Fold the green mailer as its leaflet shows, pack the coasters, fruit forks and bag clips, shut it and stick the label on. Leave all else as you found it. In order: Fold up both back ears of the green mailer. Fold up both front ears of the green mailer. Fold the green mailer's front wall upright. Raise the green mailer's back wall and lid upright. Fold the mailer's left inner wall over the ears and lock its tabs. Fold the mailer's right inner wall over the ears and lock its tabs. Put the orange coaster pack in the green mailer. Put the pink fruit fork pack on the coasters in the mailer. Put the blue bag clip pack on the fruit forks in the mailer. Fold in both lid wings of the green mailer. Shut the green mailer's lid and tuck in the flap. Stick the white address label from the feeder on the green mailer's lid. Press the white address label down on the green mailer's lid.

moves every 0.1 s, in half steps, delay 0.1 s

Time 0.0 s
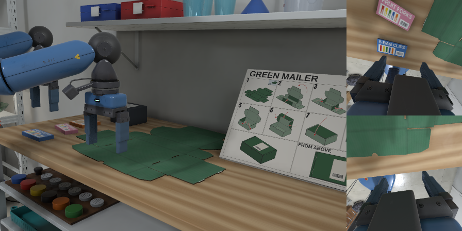C512 R465558430499600500582501443094e388514413 L396551507500600500582500443094e321507483

hold
B500498499
B501491498
B502482496
B503474493
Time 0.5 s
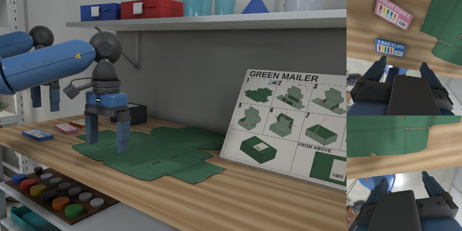C512 R467557429500600500582500443094e390514412 L398551506500600500582500443094e323507482

B503467490
B504460489
B505454488
B505450487
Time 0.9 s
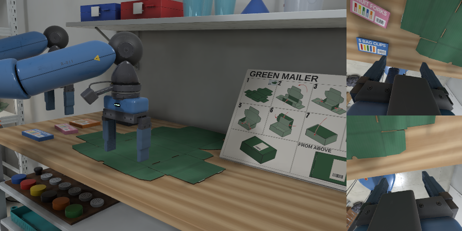C512 R481558416499600500580500440094e402514403 L415551495500600500580500440094e337507475

B505447486
B505445485
B506444484
B506445485
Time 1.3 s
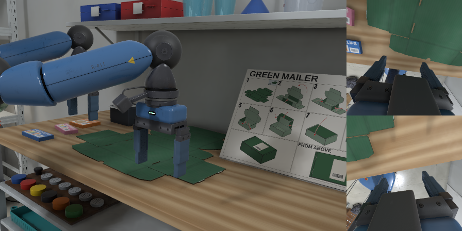C512 R502558397499600500577500437094e421514388 L439551479500600500577500437094e360507462

B505447486
B504451487
B504456488
B504462489
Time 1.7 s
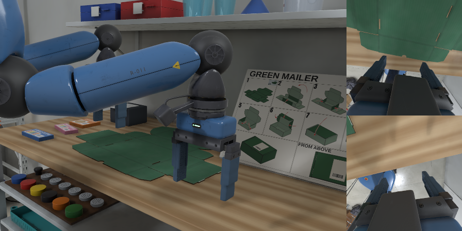C512 R521558377499600500575501433094e440514371 L462551462500600500575500433094e382507449

B503469491
B503476494
B502484496
B501493498
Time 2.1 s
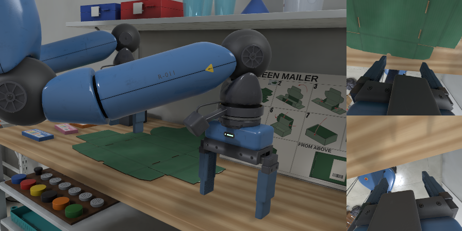C512 R531558366499600500573501432094e452514361 L474551452500600500573500432094e395507440

hold
hold
R498496553501500496460 L489500545501500498460
R501498601504500495460 L484502584504500495460
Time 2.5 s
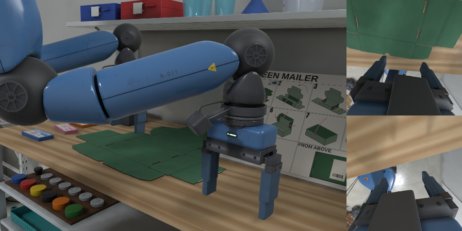C512 R531558367500600500573500431094e453514360 L474551453500600500573500431094e397507439

R502500619506500496460 L481504598506500496460
R501498621506500496460 L480506600506500496500
R500498620506500496460 L478504599506498496500
R500498620507498494460 L479502597506498496460
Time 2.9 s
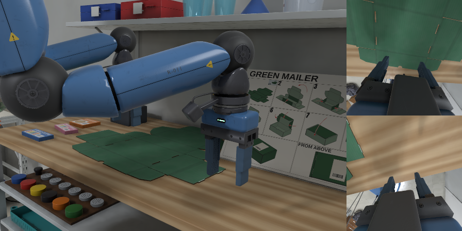C512 R532557393503600504573500432048e455514364 L470552475504600504573500431074e394507445

R500496620507498494460 L479502597507500494460
R502496619506500496500 L481502596507500494460
R502498619506500496500 L483504597507500494462
R503498622507500494500 L482504598507498494500
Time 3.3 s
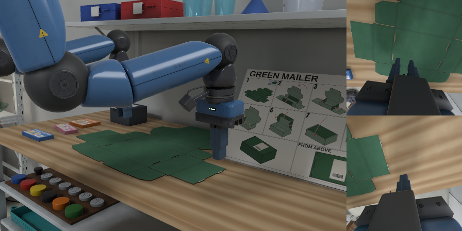C512 R532557419507600507573500432000e460512372 L466553496508599508573500432016e393507451

R504496620507500494500 L482504598506498496500
R506494621507500494500 L487504598506500496500
R508496620506498496500 L489506599504500495500
R511496618506498496500 L491506598504500495500
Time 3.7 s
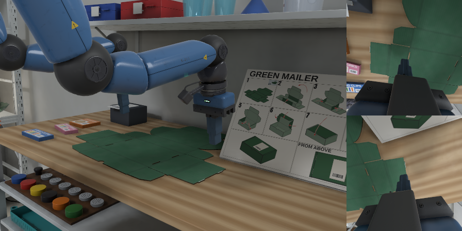C512 R533556446511599511573499432000e466507384 L462554519511599511573499432000e394504460

R513494619507500494500 L493506598506500496500
R511494612507500494500 L494504592506498496500
R506496567 L496502554
R502496522 L498500516503500499500
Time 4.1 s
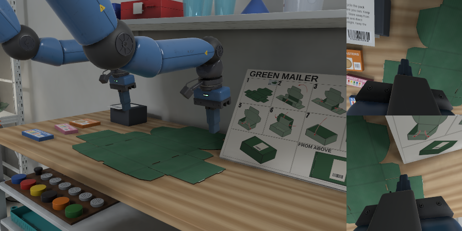C512 R536556471514598514574499433000e474496400 L461556539514598514574499433000e397497472

hold
hold
hold
hold
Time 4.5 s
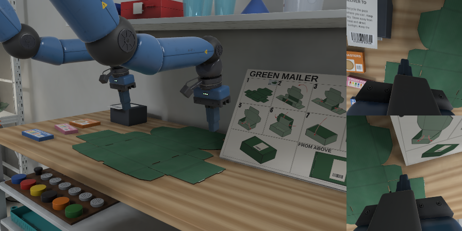C512 R536555471515598515574499433000e475495402 L461556539514598515574500433000e397496473

R502502501 L502502501
hold
hold
R501498498 L501498498
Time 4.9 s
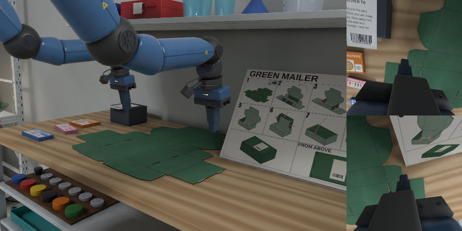C512 R536556471515598515574499433000e475495402 L461556540514598515574500433000e397496473

hold
hold
R500506500 L500504500
R500518500e500518500 L500518500e500518500
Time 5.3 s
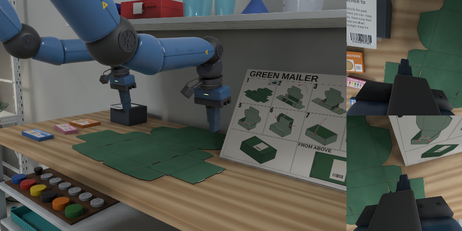C512 R536556471515598515574499433000e475495402 L461556539514598515574500433000e397496473

R500532500e500536500 L500532500e500536500
R500540500e500544500 L498540499e500544500
R500538500e500542500 L500538500e500542500
R500528500e500532500 L500528500e500532500
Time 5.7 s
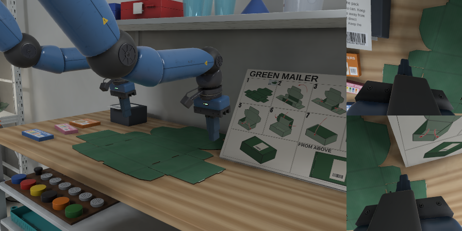C512 R536563471515598515574499433000e475501402 L461564539514598515574500433000e397502473

L500510500
hold
hold
hold
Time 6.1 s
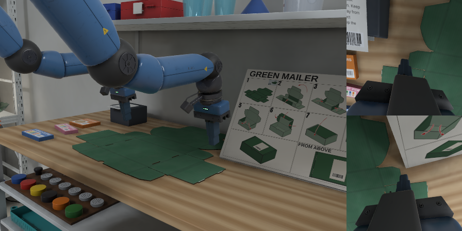C512 R536566471515598515574499433000e475505402 L461566540514598515574500433000e397506473

hold
R502534501 L506532500
R504564500501500503500 L510562502
R503558499 L508556501
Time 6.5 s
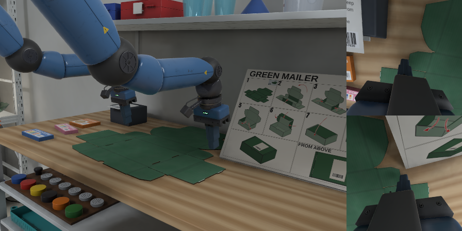C512 R536571471514598515574500433000e475504402 L462571540514598515574500433000e398506473

R499536502 L505534498
R494516504 L508516490
R491504505 L512502485
L511496489500502500500
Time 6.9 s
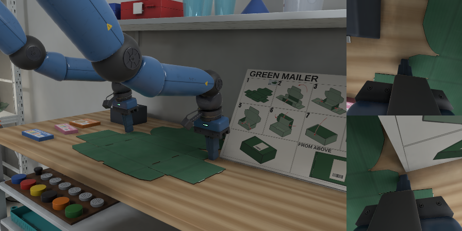C512 R536577472514598515574500432000e477503404 L464578539514598515574500433000e400504475

L506488496
L509478495
L509470493
L516462487
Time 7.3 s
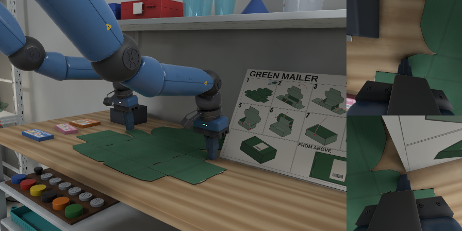C512 R536577472514598515574500432000e476503404 L464574538514598516573501432000e400504473

L523456481
L533458472
L540466464
R496504505 L550482455
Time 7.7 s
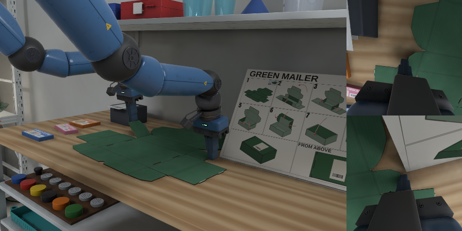C512 R536577472514598515574500432000e477503404 L469564534514598516573501432000e401505472

L555504449
L555516453
L550526455
L541540462
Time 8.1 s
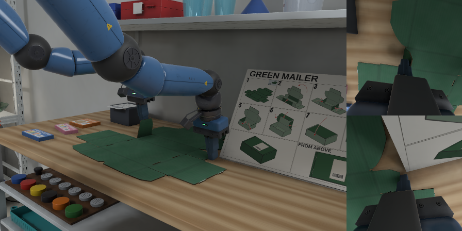C512 R536577472514598515574500432000e477503404 L481565523514598515573500432000e407503468

L530552473
L516550487
R497504503 L506540496
R493504506 L501524498
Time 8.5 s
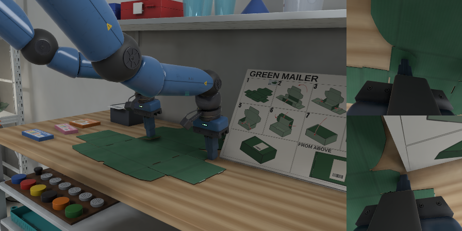C512 R536577472514598515574500433000e477503404 L486575518514598515573500432000e412499467

R491504507
R492498510
R492490510
R491478512
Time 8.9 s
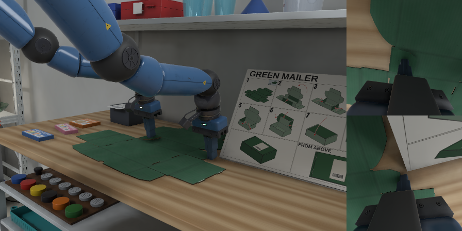C512 R536577472515598515574499432000e476503404 L486575518514598516573500432000e413499468

R489470513
R482462519
R475460525501500503500
R468464532
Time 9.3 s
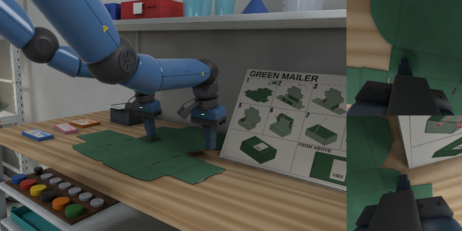C512 R534569473515598515574499432000e475504404 L486575518514598516573500432000e413499468

R458472539
R448488548
R444506553
R448514555
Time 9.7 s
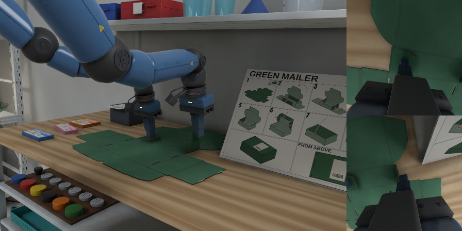C512 R524563482514598515574500432000e471504407 L486575518515598516573500432000e413499468

R450528549
R460544540
R471552529
R485550516
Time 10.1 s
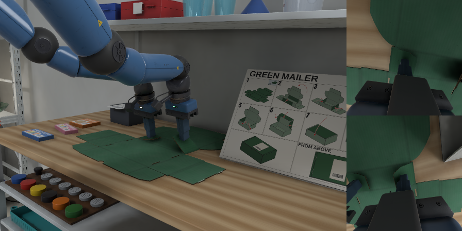C512 R514570492514598515574500432000e468500413 L486575518515598515573500432000e413499468

R495542507
R501526503
hold
hold
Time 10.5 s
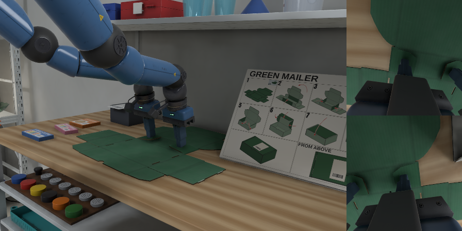C512 R513575493514598516573500432000e468497417 L486575518515598516573500432000e413498468

R504512500 L498510499
R514474491 L491474507
R528432479 L477430519
R540412460 L458410535
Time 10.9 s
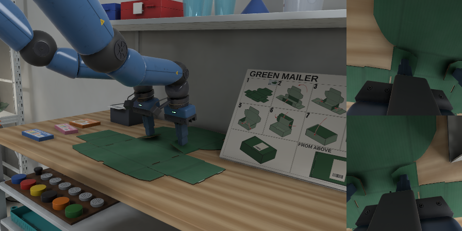C512 R515571492513598515574500432000e468499415 L485571520514598515573500432000e411500467

R544422438 L435422539
R522454416 L414454515
R494486401 L400484486
R473506395 L398506464
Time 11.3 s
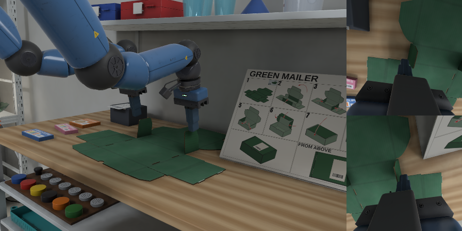C512 R521558477514598516574501432000e468507404 L470558524515598515573500432000e401507467

R463514393 L400514454
R457520397 L402520448
R454524400 L404524445
R453524402 L406526443
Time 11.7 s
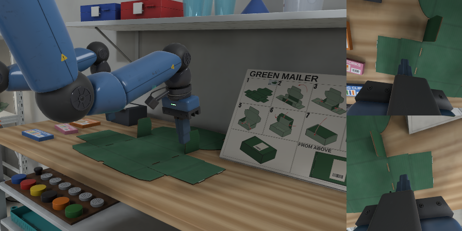C512 R512562454514598516574501432000e458519386 L448561514515598515573500432000e383519455

R452528404 L408530444
R453542412 L416542445
R458552427 L431552451
R477536456 L460536471
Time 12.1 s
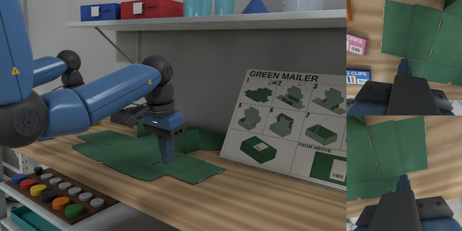C512 R502570434514598516574501432000e444525367 L429570502515598515573500432000e366525440

R494512487
L500502500
hold
R500500500
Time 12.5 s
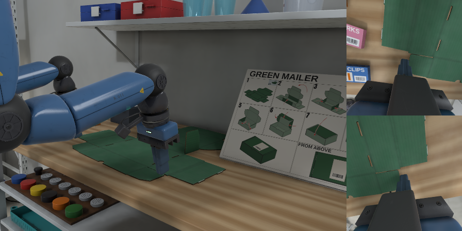C512 R500573431514598515574500432000e440526362 L426573500514598515573500432000e361526435

hold
R497498497 L498498499
R497498497 L498498499
hold
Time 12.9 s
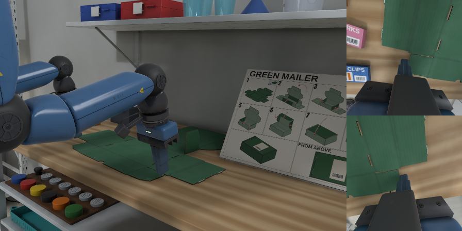C512 R500573431514598515574500432000e440526362 L425572500514598515573500432000e361526435

hold
R497520501 L503520499
R497536501500502500500 L505538498
R495526502 L510528491
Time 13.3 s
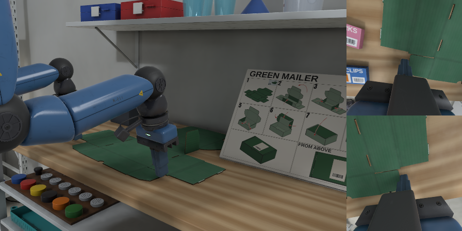C512 R499576431513598515573500432000e439526361 L426576499514598515573500432000e361526435

R493508506 L514506486
L511496489
R497502503 L507486494
L509476495
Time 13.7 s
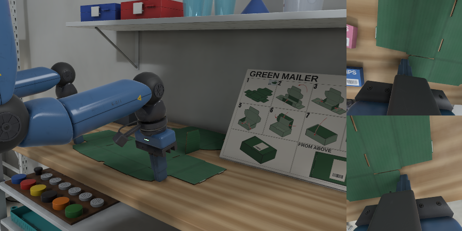C512 R499578431514598515573500432000e439526361 L427577498513598516573501432000e361526435

L509470493
L516462487
L523456481
L531458471
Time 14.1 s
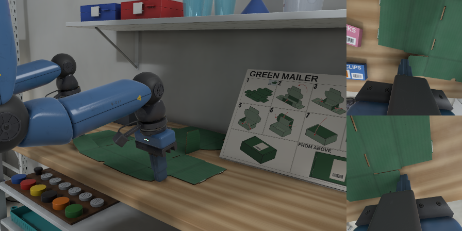C512 R499578431515598515573499432000e439526361 L429569496513598516574501432000e362526435

L540466464
L550482455
L554502450
L553514452
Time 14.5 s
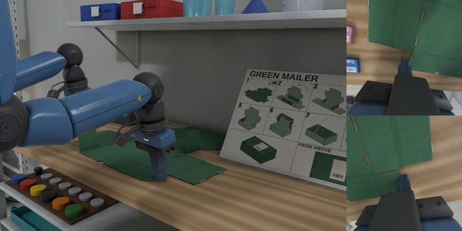C512 R499578431514598515573500432000e439526361 L438563488514598516573501432000e365526437

L552526456
L541540462
L528550472
L517550485
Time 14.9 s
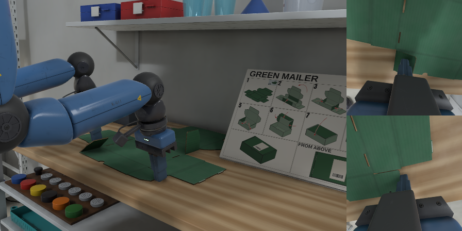C512 R499578431514598515573500432000e439526361 L448570479514598516573500432000e368525437

L506542496
R496502505 L500524500
R493500508
R493494508
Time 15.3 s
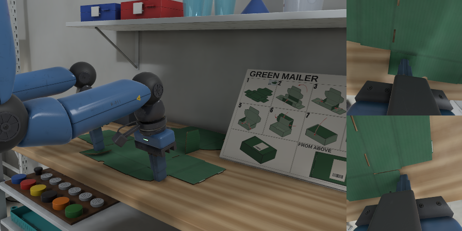C512 R498578431515598515573500432000e439526361 L449575478515598516573500432000e368525437

R493486508
R492478510
R489470513
R483462517
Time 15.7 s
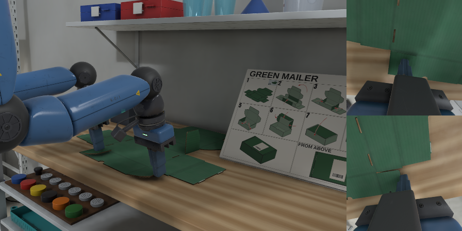C512 R498574432515598515573499431000e439526361 L449575478514598516573500432000e368525437

R478456523
R468460532
R460468540
R451486547
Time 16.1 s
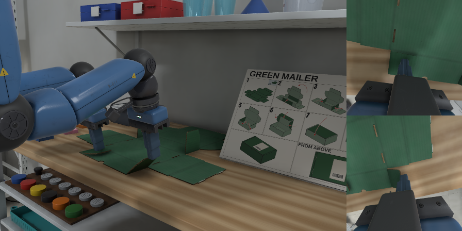C512 R493564436515598515573499432000e440526363 L449575478515598516573500432000e368525437

R449502553
R449514553
R450526549
R458542539
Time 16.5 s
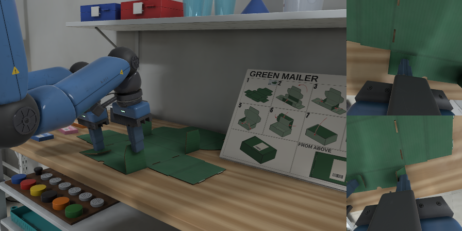C512 R481565447514598515573500432000e441525367 L449575478515598515573499432000e368525437

R471552529
R485550516
R497540507
R501524503
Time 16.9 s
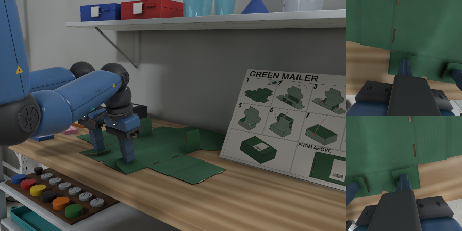C512 R476575452514598515573500432000e440525369 L449575478515598515573499432000e368525437

hold
hold
R504508500 L497508501
R515468489 L486466514
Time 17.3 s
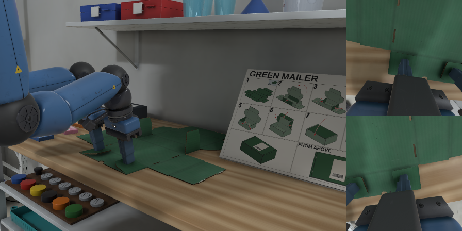C512 R476575452514598515573500432000e440525369 L449575478515598516573500432000e368525437

R529424475 L473420526499502502500
R540410464501496498500 L463408533504510501500
R543422457500486496540 L462424530506520502540
R528450468496466490540 L486452507509540506540
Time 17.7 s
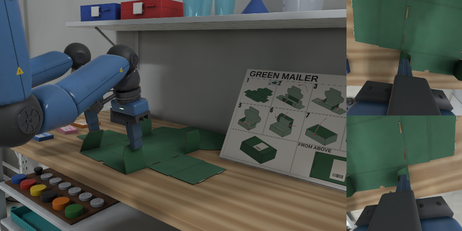C512 R483561447514598516575500434000e441525368 L443561483515598516570501428000e367525437

R511476487493446486540 L517476485514558508540
R501488496493438484540 L532490474516566509540
R498490499493436484540 L536496469514568508540
R496492499490436487540 L540506460506570507540
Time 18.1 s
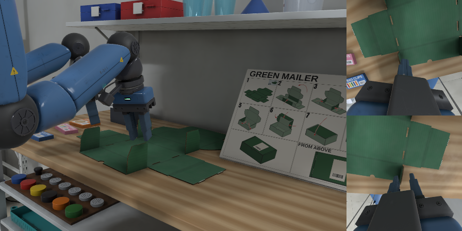C512 R485555444517597518595489469036e441525366 L447555480517597518532512406000e368525437

R496496499489436489540 L544516453500570504540
R496500500489436489532 L548522450497568503540
R496500500487438490500 L550526449494568504540
R496502500487438490500 L550528451496570505540
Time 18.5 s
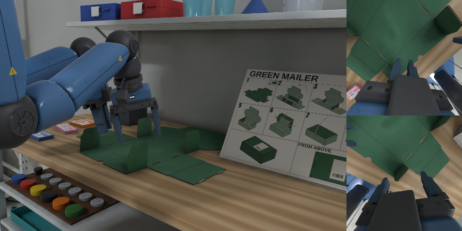C512 R484555443516597518596481519090e440525366 L457559469521597508479513403028e372525438

R496504500487436490500 L547532452494568504540
R496504500487436490500 L538550459489554506540
R496502500488442491500 L527562470488540508528
R497502501493464495500 L512542485491522505500
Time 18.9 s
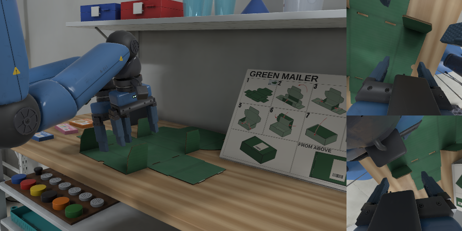C512 R483555444514598516574479564090e441525367 L466569460516598493437505422085e380523439

L503514497
hold
L498498499500500500500
hold
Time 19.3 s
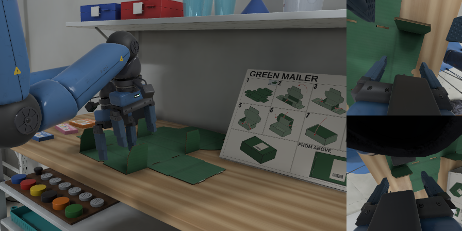C512 R483555444514598515567479571090e441525367 L467573459514598490432502426092e383522440

hold
hold
L501502503
R499500502
hold
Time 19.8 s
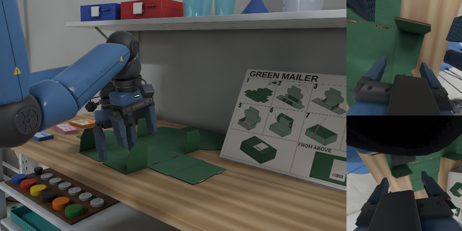C512 R483555444514598515567479571090e441525367 L468573459514598489432502427092e383522440

hold
hold
R500526500490500509500 L498512499499502502500
R500552500481500516500 L496524499497502503500
R501562503487500512500 L497526501
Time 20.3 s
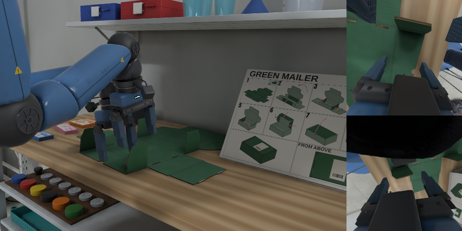C512 R483558444511599512568483572090e442525369 L467574459513599489432501427092e384522441

R504558506 L498524499
R506538507 L495526496
R508516507 L491536494
R514488514 L491536494
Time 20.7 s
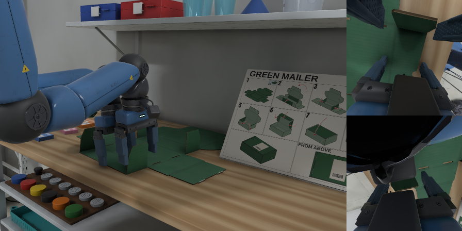C512 R483569445506600506568491573090e443525371 L467577459514598490432502427092e383522440

R523468524501500498500
R532456534
R539450542503500499500 L491536494
R548460552
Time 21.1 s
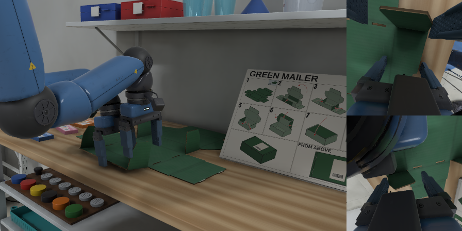C512 R487563449507600507568491573091e446523377 L467577459515598490432503427092e383522440

R554476558
R558496560500500500500
R553516556497500503500
R541532542497500503500
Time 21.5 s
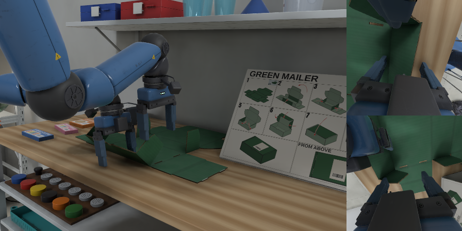C512 R497556459505600506568492573090e455518389 L467577459514598490432503427092e384522441

R529540529497500501500
R515536512
hold
hold
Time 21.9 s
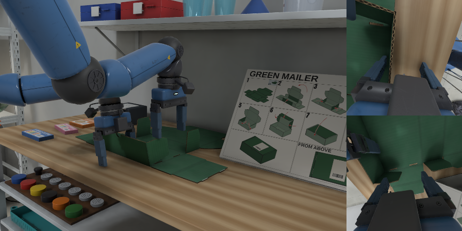C512 R503558466503600502569496573089e461513398 L467577459515598490432503427092e383522441

R494510489507500494500
R487492480512498492500
R487478480513496490500
R486468481513496488500
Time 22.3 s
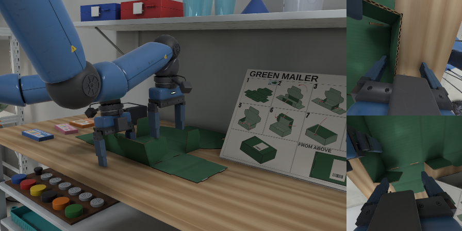C512 R501556464505600506568492573090e458516394 L467577459514598490432503427092e383522441

R474460473516496487500
R467460463516496487500
R480474475
R497494492501500496500
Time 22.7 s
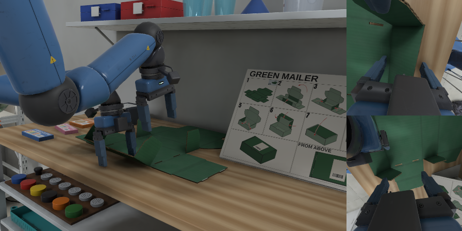C512 R495548457515597517564477573090e451521383 L467577459514598490432503427092e383522440

R503502503500500500500
R503504503
hold
hold
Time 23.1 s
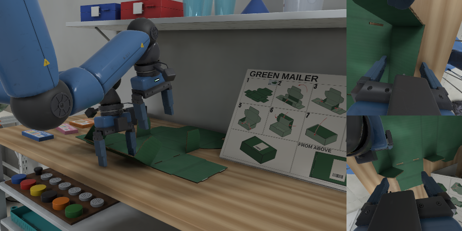C512 R494546456516597518564476573090e450522381 L467577459514598490432503427092e383522440

hold
R505504504
R506506507
hold
hold
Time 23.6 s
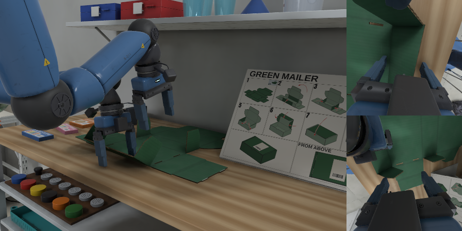C512 R495547456516597518564476573090e450522382 L467577459514598490432503427092e383522440

hold
R487498484497500501500
R473498470494500504500
R482516480493500506500
R497536497493500506500
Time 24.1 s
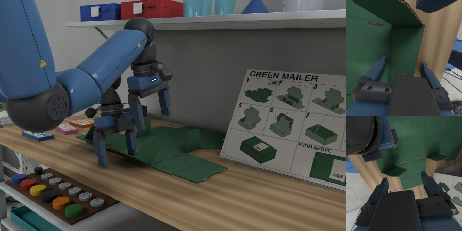C512 R491546453515598516564478573090e448523379 L467577459514598490432503427092e383522440

R503544503493500508500
R505544504493500508500
R505542504491500505500
R507538509493500506500
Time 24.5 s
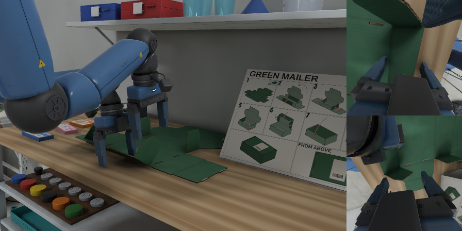C512 R491555452510599511565485574090e448523379 L467577459514598490432503427092e383522440

R528514533
R551492557
R557498563497500503500
R551514557493500506500
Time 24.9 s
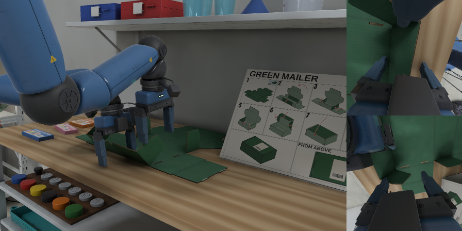C512 R496557458507599508565489575090e453520387 L467577459514598490432503427092e383522441

R538524541494500504500
R526526527497500501500
R514522514
R507516505
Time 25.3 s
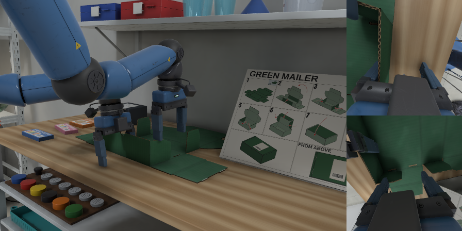C512 R504560467503600503566496575090e461513398 L467577459514598490432503427092e383522441

hold
hold
L491510494
L494488498
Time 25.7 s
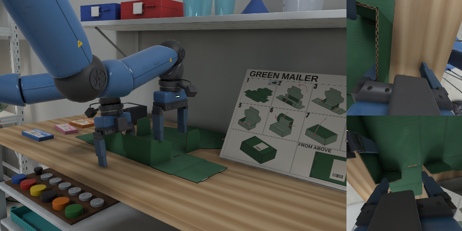C512 R504560467502600502566497575090e461512399 L467577459514598490432503427092e383522441

R505514504503500497500 L513484516497498503500
L536490534498496499500
L546496542500496500500
L549498545500496500500
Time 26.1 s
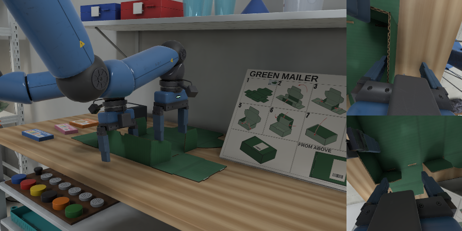C512 R504560467502600502566498575090e462512399 L470575462513598488433500426092e387521443

L551504550
L546512553
L527518534
L510522513
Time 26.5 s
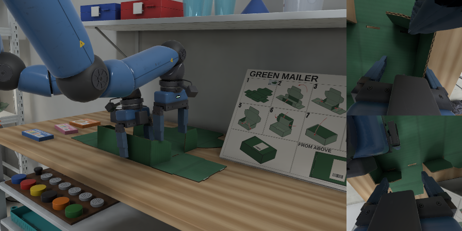C512 R504560467502600502566498575091e462512399 L480576472513598488434500425092e399514449

L502528505
R504510501506500496500 L500538504
R517492517509500493500 L500538504
R535474537513500490492
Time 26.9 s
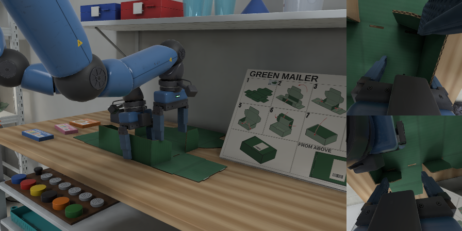C512 R504559468503600504566495575090e461512399 L481577474515598490434502425092e400513450

R552482559510500491500
R561502569504500495500
R564512573503500497500
R560512567
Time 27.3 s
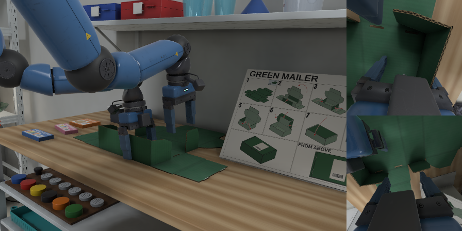C512 R513556478509599510565486575082e466507405 L481577474515598490434503425092e400514450

R539508543503500499500
hold
hold
hold
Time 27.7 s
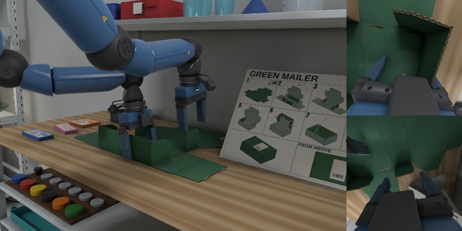C512 R521556486510599512565484574082e472498413 L481577474515598491434503425092e400514450

hold
hold
R506510507
R507512509
R509512510
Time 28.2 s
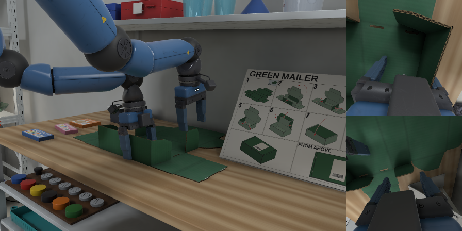C512 R521556486511599512565484574082e472499413 L481577474515598491434503425092e400514450

hold
hold
R506512507
R505536515497496501500
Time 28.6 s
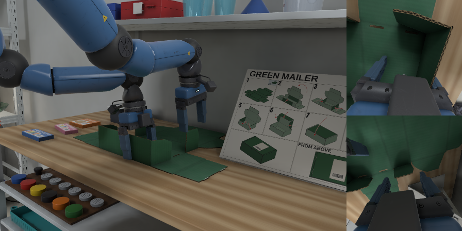C512 R521557487511599512565484574082e472498413 L481577474515598491434503425092e400514450

R505562521497494501500
R505570515
R504566506500498500500
R501548498
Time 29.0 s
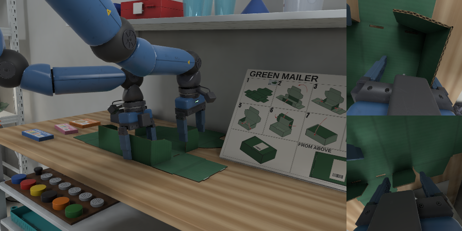C512 R521567489510599511563485576082e474494417 L481577474515598491434503425092e400514450

R498522495
R493496491
R489476485
R482464476493500508500
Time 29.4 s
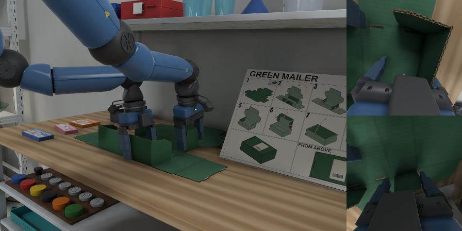C512 R520571487511599512563484576082e472497415 L481577474515598491434503425092e400514450

R473464466484500513500
R468470457481500514500
R462480450481500516500
R461494448484500513500
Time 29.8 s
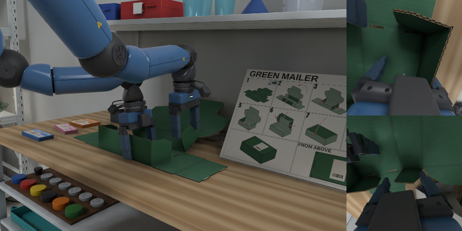C512 R514560481506600506563491577083e469502410 L481577474515598491434502425092e400514450

R462508450491500507471
R467522459
R476530469
R486536481493500506500
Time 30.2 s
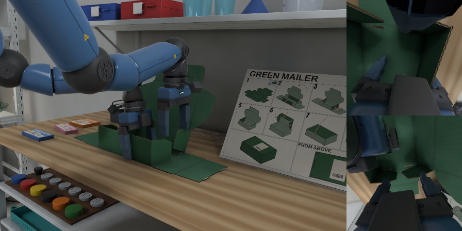C512 R506558470502600502563497577082e464510402 L481577474515598491434503425092e400514450

R496538494 L499528502497500503500
R502536501 L499482502503500499500
R505538504 L497428501509500493500
R504540501 L496390505513498488500
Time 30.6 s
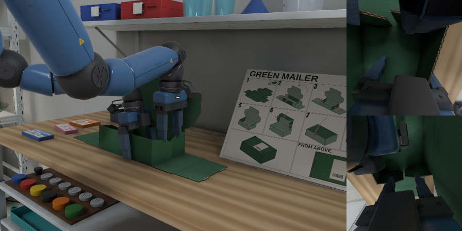C512 R503561467500600500563500577054e462511400 L481576474515599492434504425092e399515449

L485392516513490488460
L458432546509470493460
L427474574507450498460
L413494588504442500460
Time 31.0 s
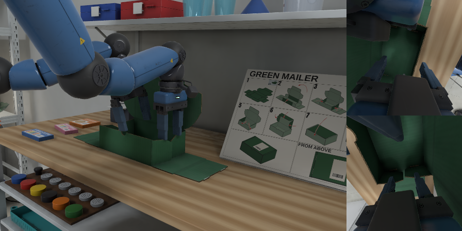C512 R503561468500600500563500577054e462511401 L475554478524597504444517419086e392518446

L412500592504440500460
L412504592503438499460
L414508593501438498460
L420514593493436497470
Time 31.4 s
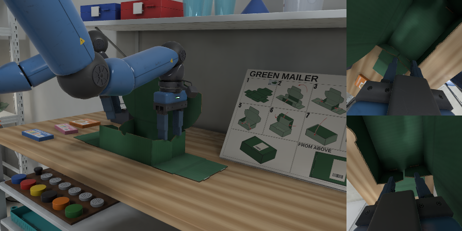C512 R503561468501600499564500577054e462511401 L455552497520596517485521403030e381522447

L424520594483434493500
L426524595480432490500
L428528590481434493500
L440540575481440499500
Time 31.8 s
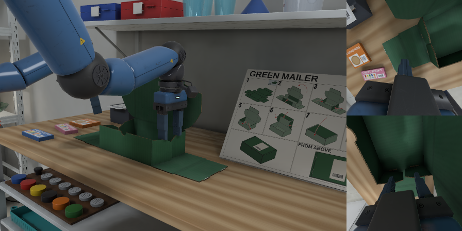C512 R503561468501600500564500577054e462511401 L437556517517597516535510407000e376522452

L456556562481448505500
L472576543481460514500
L487582523482470519500
L498554510488484515500
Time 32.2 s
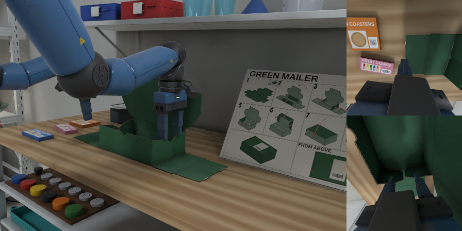C512 R503561468501600499564500577054e462511401 L426567530509599507569499427000e377519461

L504520506
hold
L506504502500500500500
L505506504
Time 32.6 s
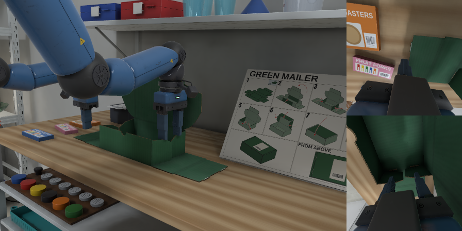C512 R503561468501600500564500577054e462511401 L425574531502600503574500432000e379518464

L507514505
L509522506
L509524506
L509522504
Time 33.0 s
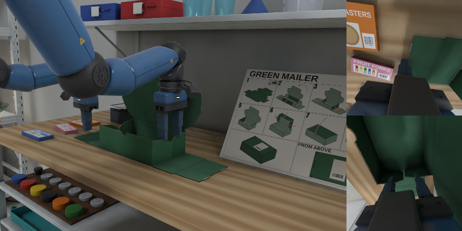C512 R503561468501600499564500577054e462511401 L425576531503600503574500433000e380518464

L514516497
L519508495503500499500
L517500496510500491500
L517492496517500483500
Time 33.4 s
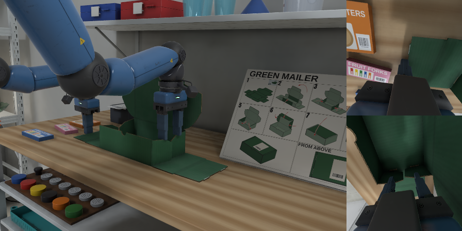C512 R503561468501600499564500577054e462511401 L426578530503600504574501433000e380518463

L517482496519500480500
L520474493516502481500
L525466486509500488500
L532462480500496496500
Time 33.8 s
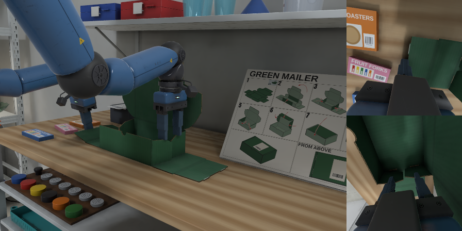C512 R503561468501600499564500577054e462511401 L427573530515597519575501434000e373522454

L541466473493496502500
L545472468490496504500
L547484467490498503500
L541498473493500502540
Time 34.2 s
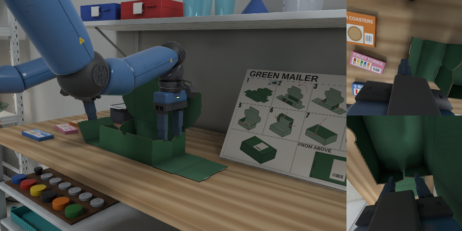C512 R503561468501600499564500577054e462511401 L433563525514597519578501437000e376521454

L511500500497500503540
L479502526497500503540
L464502537496500500540
L461502538496500500540
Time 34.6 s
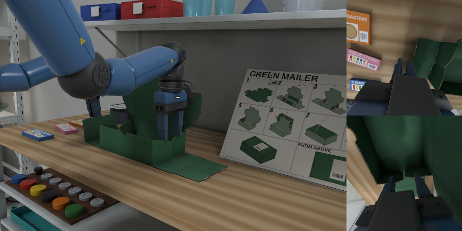C512 R503561468500600500564500577054e462511401 L434562524512598516578501437021e378521455

L463504539497500503527
L466510538
L469522535
L474534528499500502500
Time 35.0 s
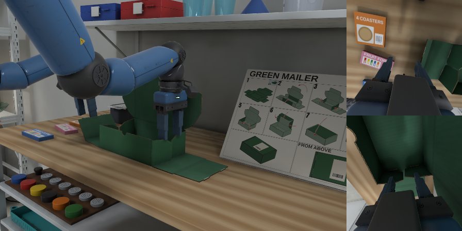C512 R503561468501600500564500577054e462511401 L425562531512598514578500437062e376520459

L486546518
L499552508
L505536504
hold
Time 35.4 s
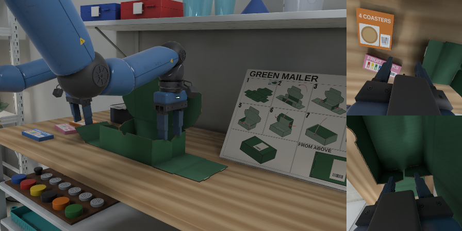C512 R503561468501600499564500577054e462511401 L420570535511598513578500437062e374520459

hold
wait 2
L507506505
L510508508
hold
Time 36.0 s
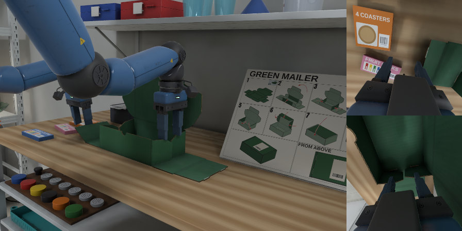C512 R503561468501600500564500577054e462511401 L420572535511598514578500437062e374520459

hold
L505506504
hold
hold
L511502500503500499500
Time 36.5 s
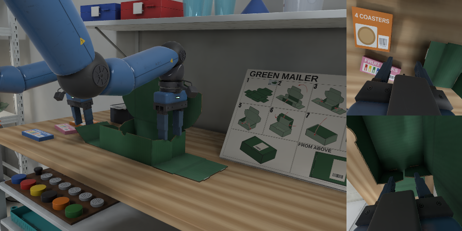C512 R503561468501600500564500577054e462511401 L421572535511598514578500437062e374520459

L517498494506502496500
L523486490507502494500
L530476488507500492500
L547480491
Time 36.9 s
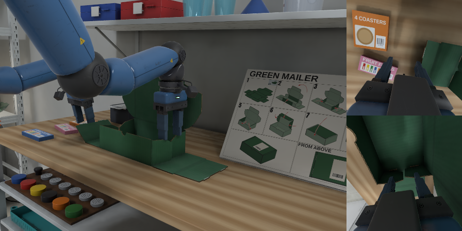C512 R503561468501600499564500577054e462511401 L424569533515597518577500437061e373521457

L562484495
L561476488492500493500
L551466479485500483500
L550462472479500477500
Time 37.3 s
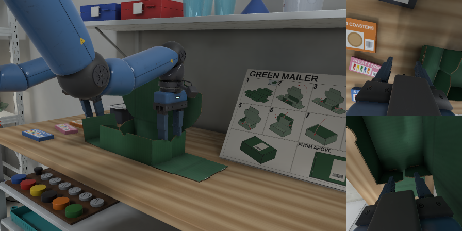C512 R503561468501600499564500577054e462511401 L434562529521596516577494437062e376521457

L555464464479500472500
L568476454480500468500
L574492450481498467500
L570510453487496469500
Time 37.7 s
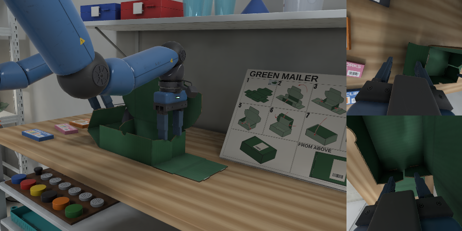C512 R503561468501600499564500577054e462511401 L446555520542591503573468439062e376521457

L565526457492494471500
L557528460502492479500
L550524466510492487500
L547516467514494497500
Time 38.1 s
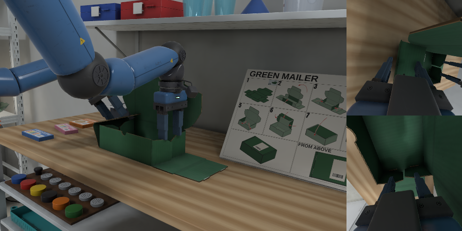C512 R503561468501600500564500577054e462511401 L459558509558581504568453444062e373523450

L543510472521494506500
L530510484529496520500
L515514495534498533471
L510520502538500541500
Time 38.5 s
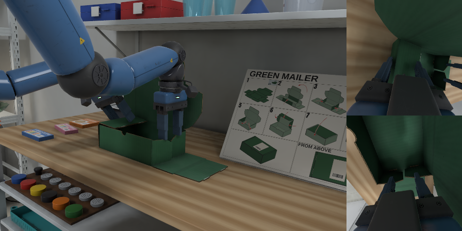C512 R503561468501600500564500577054e462511401 L465560504551583521574470439062e373524444

R502540501499500502506 L507528505534500539500
R504536501 L498540510520500525500
R506534502 L495552513504500510500
L498564510
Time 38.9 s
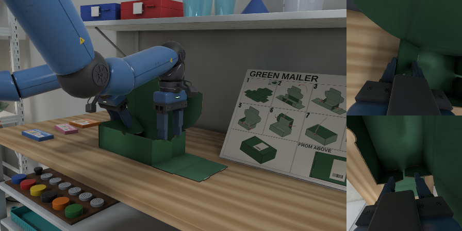C512 R503560468501600500564499577057e462511401 L464563505532586540577501437037e377523443

L500572506495500502490
L503550510498500499485
R505536498499500504500 L500534504
R505536498 L500528504
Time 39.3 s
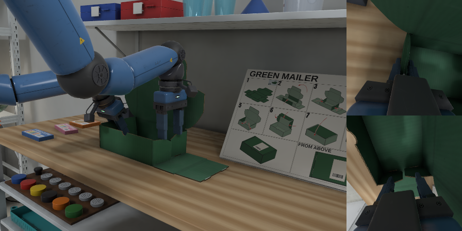C512 R503560469501600500563499577059e462511401 L463571506533586539577500436021e376523443

L499522508499500504500
L497522512506500507500
L496526516515498512500
L493526517516498515500
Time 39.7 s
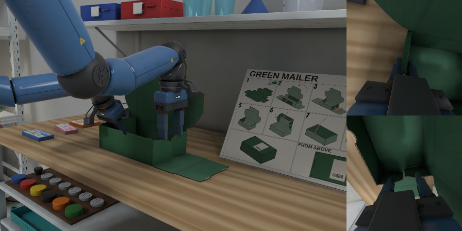C512 R504560468501600501563499577059e462511401 L462573507531585542577503436020e376524443

L491532516515500517497
L491536518514500519496
L491536516512500518508
R503530499 L491538518513500516500
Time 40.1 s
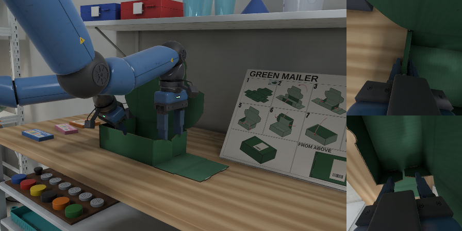C512 R504560468501600501563498577059e463511401 L461574508523584550576517437021e378523443

R499524502 L489538517511498515510
R491514505501500498500 L495540513503496503504
R486502507509504495500 L499538508494496493500
R498482493516524491500 L503530508492498488500
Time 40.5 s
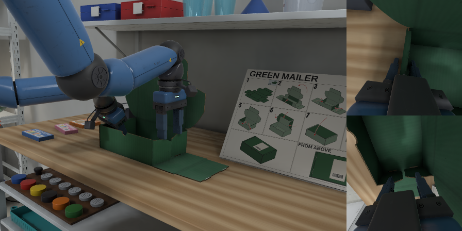C512 R503560469503600503563496577059e462512400 L461575508523584548576516436031e377523443

R519468473523546490503 L503528508493498486500
R540474458521560495500 L509522504494498487500
R553492448516564502500 L513518501494498487500
R559502444515566506500 L509516504497498490500
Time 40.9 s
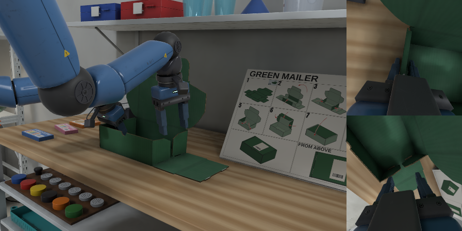C512 R508554461512598515586483548060e458517390 L462574506530586541577503436026e376524443

R561504445514566508500
R571510446511564511500 L500518504503500497500
R582516446505564515500
R589522449503564519500
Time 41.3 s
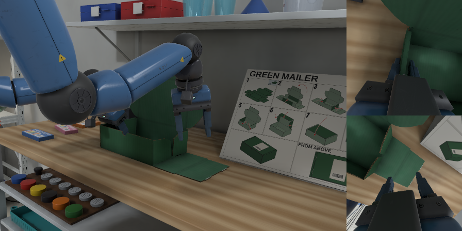C512 R522555448513598518599487498062e460519383 L463574506533585540577500436026e376524443

R589530456503562519500
R575544463498556516500
R556558473490546513500
R537574482485534511500
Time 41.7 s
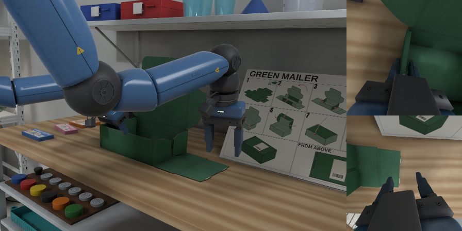C512 R540563438507599513589500455062e470516384 L463574506533586540577500436026e375524443

R520580493483526510500
R509554499489514506500
hold
L500518504
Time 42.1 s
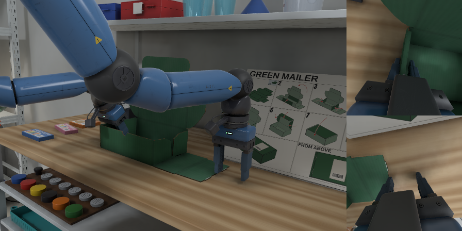C512 R544576436501600503580501441062e478510388 L463574506533586540577500436026e375524443

hold
hold
hold
R500502500
R498498499
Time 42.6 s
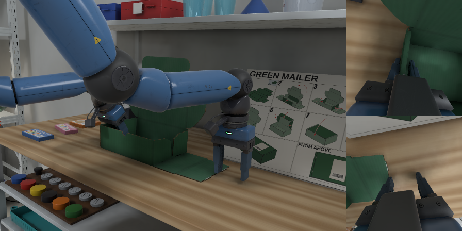C512 R543576436502600503581500441062e478510388 L463574506533586540577500436026e376524443

hold
hold
R506516502
R507526505498502499500
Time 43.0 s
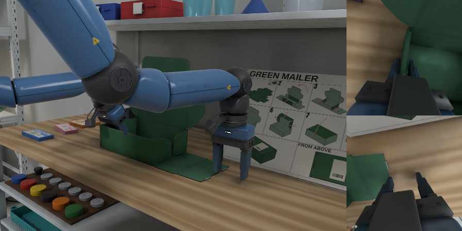C512 R543575436502600503581500441062e477511388 L463574506533586540577500436026e376524443

R498520510
R488506515503500499500
R489502513511500494500
R491494512520500487500
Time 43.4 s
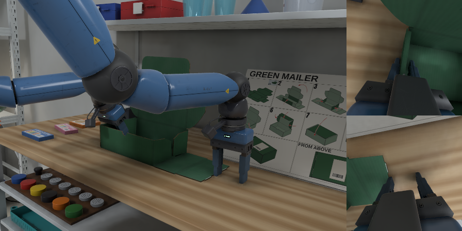C512 R543578437504600504580499440061e477511388 L463574506533586540577500436026e376524443

R489482511524500484500
R484472513522500487500
R477464519515500495500
R471462525506502500500
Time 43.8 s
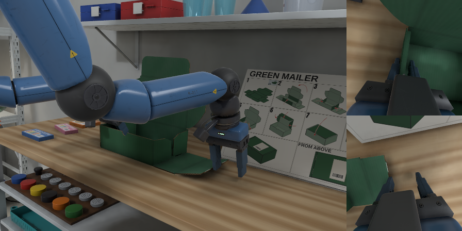C512 R542572438516597519579499439061e468517381 L463574506533586540577500436026e376524443

R468470543501504503500
R468478558502504505500
R462478558508502512500
R457476548515500521500
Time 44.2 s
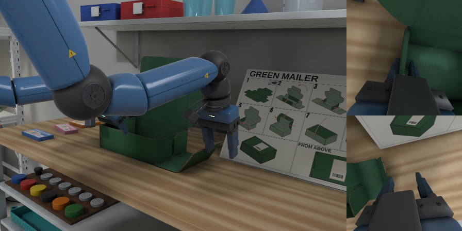C512 R536563446515597521577502436062e467517383 L463574507532586540578500437027e376523443

R458464541520500525500
R453462544524500527500
R443474552526502526500
R434488558529502524500
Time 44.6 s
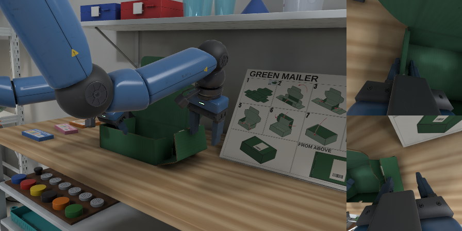C512 R526556455498593536575525438062e467517384 L463574507532586540578500437027e376524443

R437508557529504518500
R443522551529506514500
R451524543523508503500
R455518538516508493500
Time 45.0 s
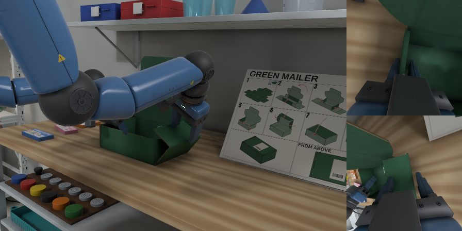C512 R512557467490583555568546443062e461519381 L463574507532586540578500437027e376524443

R457512537508506486500
R463508533499506480500
R479504522487504467500
R492508510476502458471
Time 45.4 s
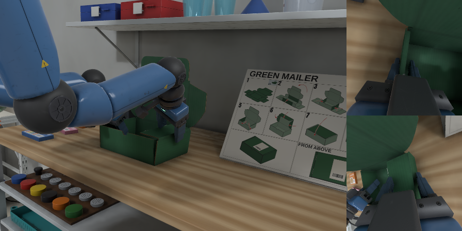C512 R503559474504582558571538441063e453522378 L463574507533586540577500437026e376524443

R500516504470502456500
R504526501469500460500
R507536498479500477500
R507550498
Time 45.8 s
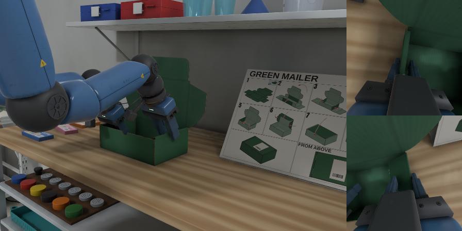C512 R504562473532586539577500436036e448522380 L463574507533586540577500436026e376524443

R508566497
R510568497500500504490
R509546499501500503485
R501498503498500499500 L504504506500500500500
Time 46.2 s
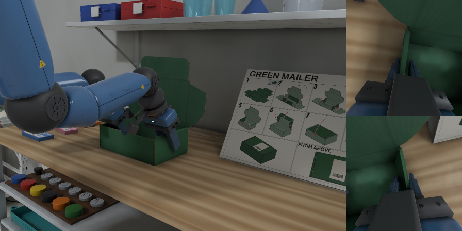C512 R506570472533586539577500436023e448523380 L463574507532586540577500436026e376524443

hold
L505502504
hold
hold
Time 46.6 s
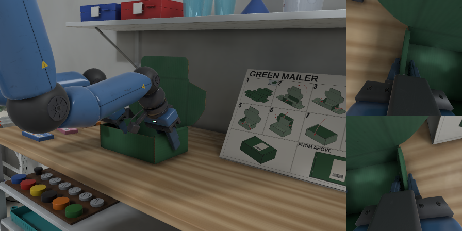C512 R506569473533586538577499436021e448523380 L463574507532587539577500436026e376524443

R500506504501500503497 L503504503506498496500
R504514506 L504506506509496495500
R505518504 L503512503
R505518504500500500500 L501516503
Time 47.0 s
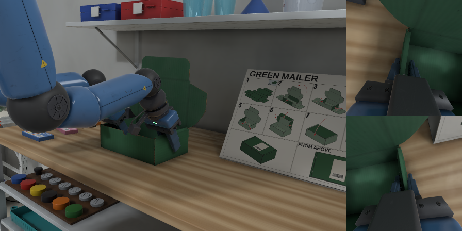C512 R506571473532586539577500437020e448522380 L463574508533585542578500438026e376524443

R507524503497500492500 L501518503
R513528501493500484500
R513532499490500483500
R513532494486502481500
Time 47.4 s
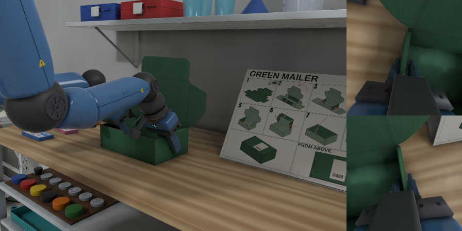C512 R507572473538585538578493438020e448522380 L464574508533585542578500438026e376523443

R513530494485502483500
R513532494487502484500
R513534494488502487500
R513536494491504490504
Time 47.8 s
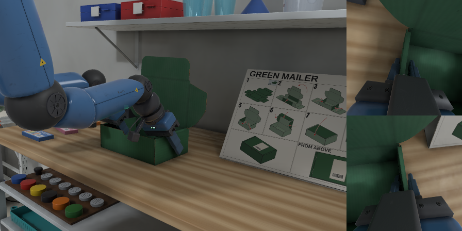C512 R508573472546583532577480439023e448522381 L464574508533585542578500438026e376523443

R507536498499504502500
R501536503508504512500
R503532503507504509500
hold
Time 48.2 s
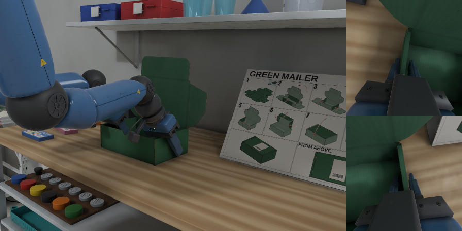C512 R508574472541585534578486438026e448522381 L463574508533585542578500438026e376523443

hold
hold
hold
R502504505511502511504 L498504506503500499504
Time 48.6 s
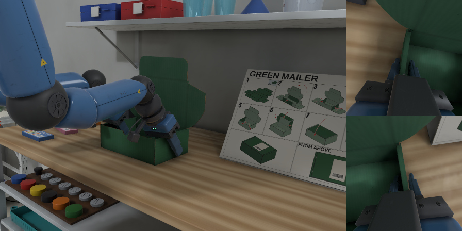C512 R508574472542585533577486438026e448522382 L463574508533585542578500438026e376523443

R494480509520500521500 L496484505500500500500
R490438498516500515500 L489440496493500506500
R488404482504498506500 L475402486483500510540
R493400474503490503500 L451406504480500507540
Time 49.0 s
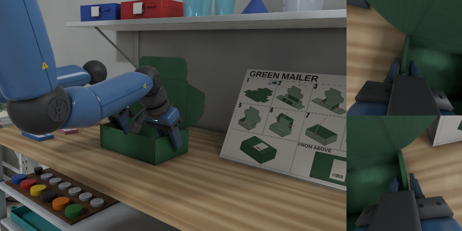C512 R506565472532586540578500437030e448523379 L462565507530588538578500438037e376524443

R505414476507478503520 L432432535481502499540
R523432481512462503500 L425468565484504491536
R538448485518448503500 L421496585489502489500
R543456489521442502500 L421508596487500495500
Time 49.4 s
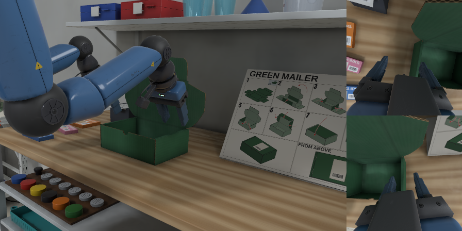C512 R508548467520583552590505457050e449523376 L447553517533591525577490437093e375523447

R544460492522442500500 L425510597486500503500
R545464496523442503500 L427514598485502505500
R546468503523442503496 L427516598485502505500
R550476515522442500500 L429516599486500507500
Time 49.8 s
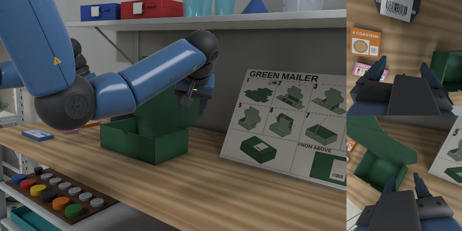C512 R518539466491572569599511502050e460520378 L431556538532594514576483437094e374520460

R551482523522442500500 L432516596486500507500
R546486525519450501500 L443520578487500506500
R540492524515458500500 L455522560492500503500
R532494521513464501500 L464520548495500502500
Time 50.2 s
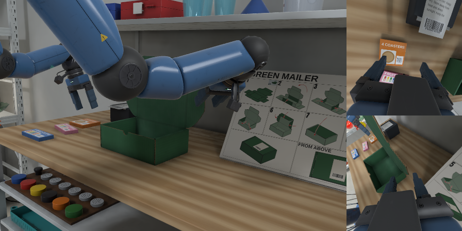C512 R529535471462561570590507543046e481509387 L417560558528596504576480439094e374512478

R517496511508480501500 L477512530497498503500
hold
R499502497
L499498497
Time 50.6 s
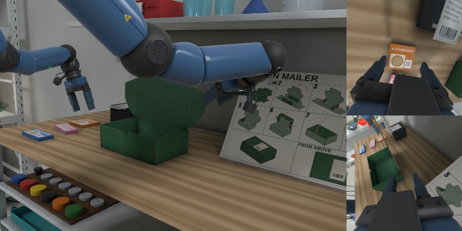C512 R532534473452557567584505555046e492499392 L413563563527596502577479440094e374507485

hold
hold
R500500500 L498500499
R497498497 L497498497
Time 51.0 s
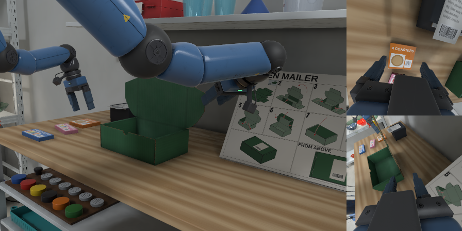C512 R532534473453557567584505554046e492499392 L413563563527596502577480440094e374507485

L495496496
hold
hold
hold
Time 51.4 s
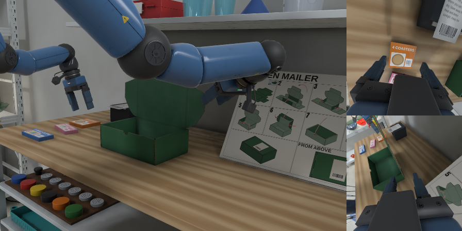C512 R532534472453557567584505554046e491500392 L412562562527596502577480440094e374508484

L503532503498502499500
L507560505497502501500
L506556502
L504540500
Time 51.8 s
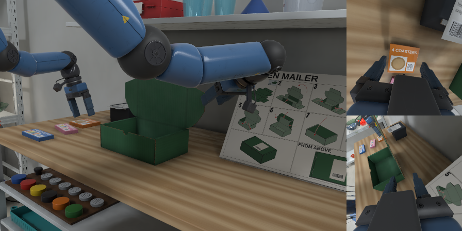C512 R532534473453557567584505554046e491500392 L413571563527596501577479439094e374507486

L507526494504500506500
L507514492510500513500
L507510494516500519500
L503512497519500523500
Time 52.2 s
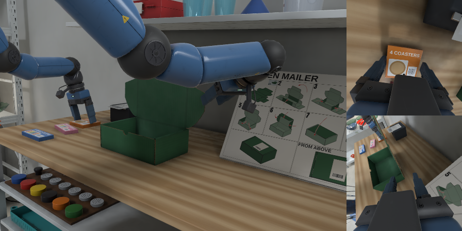C512 R532534473453557567584505554046e491500392 L414576562520598506578488439094e376507485

L501508498513500516500
hold
hold
L498500499500500500482
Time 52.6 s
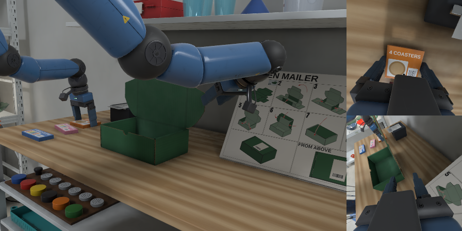C512 R532534473453557567584505554046e491500392 L415577562511598513578500438094e378509481

L500500500
hold
hold
hold
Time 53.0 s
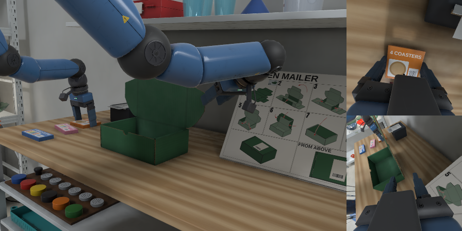C512 R532534473453557567584505554046e491500392 L415577562511598514578500438089e378509481

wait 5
L499498497
hold
hold
hold
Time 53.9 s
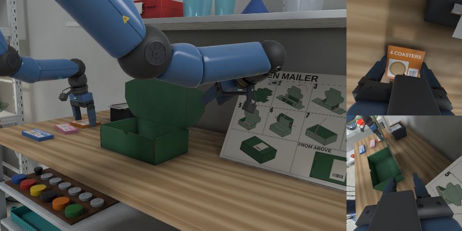C512 R532534473453557567584505554046e491500392 L415577562511598513578500438089e378510480

L501458486
L506420470501500498500
L515420446503500497500
L523436425506500496500
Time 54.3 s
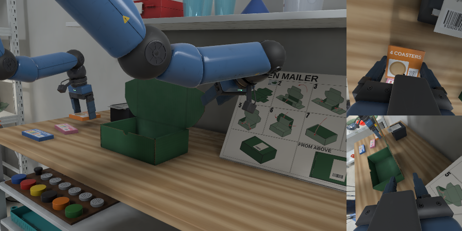C512 R532534473453557567584505554046e491500392 L416566557512598515579500438089e377512477

L531446417507500494500
L538452416504500495500
L550462419503502497500
L561472423
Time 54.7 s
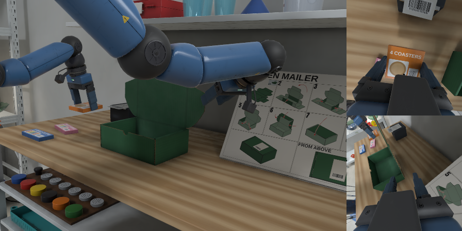C512 R532534472453557567584505554046e491500392 L423555539515597519579500438089e375519463

L570482427
L577490431497500501500
L580494435496500500500
L581496437496500500500
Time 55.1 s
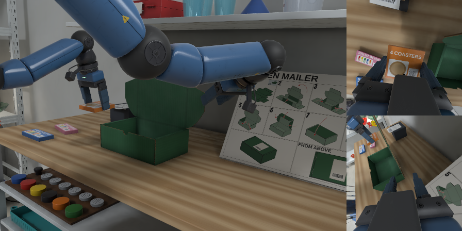C512 R532534473453557567584505554046e491500392 L439551523515597519578500438089e379520456

L583498438497500503500
L583498438
L581498437497502501500
L583500438496502500500
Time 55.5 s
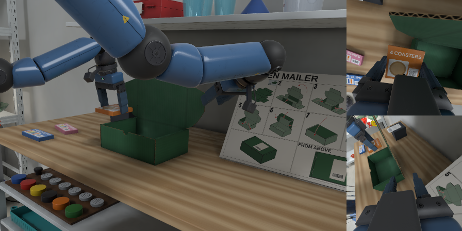C512 R532534473453557567584505554046e491500392 L457551509513598517578501438089e387518454

L583504438
L580510439497500501500
L576526444497500501500
L569544452497500501500
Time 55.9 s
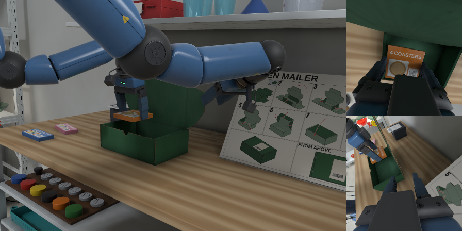C512 R532534473453557567584505554046e491500392 L475553495511598515578500438089e397514453

L543568468
L518586488
L503582499
L497566501499500497510
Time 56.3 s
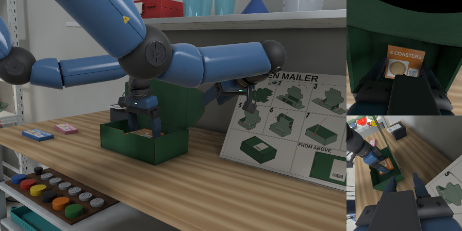C512 R532534473453557567584505554046e491500392 L483570490510599514578501438089e403512451

L496536500
L498510499
hold
hold
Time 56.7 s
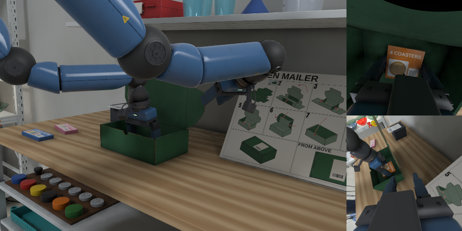C512 R532534473453557567584505554046e491500392 L483576489511598513578500438094e403512451

hold
L499500502
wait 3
L498442499
L494390498502502501500
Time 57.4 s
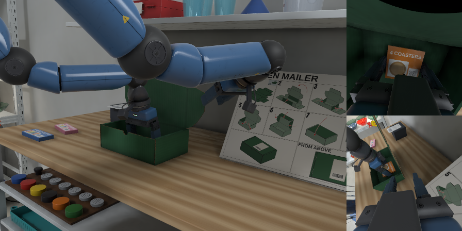C512 R532534473453557567584505554046e491500392 L483576490511598513578499438094e403512451

L480388507504512501500
L460412519507526505480
L436450537510546506500
L415484550514562508500
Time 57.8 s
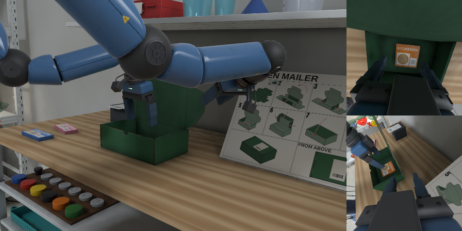C512 R532534472453557567584505554046e491500392 L479554492512598515571502430094e400513451

L404500559518568509500
L404500559520568510500
L404500557518568509500
L404504557518568509500
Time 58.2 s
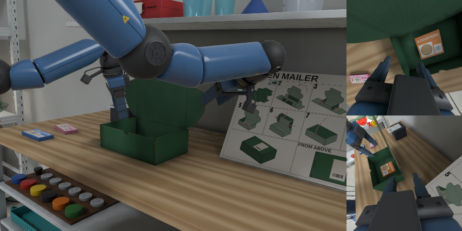C512 R532534473453557567584505554046e491500392 L459552504515597521529516406074e386520450

L403506560515566512500
L400508561510562513500
L395514564505558515500
L391518564502554518500
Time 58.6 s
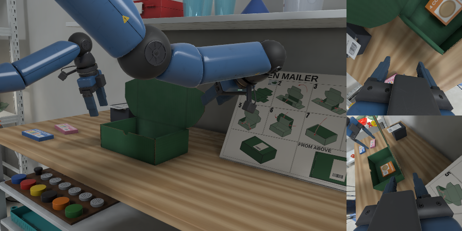C512 R532534472453557567584505554046e491500391 L438553517519596522478526406074e374523449

L391518564499552519500
L393520563499552519500
L401530560500550517500
L415536550500544515500
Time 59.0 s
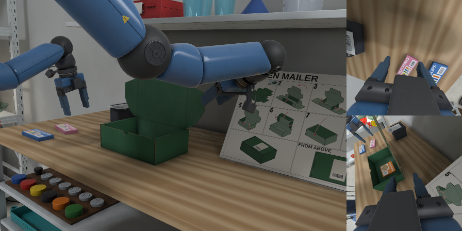C512 R532534473453557567584505554046e491500392 L413558532514598515439520423074e370522455

L450524528500526511500
L484506509
hold
hold
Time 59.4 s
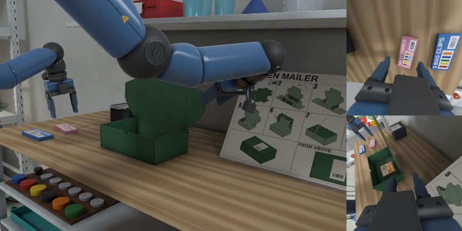C512 R532534473453557567584505554046e491500392 L402563539510599511423515438074e368521459

hold
hold
L501532496489500511500
L501562492477502519500
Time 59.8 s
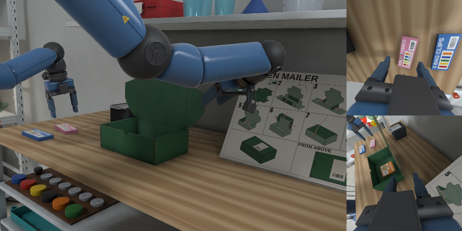C512 R532534473453557567584505554046e491500392 L402563539510599512423515438074e368521459

L502566494481502514500
L501558498
L501534498
hold
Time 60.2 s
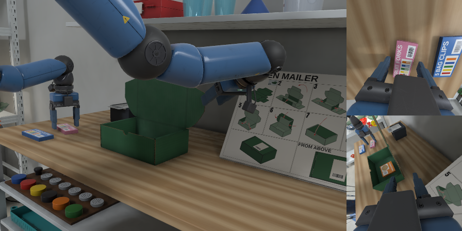C512 R532534473453557567584505554046e491500392 L402576538500600500422500437074e371519464

hold
L498498499500500500462
L500500500
hold
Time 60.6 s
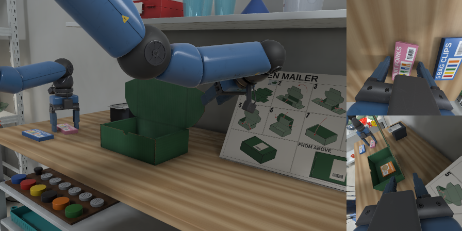C512 R532534472453557567584505554046e491500392 L402578537500600500422500437074e371519464

hold
hold
hold
hold
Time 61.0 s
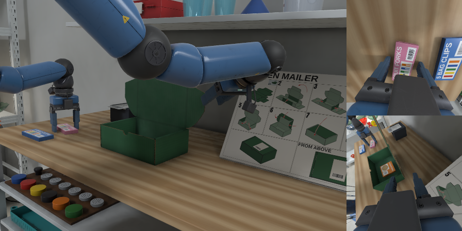C512 R532534473453557567584505554046e491500392 L402578537500600500422500437074e371519464

hold
hold
hold
hold
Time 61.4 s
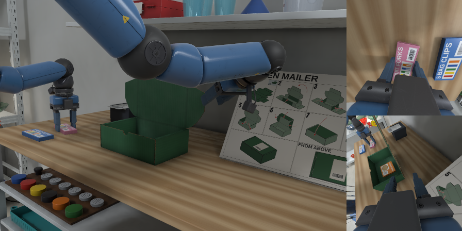C512 R532534473453557567584505554046e491500392 L402578537500600500422500437048e371519464

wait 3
L507456494510498491500
L520416487519496484500
L545416475519494484500
L568430469514490486500
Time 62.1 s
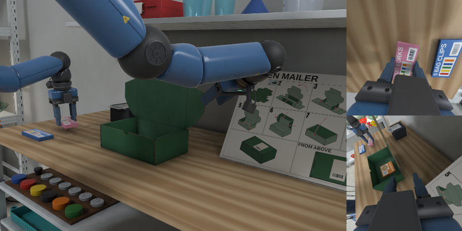C512 R532534473453557567584505554046e491500392 L404569536506600508423510437048e369521459

L581442465511488487500
L586452461509490488500
L588464457505492493500
L588474453501492496500
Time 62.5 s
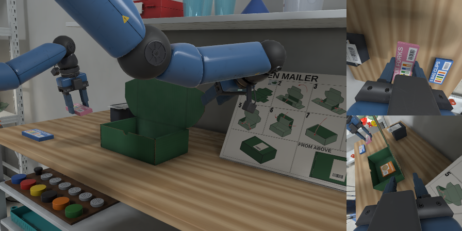C512 R532534473453557567584505554046e491500392 L421555528514597518430523432048e372522453

L589484449498494499500
L590494447496494500500
L590498447496494500500
L588498447496496500500
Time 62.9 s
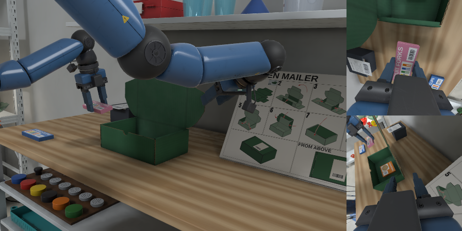C512 R532534473453557567584505554046e491500392 L441551517514597519434523428048e379521453

L588498447496496500500
L589498445496494500500
L587502444496494500500
L587506444493496502500
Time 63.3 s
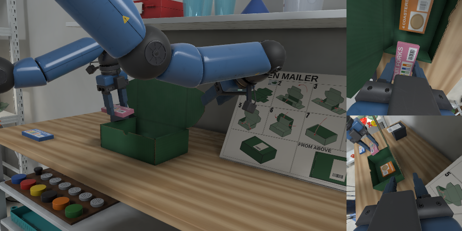C512 R532534473453557567584505554046e491500392 L461551505512598516437520425048e390518453

L584516445489498506500
L576530449485500511500
L556558462482500512500
L532580478483500510500
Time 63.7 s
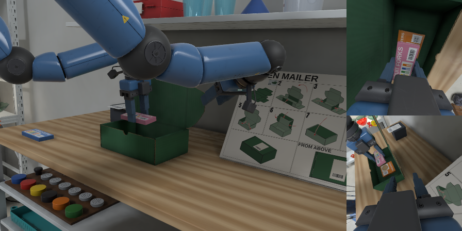C512 R532534473453557567584505554046e491500392 L479556493506599509438511422048e404510454

L512578492489500506500
L501564498495500502516
L497536501
L497510501
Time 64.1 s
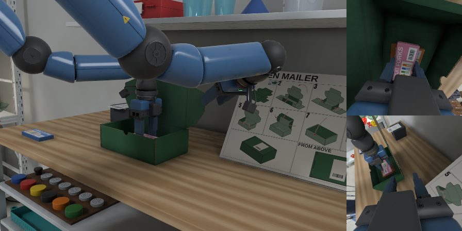C512 R532534473453557567584505554046e491500392 L484572490499600500437500422048e412504457

hold
hold
hold
hold
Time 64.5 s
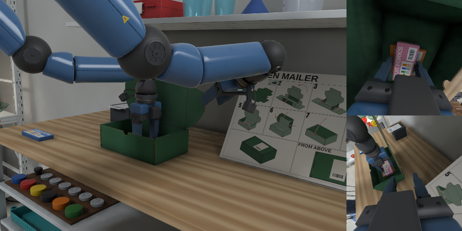C512 R532534473453557567584505554046e491500392 L484573490500600500437500422064e411504457

hold
L499454497509500493500
L497408497518500488515
L473404504519500486500
L443422514519500486500
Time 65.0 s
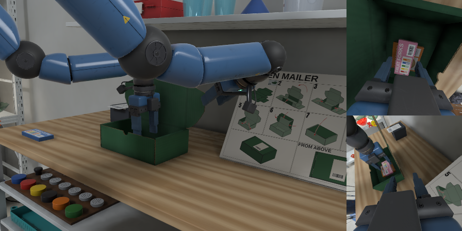C512 R532534473453557567584505554046e491500392 L483564490505600507438508422064e407509454

L414452526515500489500
L393482535509500493500
L385498540509500495500
L383502540509500495500
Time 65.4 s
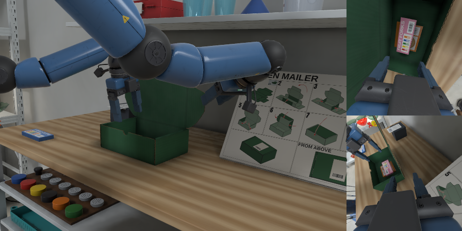C512 R532534472453557567584505554046e491500392 L466552495514597517439522424079e390518449

L382502537509500495500
L381504534509498495500
L379506534
L380510530497500503500
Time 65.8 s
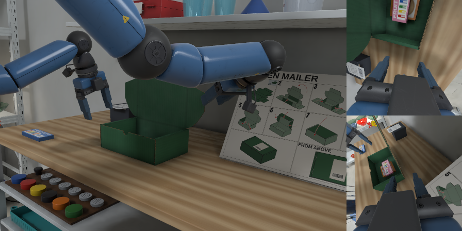C512 R532534473453557567584505554046e491500392 L440553503519595523441530425079e371524442

L381514528493500508500
L378518525492500510500
L379518523493500508500
L380518521491500507500
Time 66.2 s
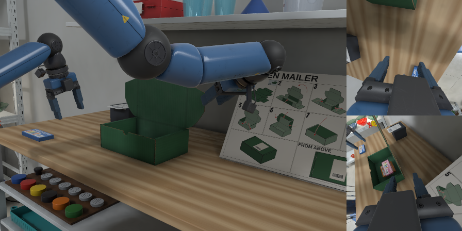C512 R532534473453557567584505554046e491500392 L414555510516597519440525424079e361526437

L387526520490500509500
L398536518493498508500
L433530512496498505500
L473512504499500504500
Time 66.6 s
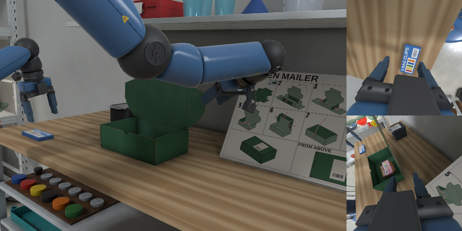C512 R532534472453557567584505554046e491500392 L389561514511598513439517423079e359526434

hold
L500500500
hold
L498522499491500507500
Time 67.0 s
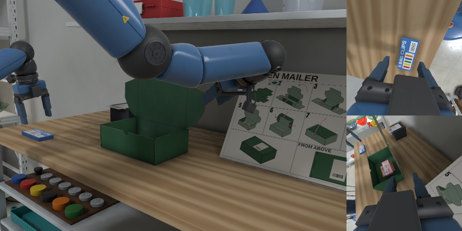C512 R532534473453557567584505554046e491500392 L386563515510599512439516422079e358526433

L496552499478500517500
L498564499481500516500
L498562499490500509500
L498542499
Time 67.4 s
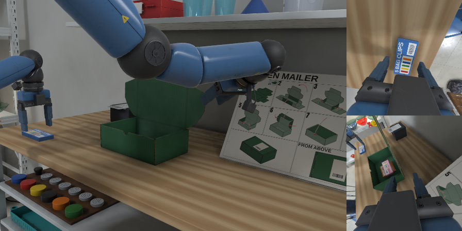C512 R532534473453557567584505554046e491500391 L385572514501600501438502421079e360526438

L499516497
hold
L500498500500500500462
hold
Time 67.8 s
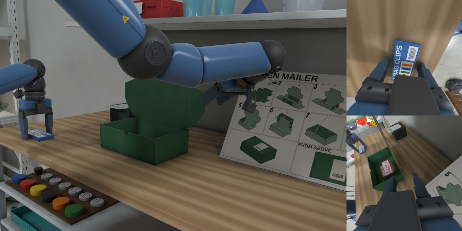C512 R532534472453557567584505554046e491500392 L385578514500600500438500421079e360526439

hold
hold
hold
hold
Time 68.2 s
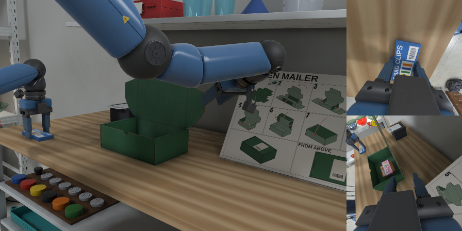C512 R532534473453557567584505554046e491500392 L385578514499600500438499422053e360526439

hold
hold
L512458498512500492500
L529418498521500485500
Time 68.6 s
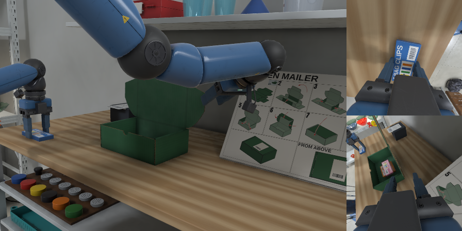C512 R532534473453557567584505554046e491500392 L385577514500600501438501421052e360526439

L558416500519502484500
L583434503513502488500
L597448506511500489500
L602454504510500491500
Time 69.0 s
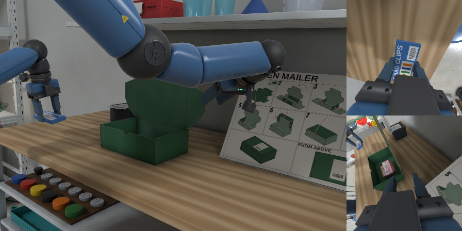C512 R532534472453557567584505554046e491500392 L400560514511598515439518423052e360526437

L605462496507500492500
L606470488504500495500
L602480480
L603488474498500499500
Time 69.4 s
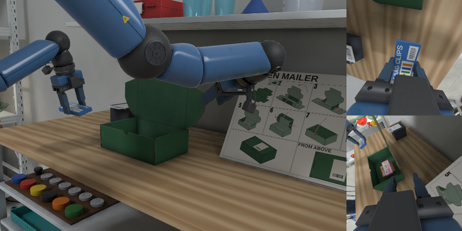C512 R532534473453557567584505554046e491500392 L423552513514597519440524424052e366525443

L604496472497500501500
L604498470497502501500
L603498468496500500500
L601498467496500500500
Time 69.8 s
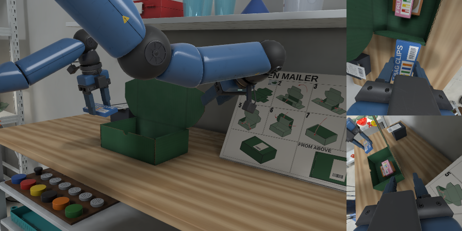C512 R532534473453557567584505554046e491500392 L446552506513598518439522424052e378522449

L601498467497500501500
L601502467497500503500
L598510459491500505500
L591520454486502507500
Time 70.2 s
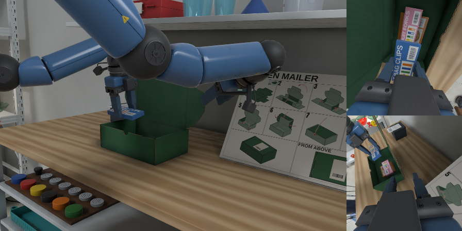C512 R532534473453557567584505554046e491500392 L469552499510598515439518423052e393516452

L573542458482502512500
L553564465481500514500
L528570479487500510500
L507562494492500503516
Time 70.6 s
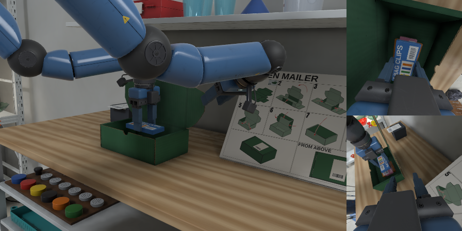C512 R532534473453557567584505554046e491500392 L484563490500600502438502422052e409507455

L497538501
L495512502
L497500501500500500500
L500500500
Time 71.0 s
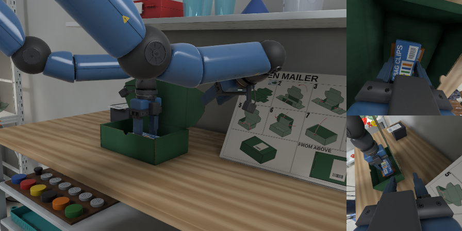C512 R532534473453557567584505554046e491500392 L483570490500600500438500422064e411505457

L500500500
hold
hold
hold
L497458497509500493500
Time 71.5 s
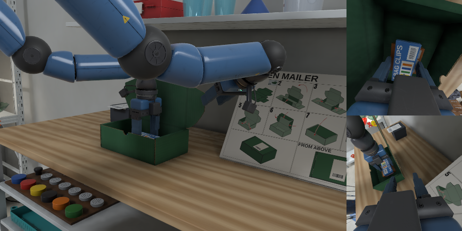C512 R532534473453557567584505554046e491500392 L484570490499600500438500422068e411505457

L491418494519500486500
L475410503514498480481
L451420526498494471500
L430436547482490465500
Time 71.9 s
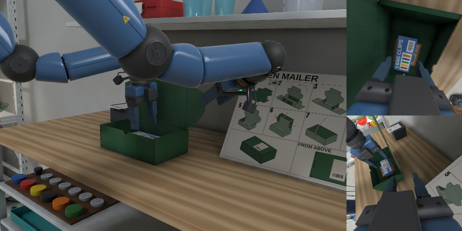C512 R532534473453557567584505554046e491500392 L481556490510599509439513422068e403511452

L415452561472490463500
L413462567470490462500
L413462569469488460500
L424462573465488458500
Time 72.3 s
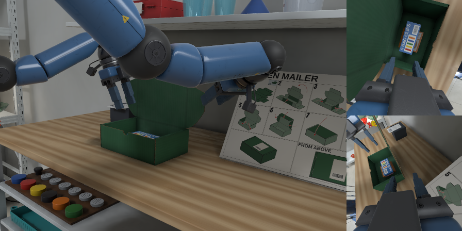C512 R532534473453557567584505554046e491500392 L464544502537593493449514415049e386518457

L442464587463488457500
L472468598464488456496
L511476608467490459500
L530484594472490467500
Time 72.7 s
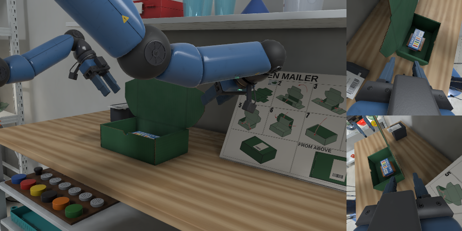C512 R532534472453557567584505554046e491500391 L452536521566571475461505408049e377517468

L519492549485494483500
hold
hold
L500496496
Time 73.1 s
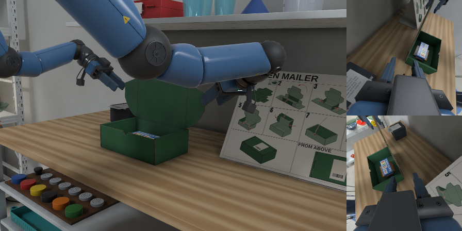C512 R532534473453557567584506554046e491500392 L456535534577556469464498407045e379510479

hold
hold
hold
hold
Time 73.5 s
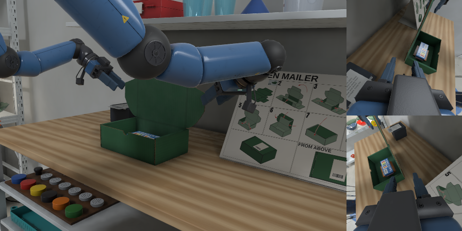C512 R532534472453557567584505554046e491500391 L456534533577557470465498406045e379511478

R478514517493494491500 L521514480504504510500
R459530533486488481460 L542528465509506521460
R459534533483486483460 L543532468508508523460
R468530526484490485460 L531530476507508520460
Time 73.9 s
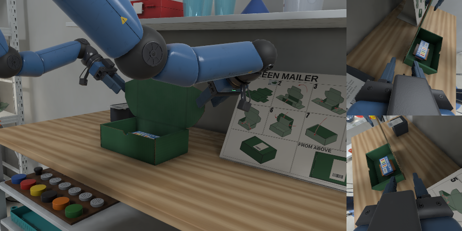C512 R528537476454564562582503558046e489500395 L460537529571563470463498407045e382511477

R481518514490494492500 L517518485506506513500
R494506504496498499468 L505506493502502505469
hold
R499496497501504498500 L499498497500496500500
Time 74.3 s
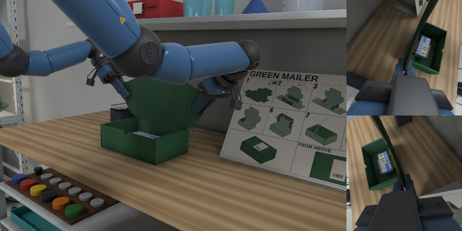C512 R523542480455571554579503562007e487499398 L465542526563571469459498409007e386510476

R488498491498524499500 L494498487500476500500
R476498484498544499500 L491500475499456502500
R470496484496556500500 L491496468498444506500
R471494491490564503500 L498494471496438509500
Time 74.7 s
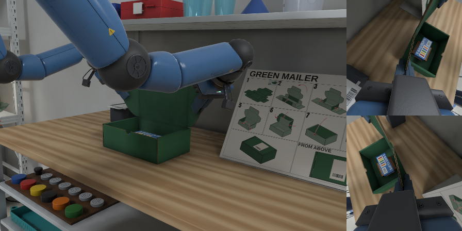C512 R521542478465572561588503547006e479508393 L464542524567572481475497403006e382515469

R475494499490566503500 L506496474496434509500
R475498503494566500500 L510500476498434506500
R473500504500566496500 L510502476504434501500
R469502503505566493500 L508502473510434497500
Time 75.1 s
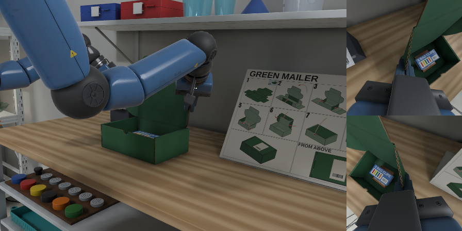C512 R516541477498576565600505498006e463518384 L464541518564576513526495403006e376522453

R468502500510566491500 L508504469511434494500
R469504503514562491500 L509506471513436490500
R471506502520554488500 L508508475517444485500
R475510499526544484500 L503512475521456478500
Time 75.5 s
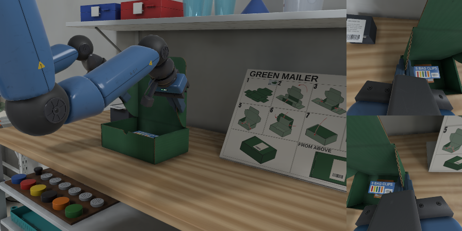C512 R510542477536571561586500449006e448523376 L465542512550571550570500429006e372524441

R477516493532530480500 L496516477527470474500
R480518486536514475500 L491518479533486472500
R483520483536500474500 L488520482534498473500
R489520485530492473500 L486522486533506477500
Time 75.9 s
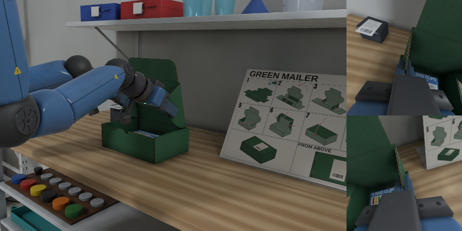C512 R505545476561549563571502430006e439526365 L465545508547549574585497447006e364526435

R493520486520484476500 L486522492529516486500
R498518488510474476500 L486520499527526496500
R502510490504476480522 L489512500521524502500
R502502494
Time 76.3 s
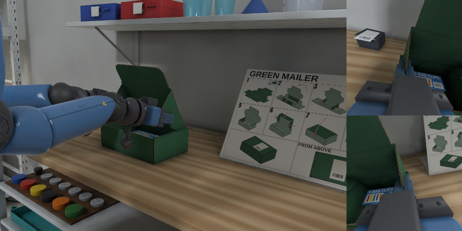C512 R504549473559526577580499439006e435526355 L462549506560525576578501437006e353526430

L498502499502502501500
hold
hold
L499498502
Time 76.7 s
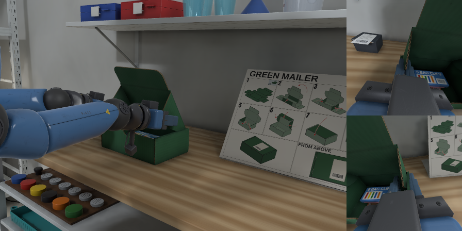C512 R504550472556523579582496443028e435526355 L461550505564523573575504434006e352526429

R485494477
R458482438
R456476431497498497540
R485474462488492493540
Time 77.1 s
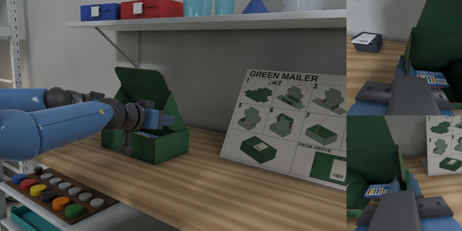C512 R500548466556523579582496443028e431525347 L461550506564524573574504433006e352526429

R507476488482488491540
R512478498482488491540
R510478497483488489540
R509476493481486488527
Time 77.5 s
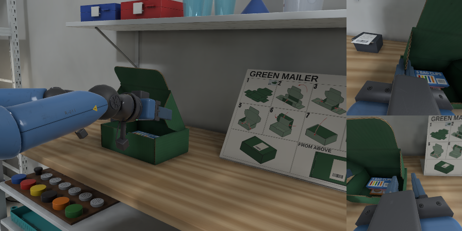C512 R499543460551529581586485451045e428524344 L461550506564524573575504434006e352526429

R515462489468480483500
R522446487454470475500
R524440494446464472500
R525442503445462472500
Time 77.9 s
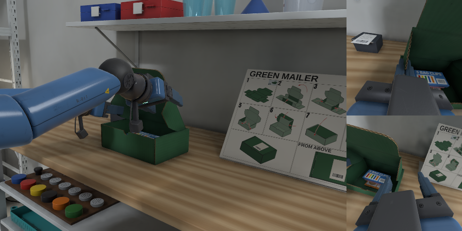C512 R502534458543542580589464472072e429525349 L461550506564523573575504434006e352526429

R528444517445464470500
R528448528445464470500
R526450538445464472500
R525450545445464472500
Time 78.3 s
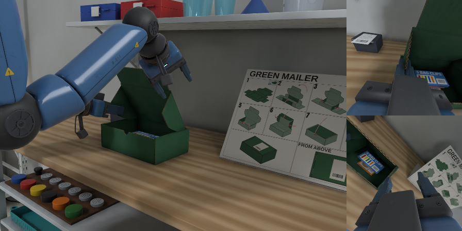C512 R507522461533565568580442517072e445525368 L461550506564524573575504434006e352526429

R525452546445464472500
R525452545448466473500
R517466528466478482500
R505486509486492492500 L500498500
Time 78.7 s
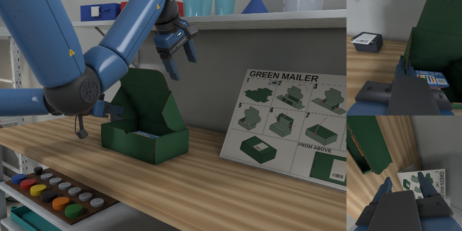C512 R513511471533582546556444561072e460515394 L461550506564524573575504434006e352526429

hold
hold
hold
hold
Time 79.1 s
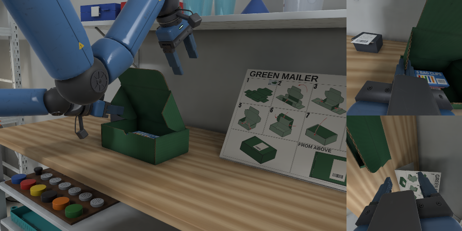C512 R514509472534584542551446567072e461513397 L461550506564523573575504434006e352526429

R462502526502502501500
R424504550502504501500
R409504554
R408504547
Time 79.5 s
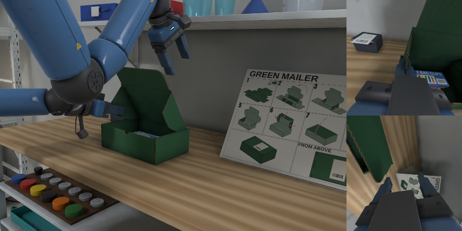C512 R506510478534584542553446565072e458513399 L461550506564524573575504434006e352526429

R409514528
R416526512499500502500
R431542505493500508500
R447560505486500514500
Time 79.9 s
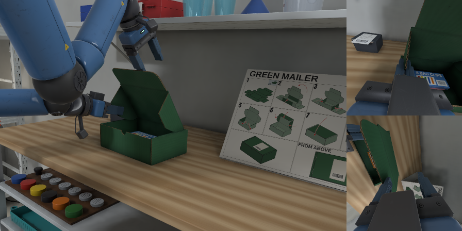C512 R486513485535584542553446565071e449514401 L461550506564523573575504434006e352526429

R467572508481500516500
R487576512480500518486
R499568514483500517500
R504558512488500515478
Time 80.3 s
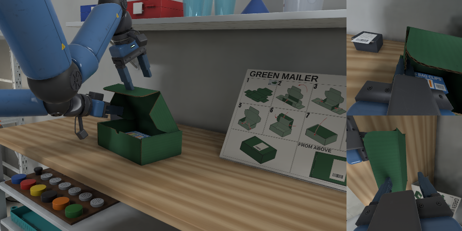C512 R479526486526592529558461572071e447514403 L461550506564523573575502434006e352526429

R507546509492500510500
R510536508496500505471
R513526511
R515526517504500501500
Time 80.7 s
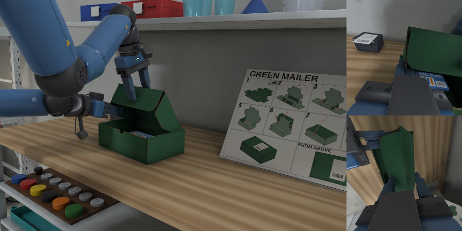C512 R479535488519596521560472575048e449512405 L461550506563523574576504435006e352526430

hold
L501498498501502498518
hold
hold
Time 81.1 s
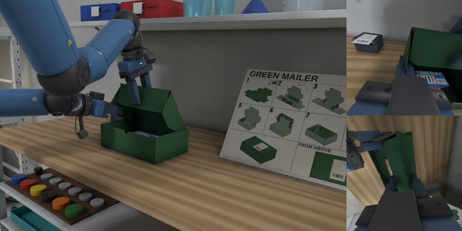C512 R481538490518596522560471574043e450512406 L461550506564523574575504434006e352526429

R504502501 L501500498
L494498493
L464488460
R502502501 L437480432499500502500
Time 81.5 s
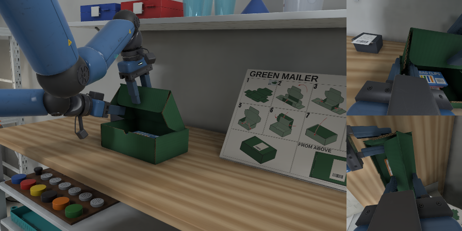C512 R481538490518596522560471574043e450512405 L461550505564522573575504434024e351525429

R501504498503500497500 L436484455503506510500
R498506495506500496500 L449494497504510517500
R498506495506500496500 L456500519505512519500
R500506496504500495500 L458500520506514522500
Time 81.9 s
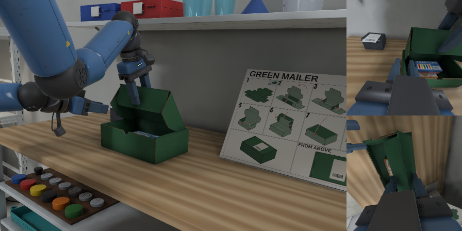C512 R480538490520595525560468574044e449513404 L448547497565526571571510431024e337523423

R500508496504500495500 L458500520506512522538
R498510495507500494500 L466498525507512520500
R497512492509500493500 L476498533505512519500
R497514492509500493500 L484498539505512521500
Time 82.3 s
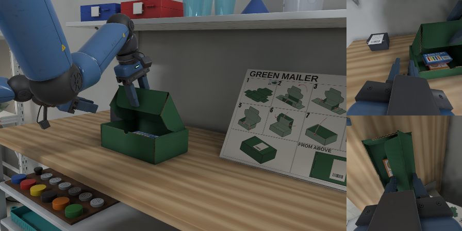C512 R480539489524593529558463572043e447515400 L439547502567534566562524425024e335521416

R497514492509500493500 L486500540506514522500
R496514494509500493500 L484500539506514522500
R497516492510500491500 L485500548507516524500
R494526489516500487500 L487500581510522539500
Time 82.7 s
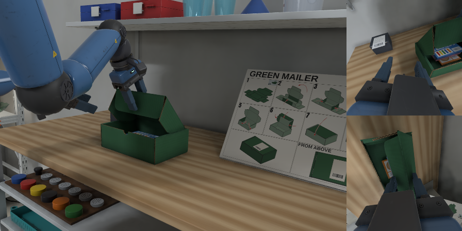C512 R479542487529589536556454569044e445518394 L435547510568542561549536421062e343523415

R493534486523500481500 L491500610514530551500
R492538488525502480500 L496502619522534552500
R494540489526502478500 L501506612531536547500
R495540491526500478500 L508510600540538540500
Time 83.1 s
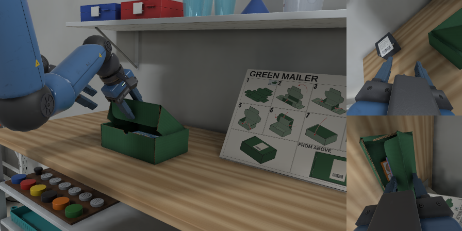C512 R477547485540577549549437560044e440523380 L433547532564556553516557420062e358526432

R497536492524498482500 L515510588549540533500
R498522495514498491500 L521510582553540530500
R499508497503500497500 L521512573548536526500
L511508543528522516500
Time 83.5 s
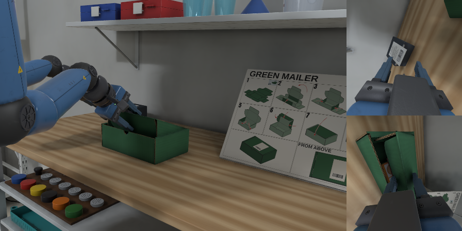C512 R475554483549562561539422548044e438525368 L437549553565555553476581446062e366524449

hold
hold
hold
hold
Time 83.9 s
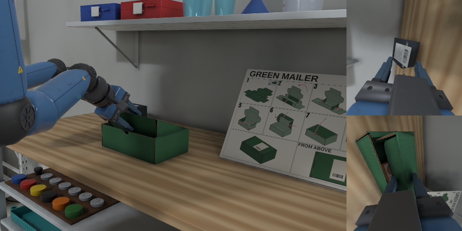C512 R475554484550562561539422548044e438525368 L438550558567553553466585459062e367523454

hold
L502502501
L503502499
hold
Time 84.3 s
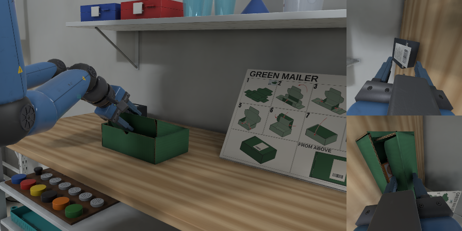C512 R475554483550562561539422548044e438525368 L438550558566553553466585459062e367523454

hold
R500500500497500503509 L501500503
R494500498477502519500 L507506509
R486500497456502536500 L513512516
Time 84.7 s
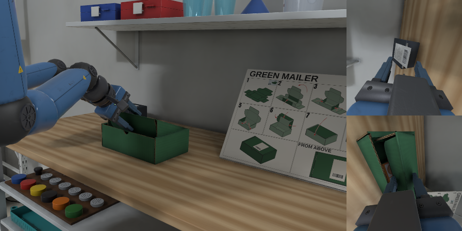C512 R475554483548566558542425551044e438525369 L439550558566553553466585459062e368523454

R486498497446500543500 L515518521
R491498496446500543500 L517518522
R491502494450500540500 L512514518
R494508493456500536500 L510508513
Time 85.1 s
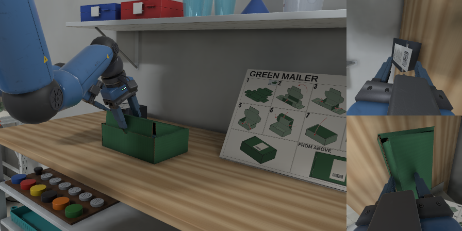C512 R472554482523594527560465572053e442521388 L442554563566553553466585459062e370521458

R494516493464500531500 L509508510
R496522494471500523500 L509506510
R498524495481500516500 L507508509
R499520497487500510500 L507508509501500498460
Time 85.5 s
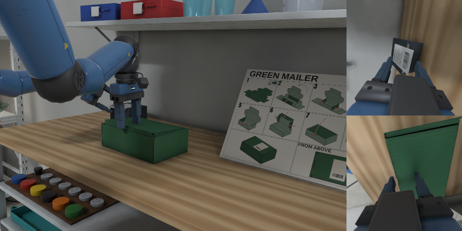C512 R471557481502600503564497577053e449514403 L444556565566553553466585459062e372520461

R501512498 L505504504503500499460
L502500501502500501460
hold
R500502500 L500498500500500500460
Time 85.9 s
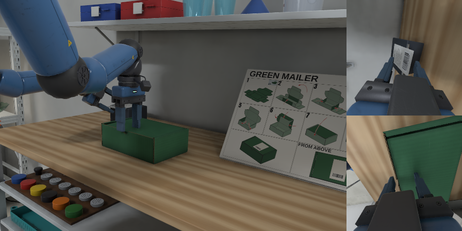C512 R471559481499600499564501577053e450512405 L445557566567552554466585460048e372520462

L500500500500500500460
hold
hold
hold
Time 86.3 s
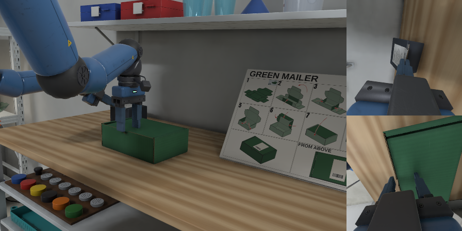C512 R471559481499600499564501577053e450512405 L445556567567551554467585460000e372520462

L499504497
hold
hold
R510470502510500491460 L489470485
R519440506523500481460 L479436472
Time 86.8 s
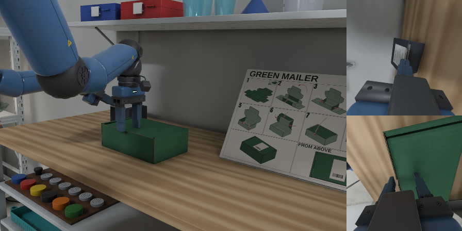C512 R471559481499600499564501577053e450512405 L445556567567551554467586460000e372520463

R528428505528500479460 L475422455
R539430505525500480500 L479428444
R562438512519500484460 L489448425503500499500
R581446519513500490464 L498470407505500498500
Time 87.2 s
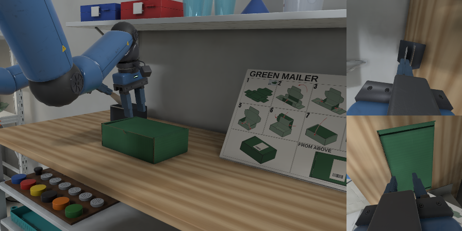C512 R478545482514598517562478575036e448515400 L440542558566552554466585460000e368523454

R591452521507500492500 L504484398505502498500
R588456518507500494500 L507488395505502498500
R553472508 L511490392505500498500
L515494392507500498500
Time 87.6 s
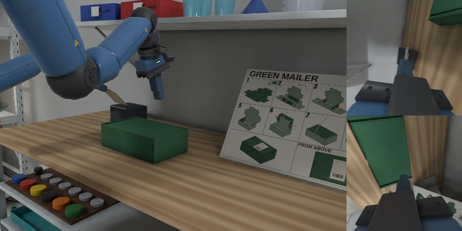C512 R497535486520595524560469573000e456511404 L440537536567549556467587463000e361526437

R498498499501500498500 L526498396509502495500
L537502403510502491500
L549508410513500488500
L559514416517500485500
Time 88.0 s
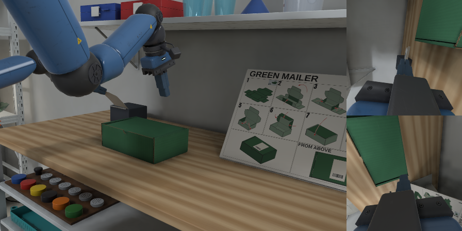C512 R498533486521595525560467573000e457511405 L446536513569543559470590469000e349525424

L563514428515502484500
L561514438512502485500
L560516442514502486500
L561516445514500486500
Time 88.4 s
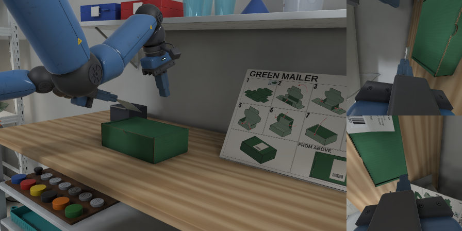C512 R499533486521595525560467573000e457511405 L459539497573528563480596480000e344525426

L563514443512500485500
L569516439515500484500
L569516439515502484500
L544508459509502488500
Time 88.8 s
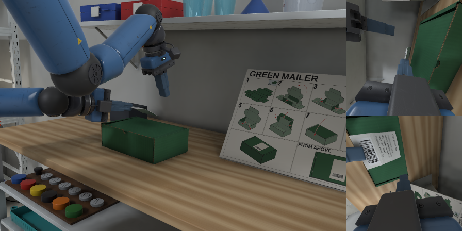C512 R498533486521595525560467573000e457511405 L473543483575513565491599491000e352526431

hold
L498498499500500500500
hold
hold
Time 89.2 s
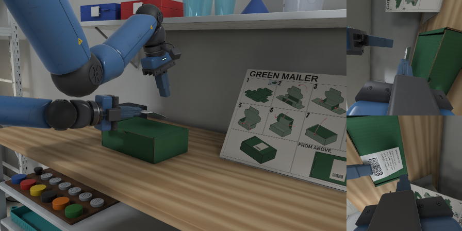C512 R499533486521595525560467573000e457511405 L479544478576507565496600495000e356526432

hold
hold
hold
R501498498 L499498502
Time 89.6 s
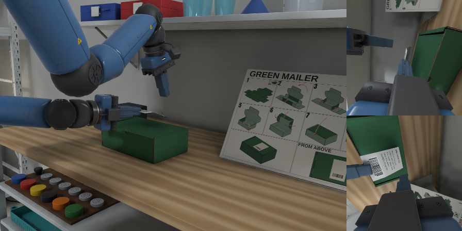C512 R499533486521595525560467573000e457511405 L479544478576507565496600495000e356526432

hold
hold
hold
R490524520493500506500 L499524502
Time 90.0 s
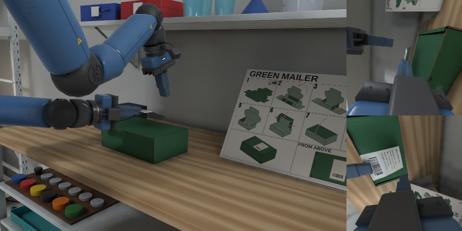C512 R499533486521595525560467573000e457511404 L479544478576507565496600495000e356526432

R479550537487500510500 L499548504
R477560542484500513500 L499552504
R481562538485500511500 L499542502
R486566525491500507500 L500524500
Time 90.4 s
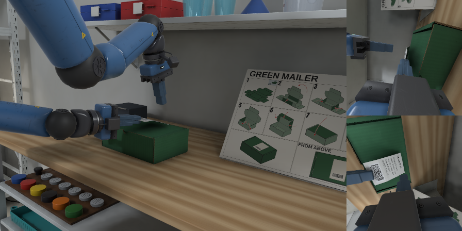C512 R495542492514598517562478575000e458506411 L479552479576507565496600495000e358526432

R491566512
R497550503
R498532499
R500524500
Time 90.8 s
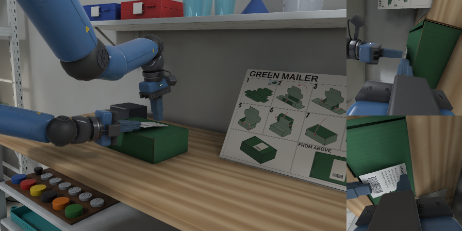C512 R493556496511599513563483576000e458504414 L479555479576507565496600495000e359526432

R500518500
R500512500 L499494502
L501492503500500500513
L499494502
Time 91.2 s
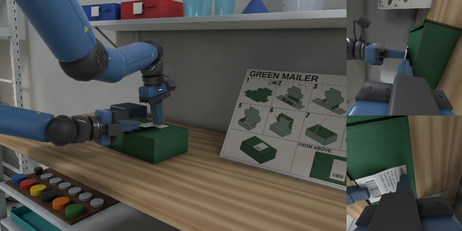C512 R493558496511598513563483576000e458504414 L479555479576507565496600495000e359526432

hold
hold
hold
hold
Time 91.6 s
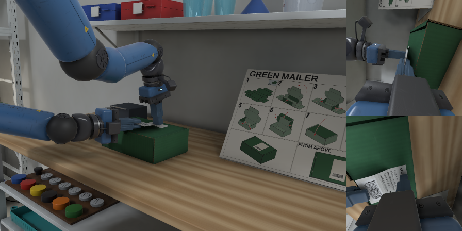C512 R493558496511598513563483576000e458504414 L479554479576507565496600495012e359526432

L498500499
L484500481
R499508497 L466498465499500502500
R490492487 L459490479492508510500
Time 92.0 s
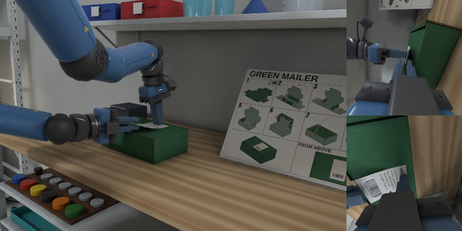C512 R493558496511598513563483576000e458504414 L477554477576507565496600495013e357526432

R481478477 L458480503485514516500
R480482475 L463476511486516514500
R480498475 L472480510487514510500
R481508477 L476482512489510511500
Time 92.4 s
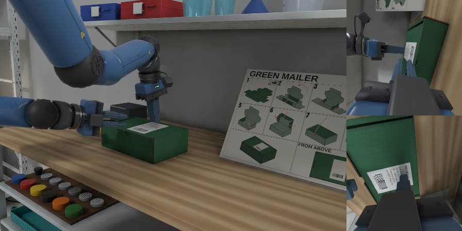C512 R490556492511599513562483576000e456507410 L468551476580519557486598487013e344525430

R487512484 L474484516489510511527
R494514493 L472484521489510511500
R499514497 L469484524490508513500
R500514500 L470484522490506513500
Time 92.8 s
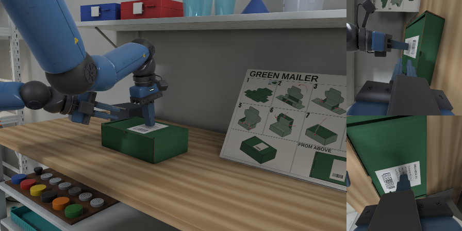C512 R487558489511599513562483576000e454510406 L462547479582531549476595480013e338523426

R500512500 L462484530488508515500
L451482543486510518500
R497506497 L444478553485510522500
R489488485 L440476558481512525500
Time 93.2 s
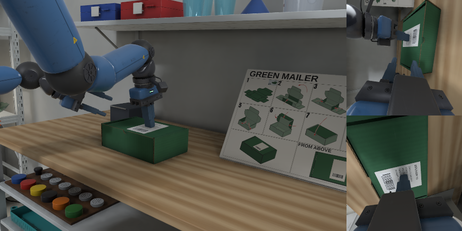C512 R487559489511598514562482576000e454510406 L453543486580544540464589473040e339523420

R479476472 L435474560481512525500
R475486466 L433472561483512526500
R474508468 L438476553484510524500
R484524481 L464486531490506513500
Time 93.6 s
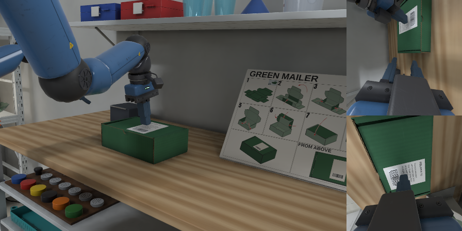C512 R483556484511598513563483576000e451514401 L439537500573563526446577467040e351525423

R495526496
R500516500
R501500498
R504464495 L501502503499500502500
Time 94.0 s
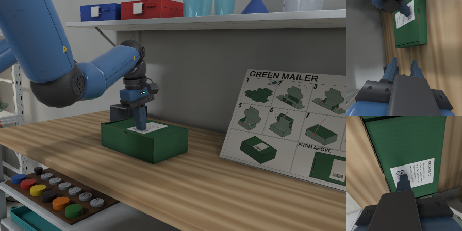C512 R481559481511598514562482576000e450515399 L434535503570568521441573465040e355526427

R518430488503502499540
R539432466509506495500
R556454445514510493500
R566466436516510493500
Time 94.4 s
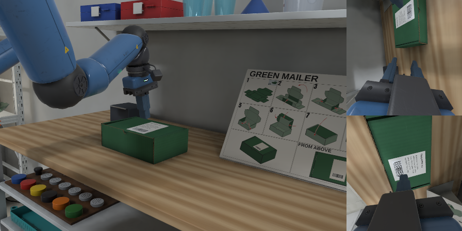C512 R485548478513598516564479574000e451516397 L434535504570568521440572465040e356526428

R569472435514510493500
R568474437514512493500
R568474437514512493500
R568474437514510491500
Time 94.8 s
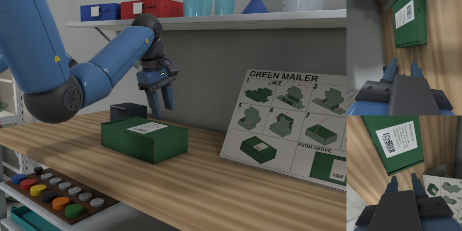C512 R500541463520594526568467566040e452520385 L434535504570568521440572465040e356526428

R559476444512510492500
R532486468506506496500
hold
hold
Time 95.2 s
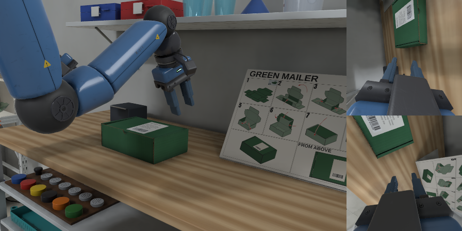C512 R512537452526591533570459558040e452522378 L434535504570568521440572465040e356526428

hold
hold
R500500500
hold
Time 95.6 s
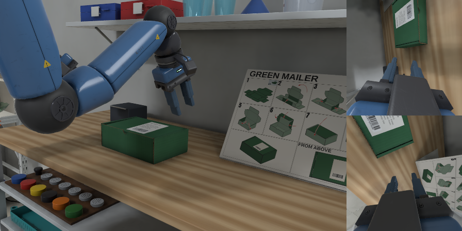C512 R512537452527591532570459558040e452522378 L434535504570568521440572465040e356526428

hold
hold
hold
hold
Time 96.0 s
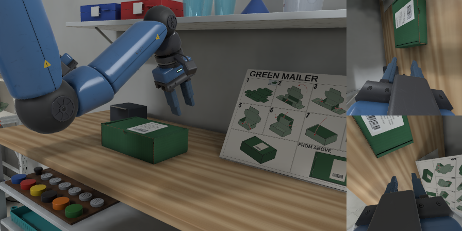C512 R512537452527591532570459558040e452522378 L434535504570568521440572465040e356526428

hold
hold
hold
hold
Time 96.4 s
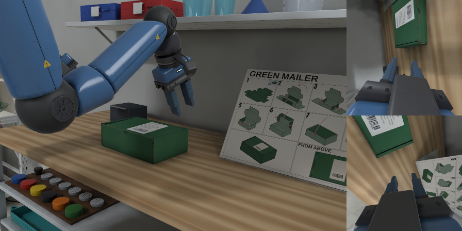C512 R512537452527591532570459558040e452522378 L434535504570568521440572465040e356526428

hold
hold
hold
hold
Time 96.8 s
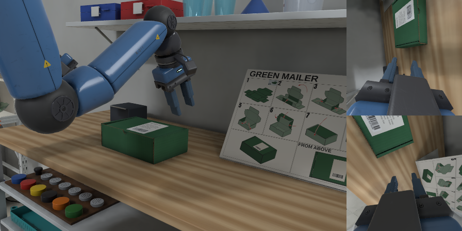C512 R512537452527591532570459558040e452522378 L434535504570568521440572465040e356526428

done
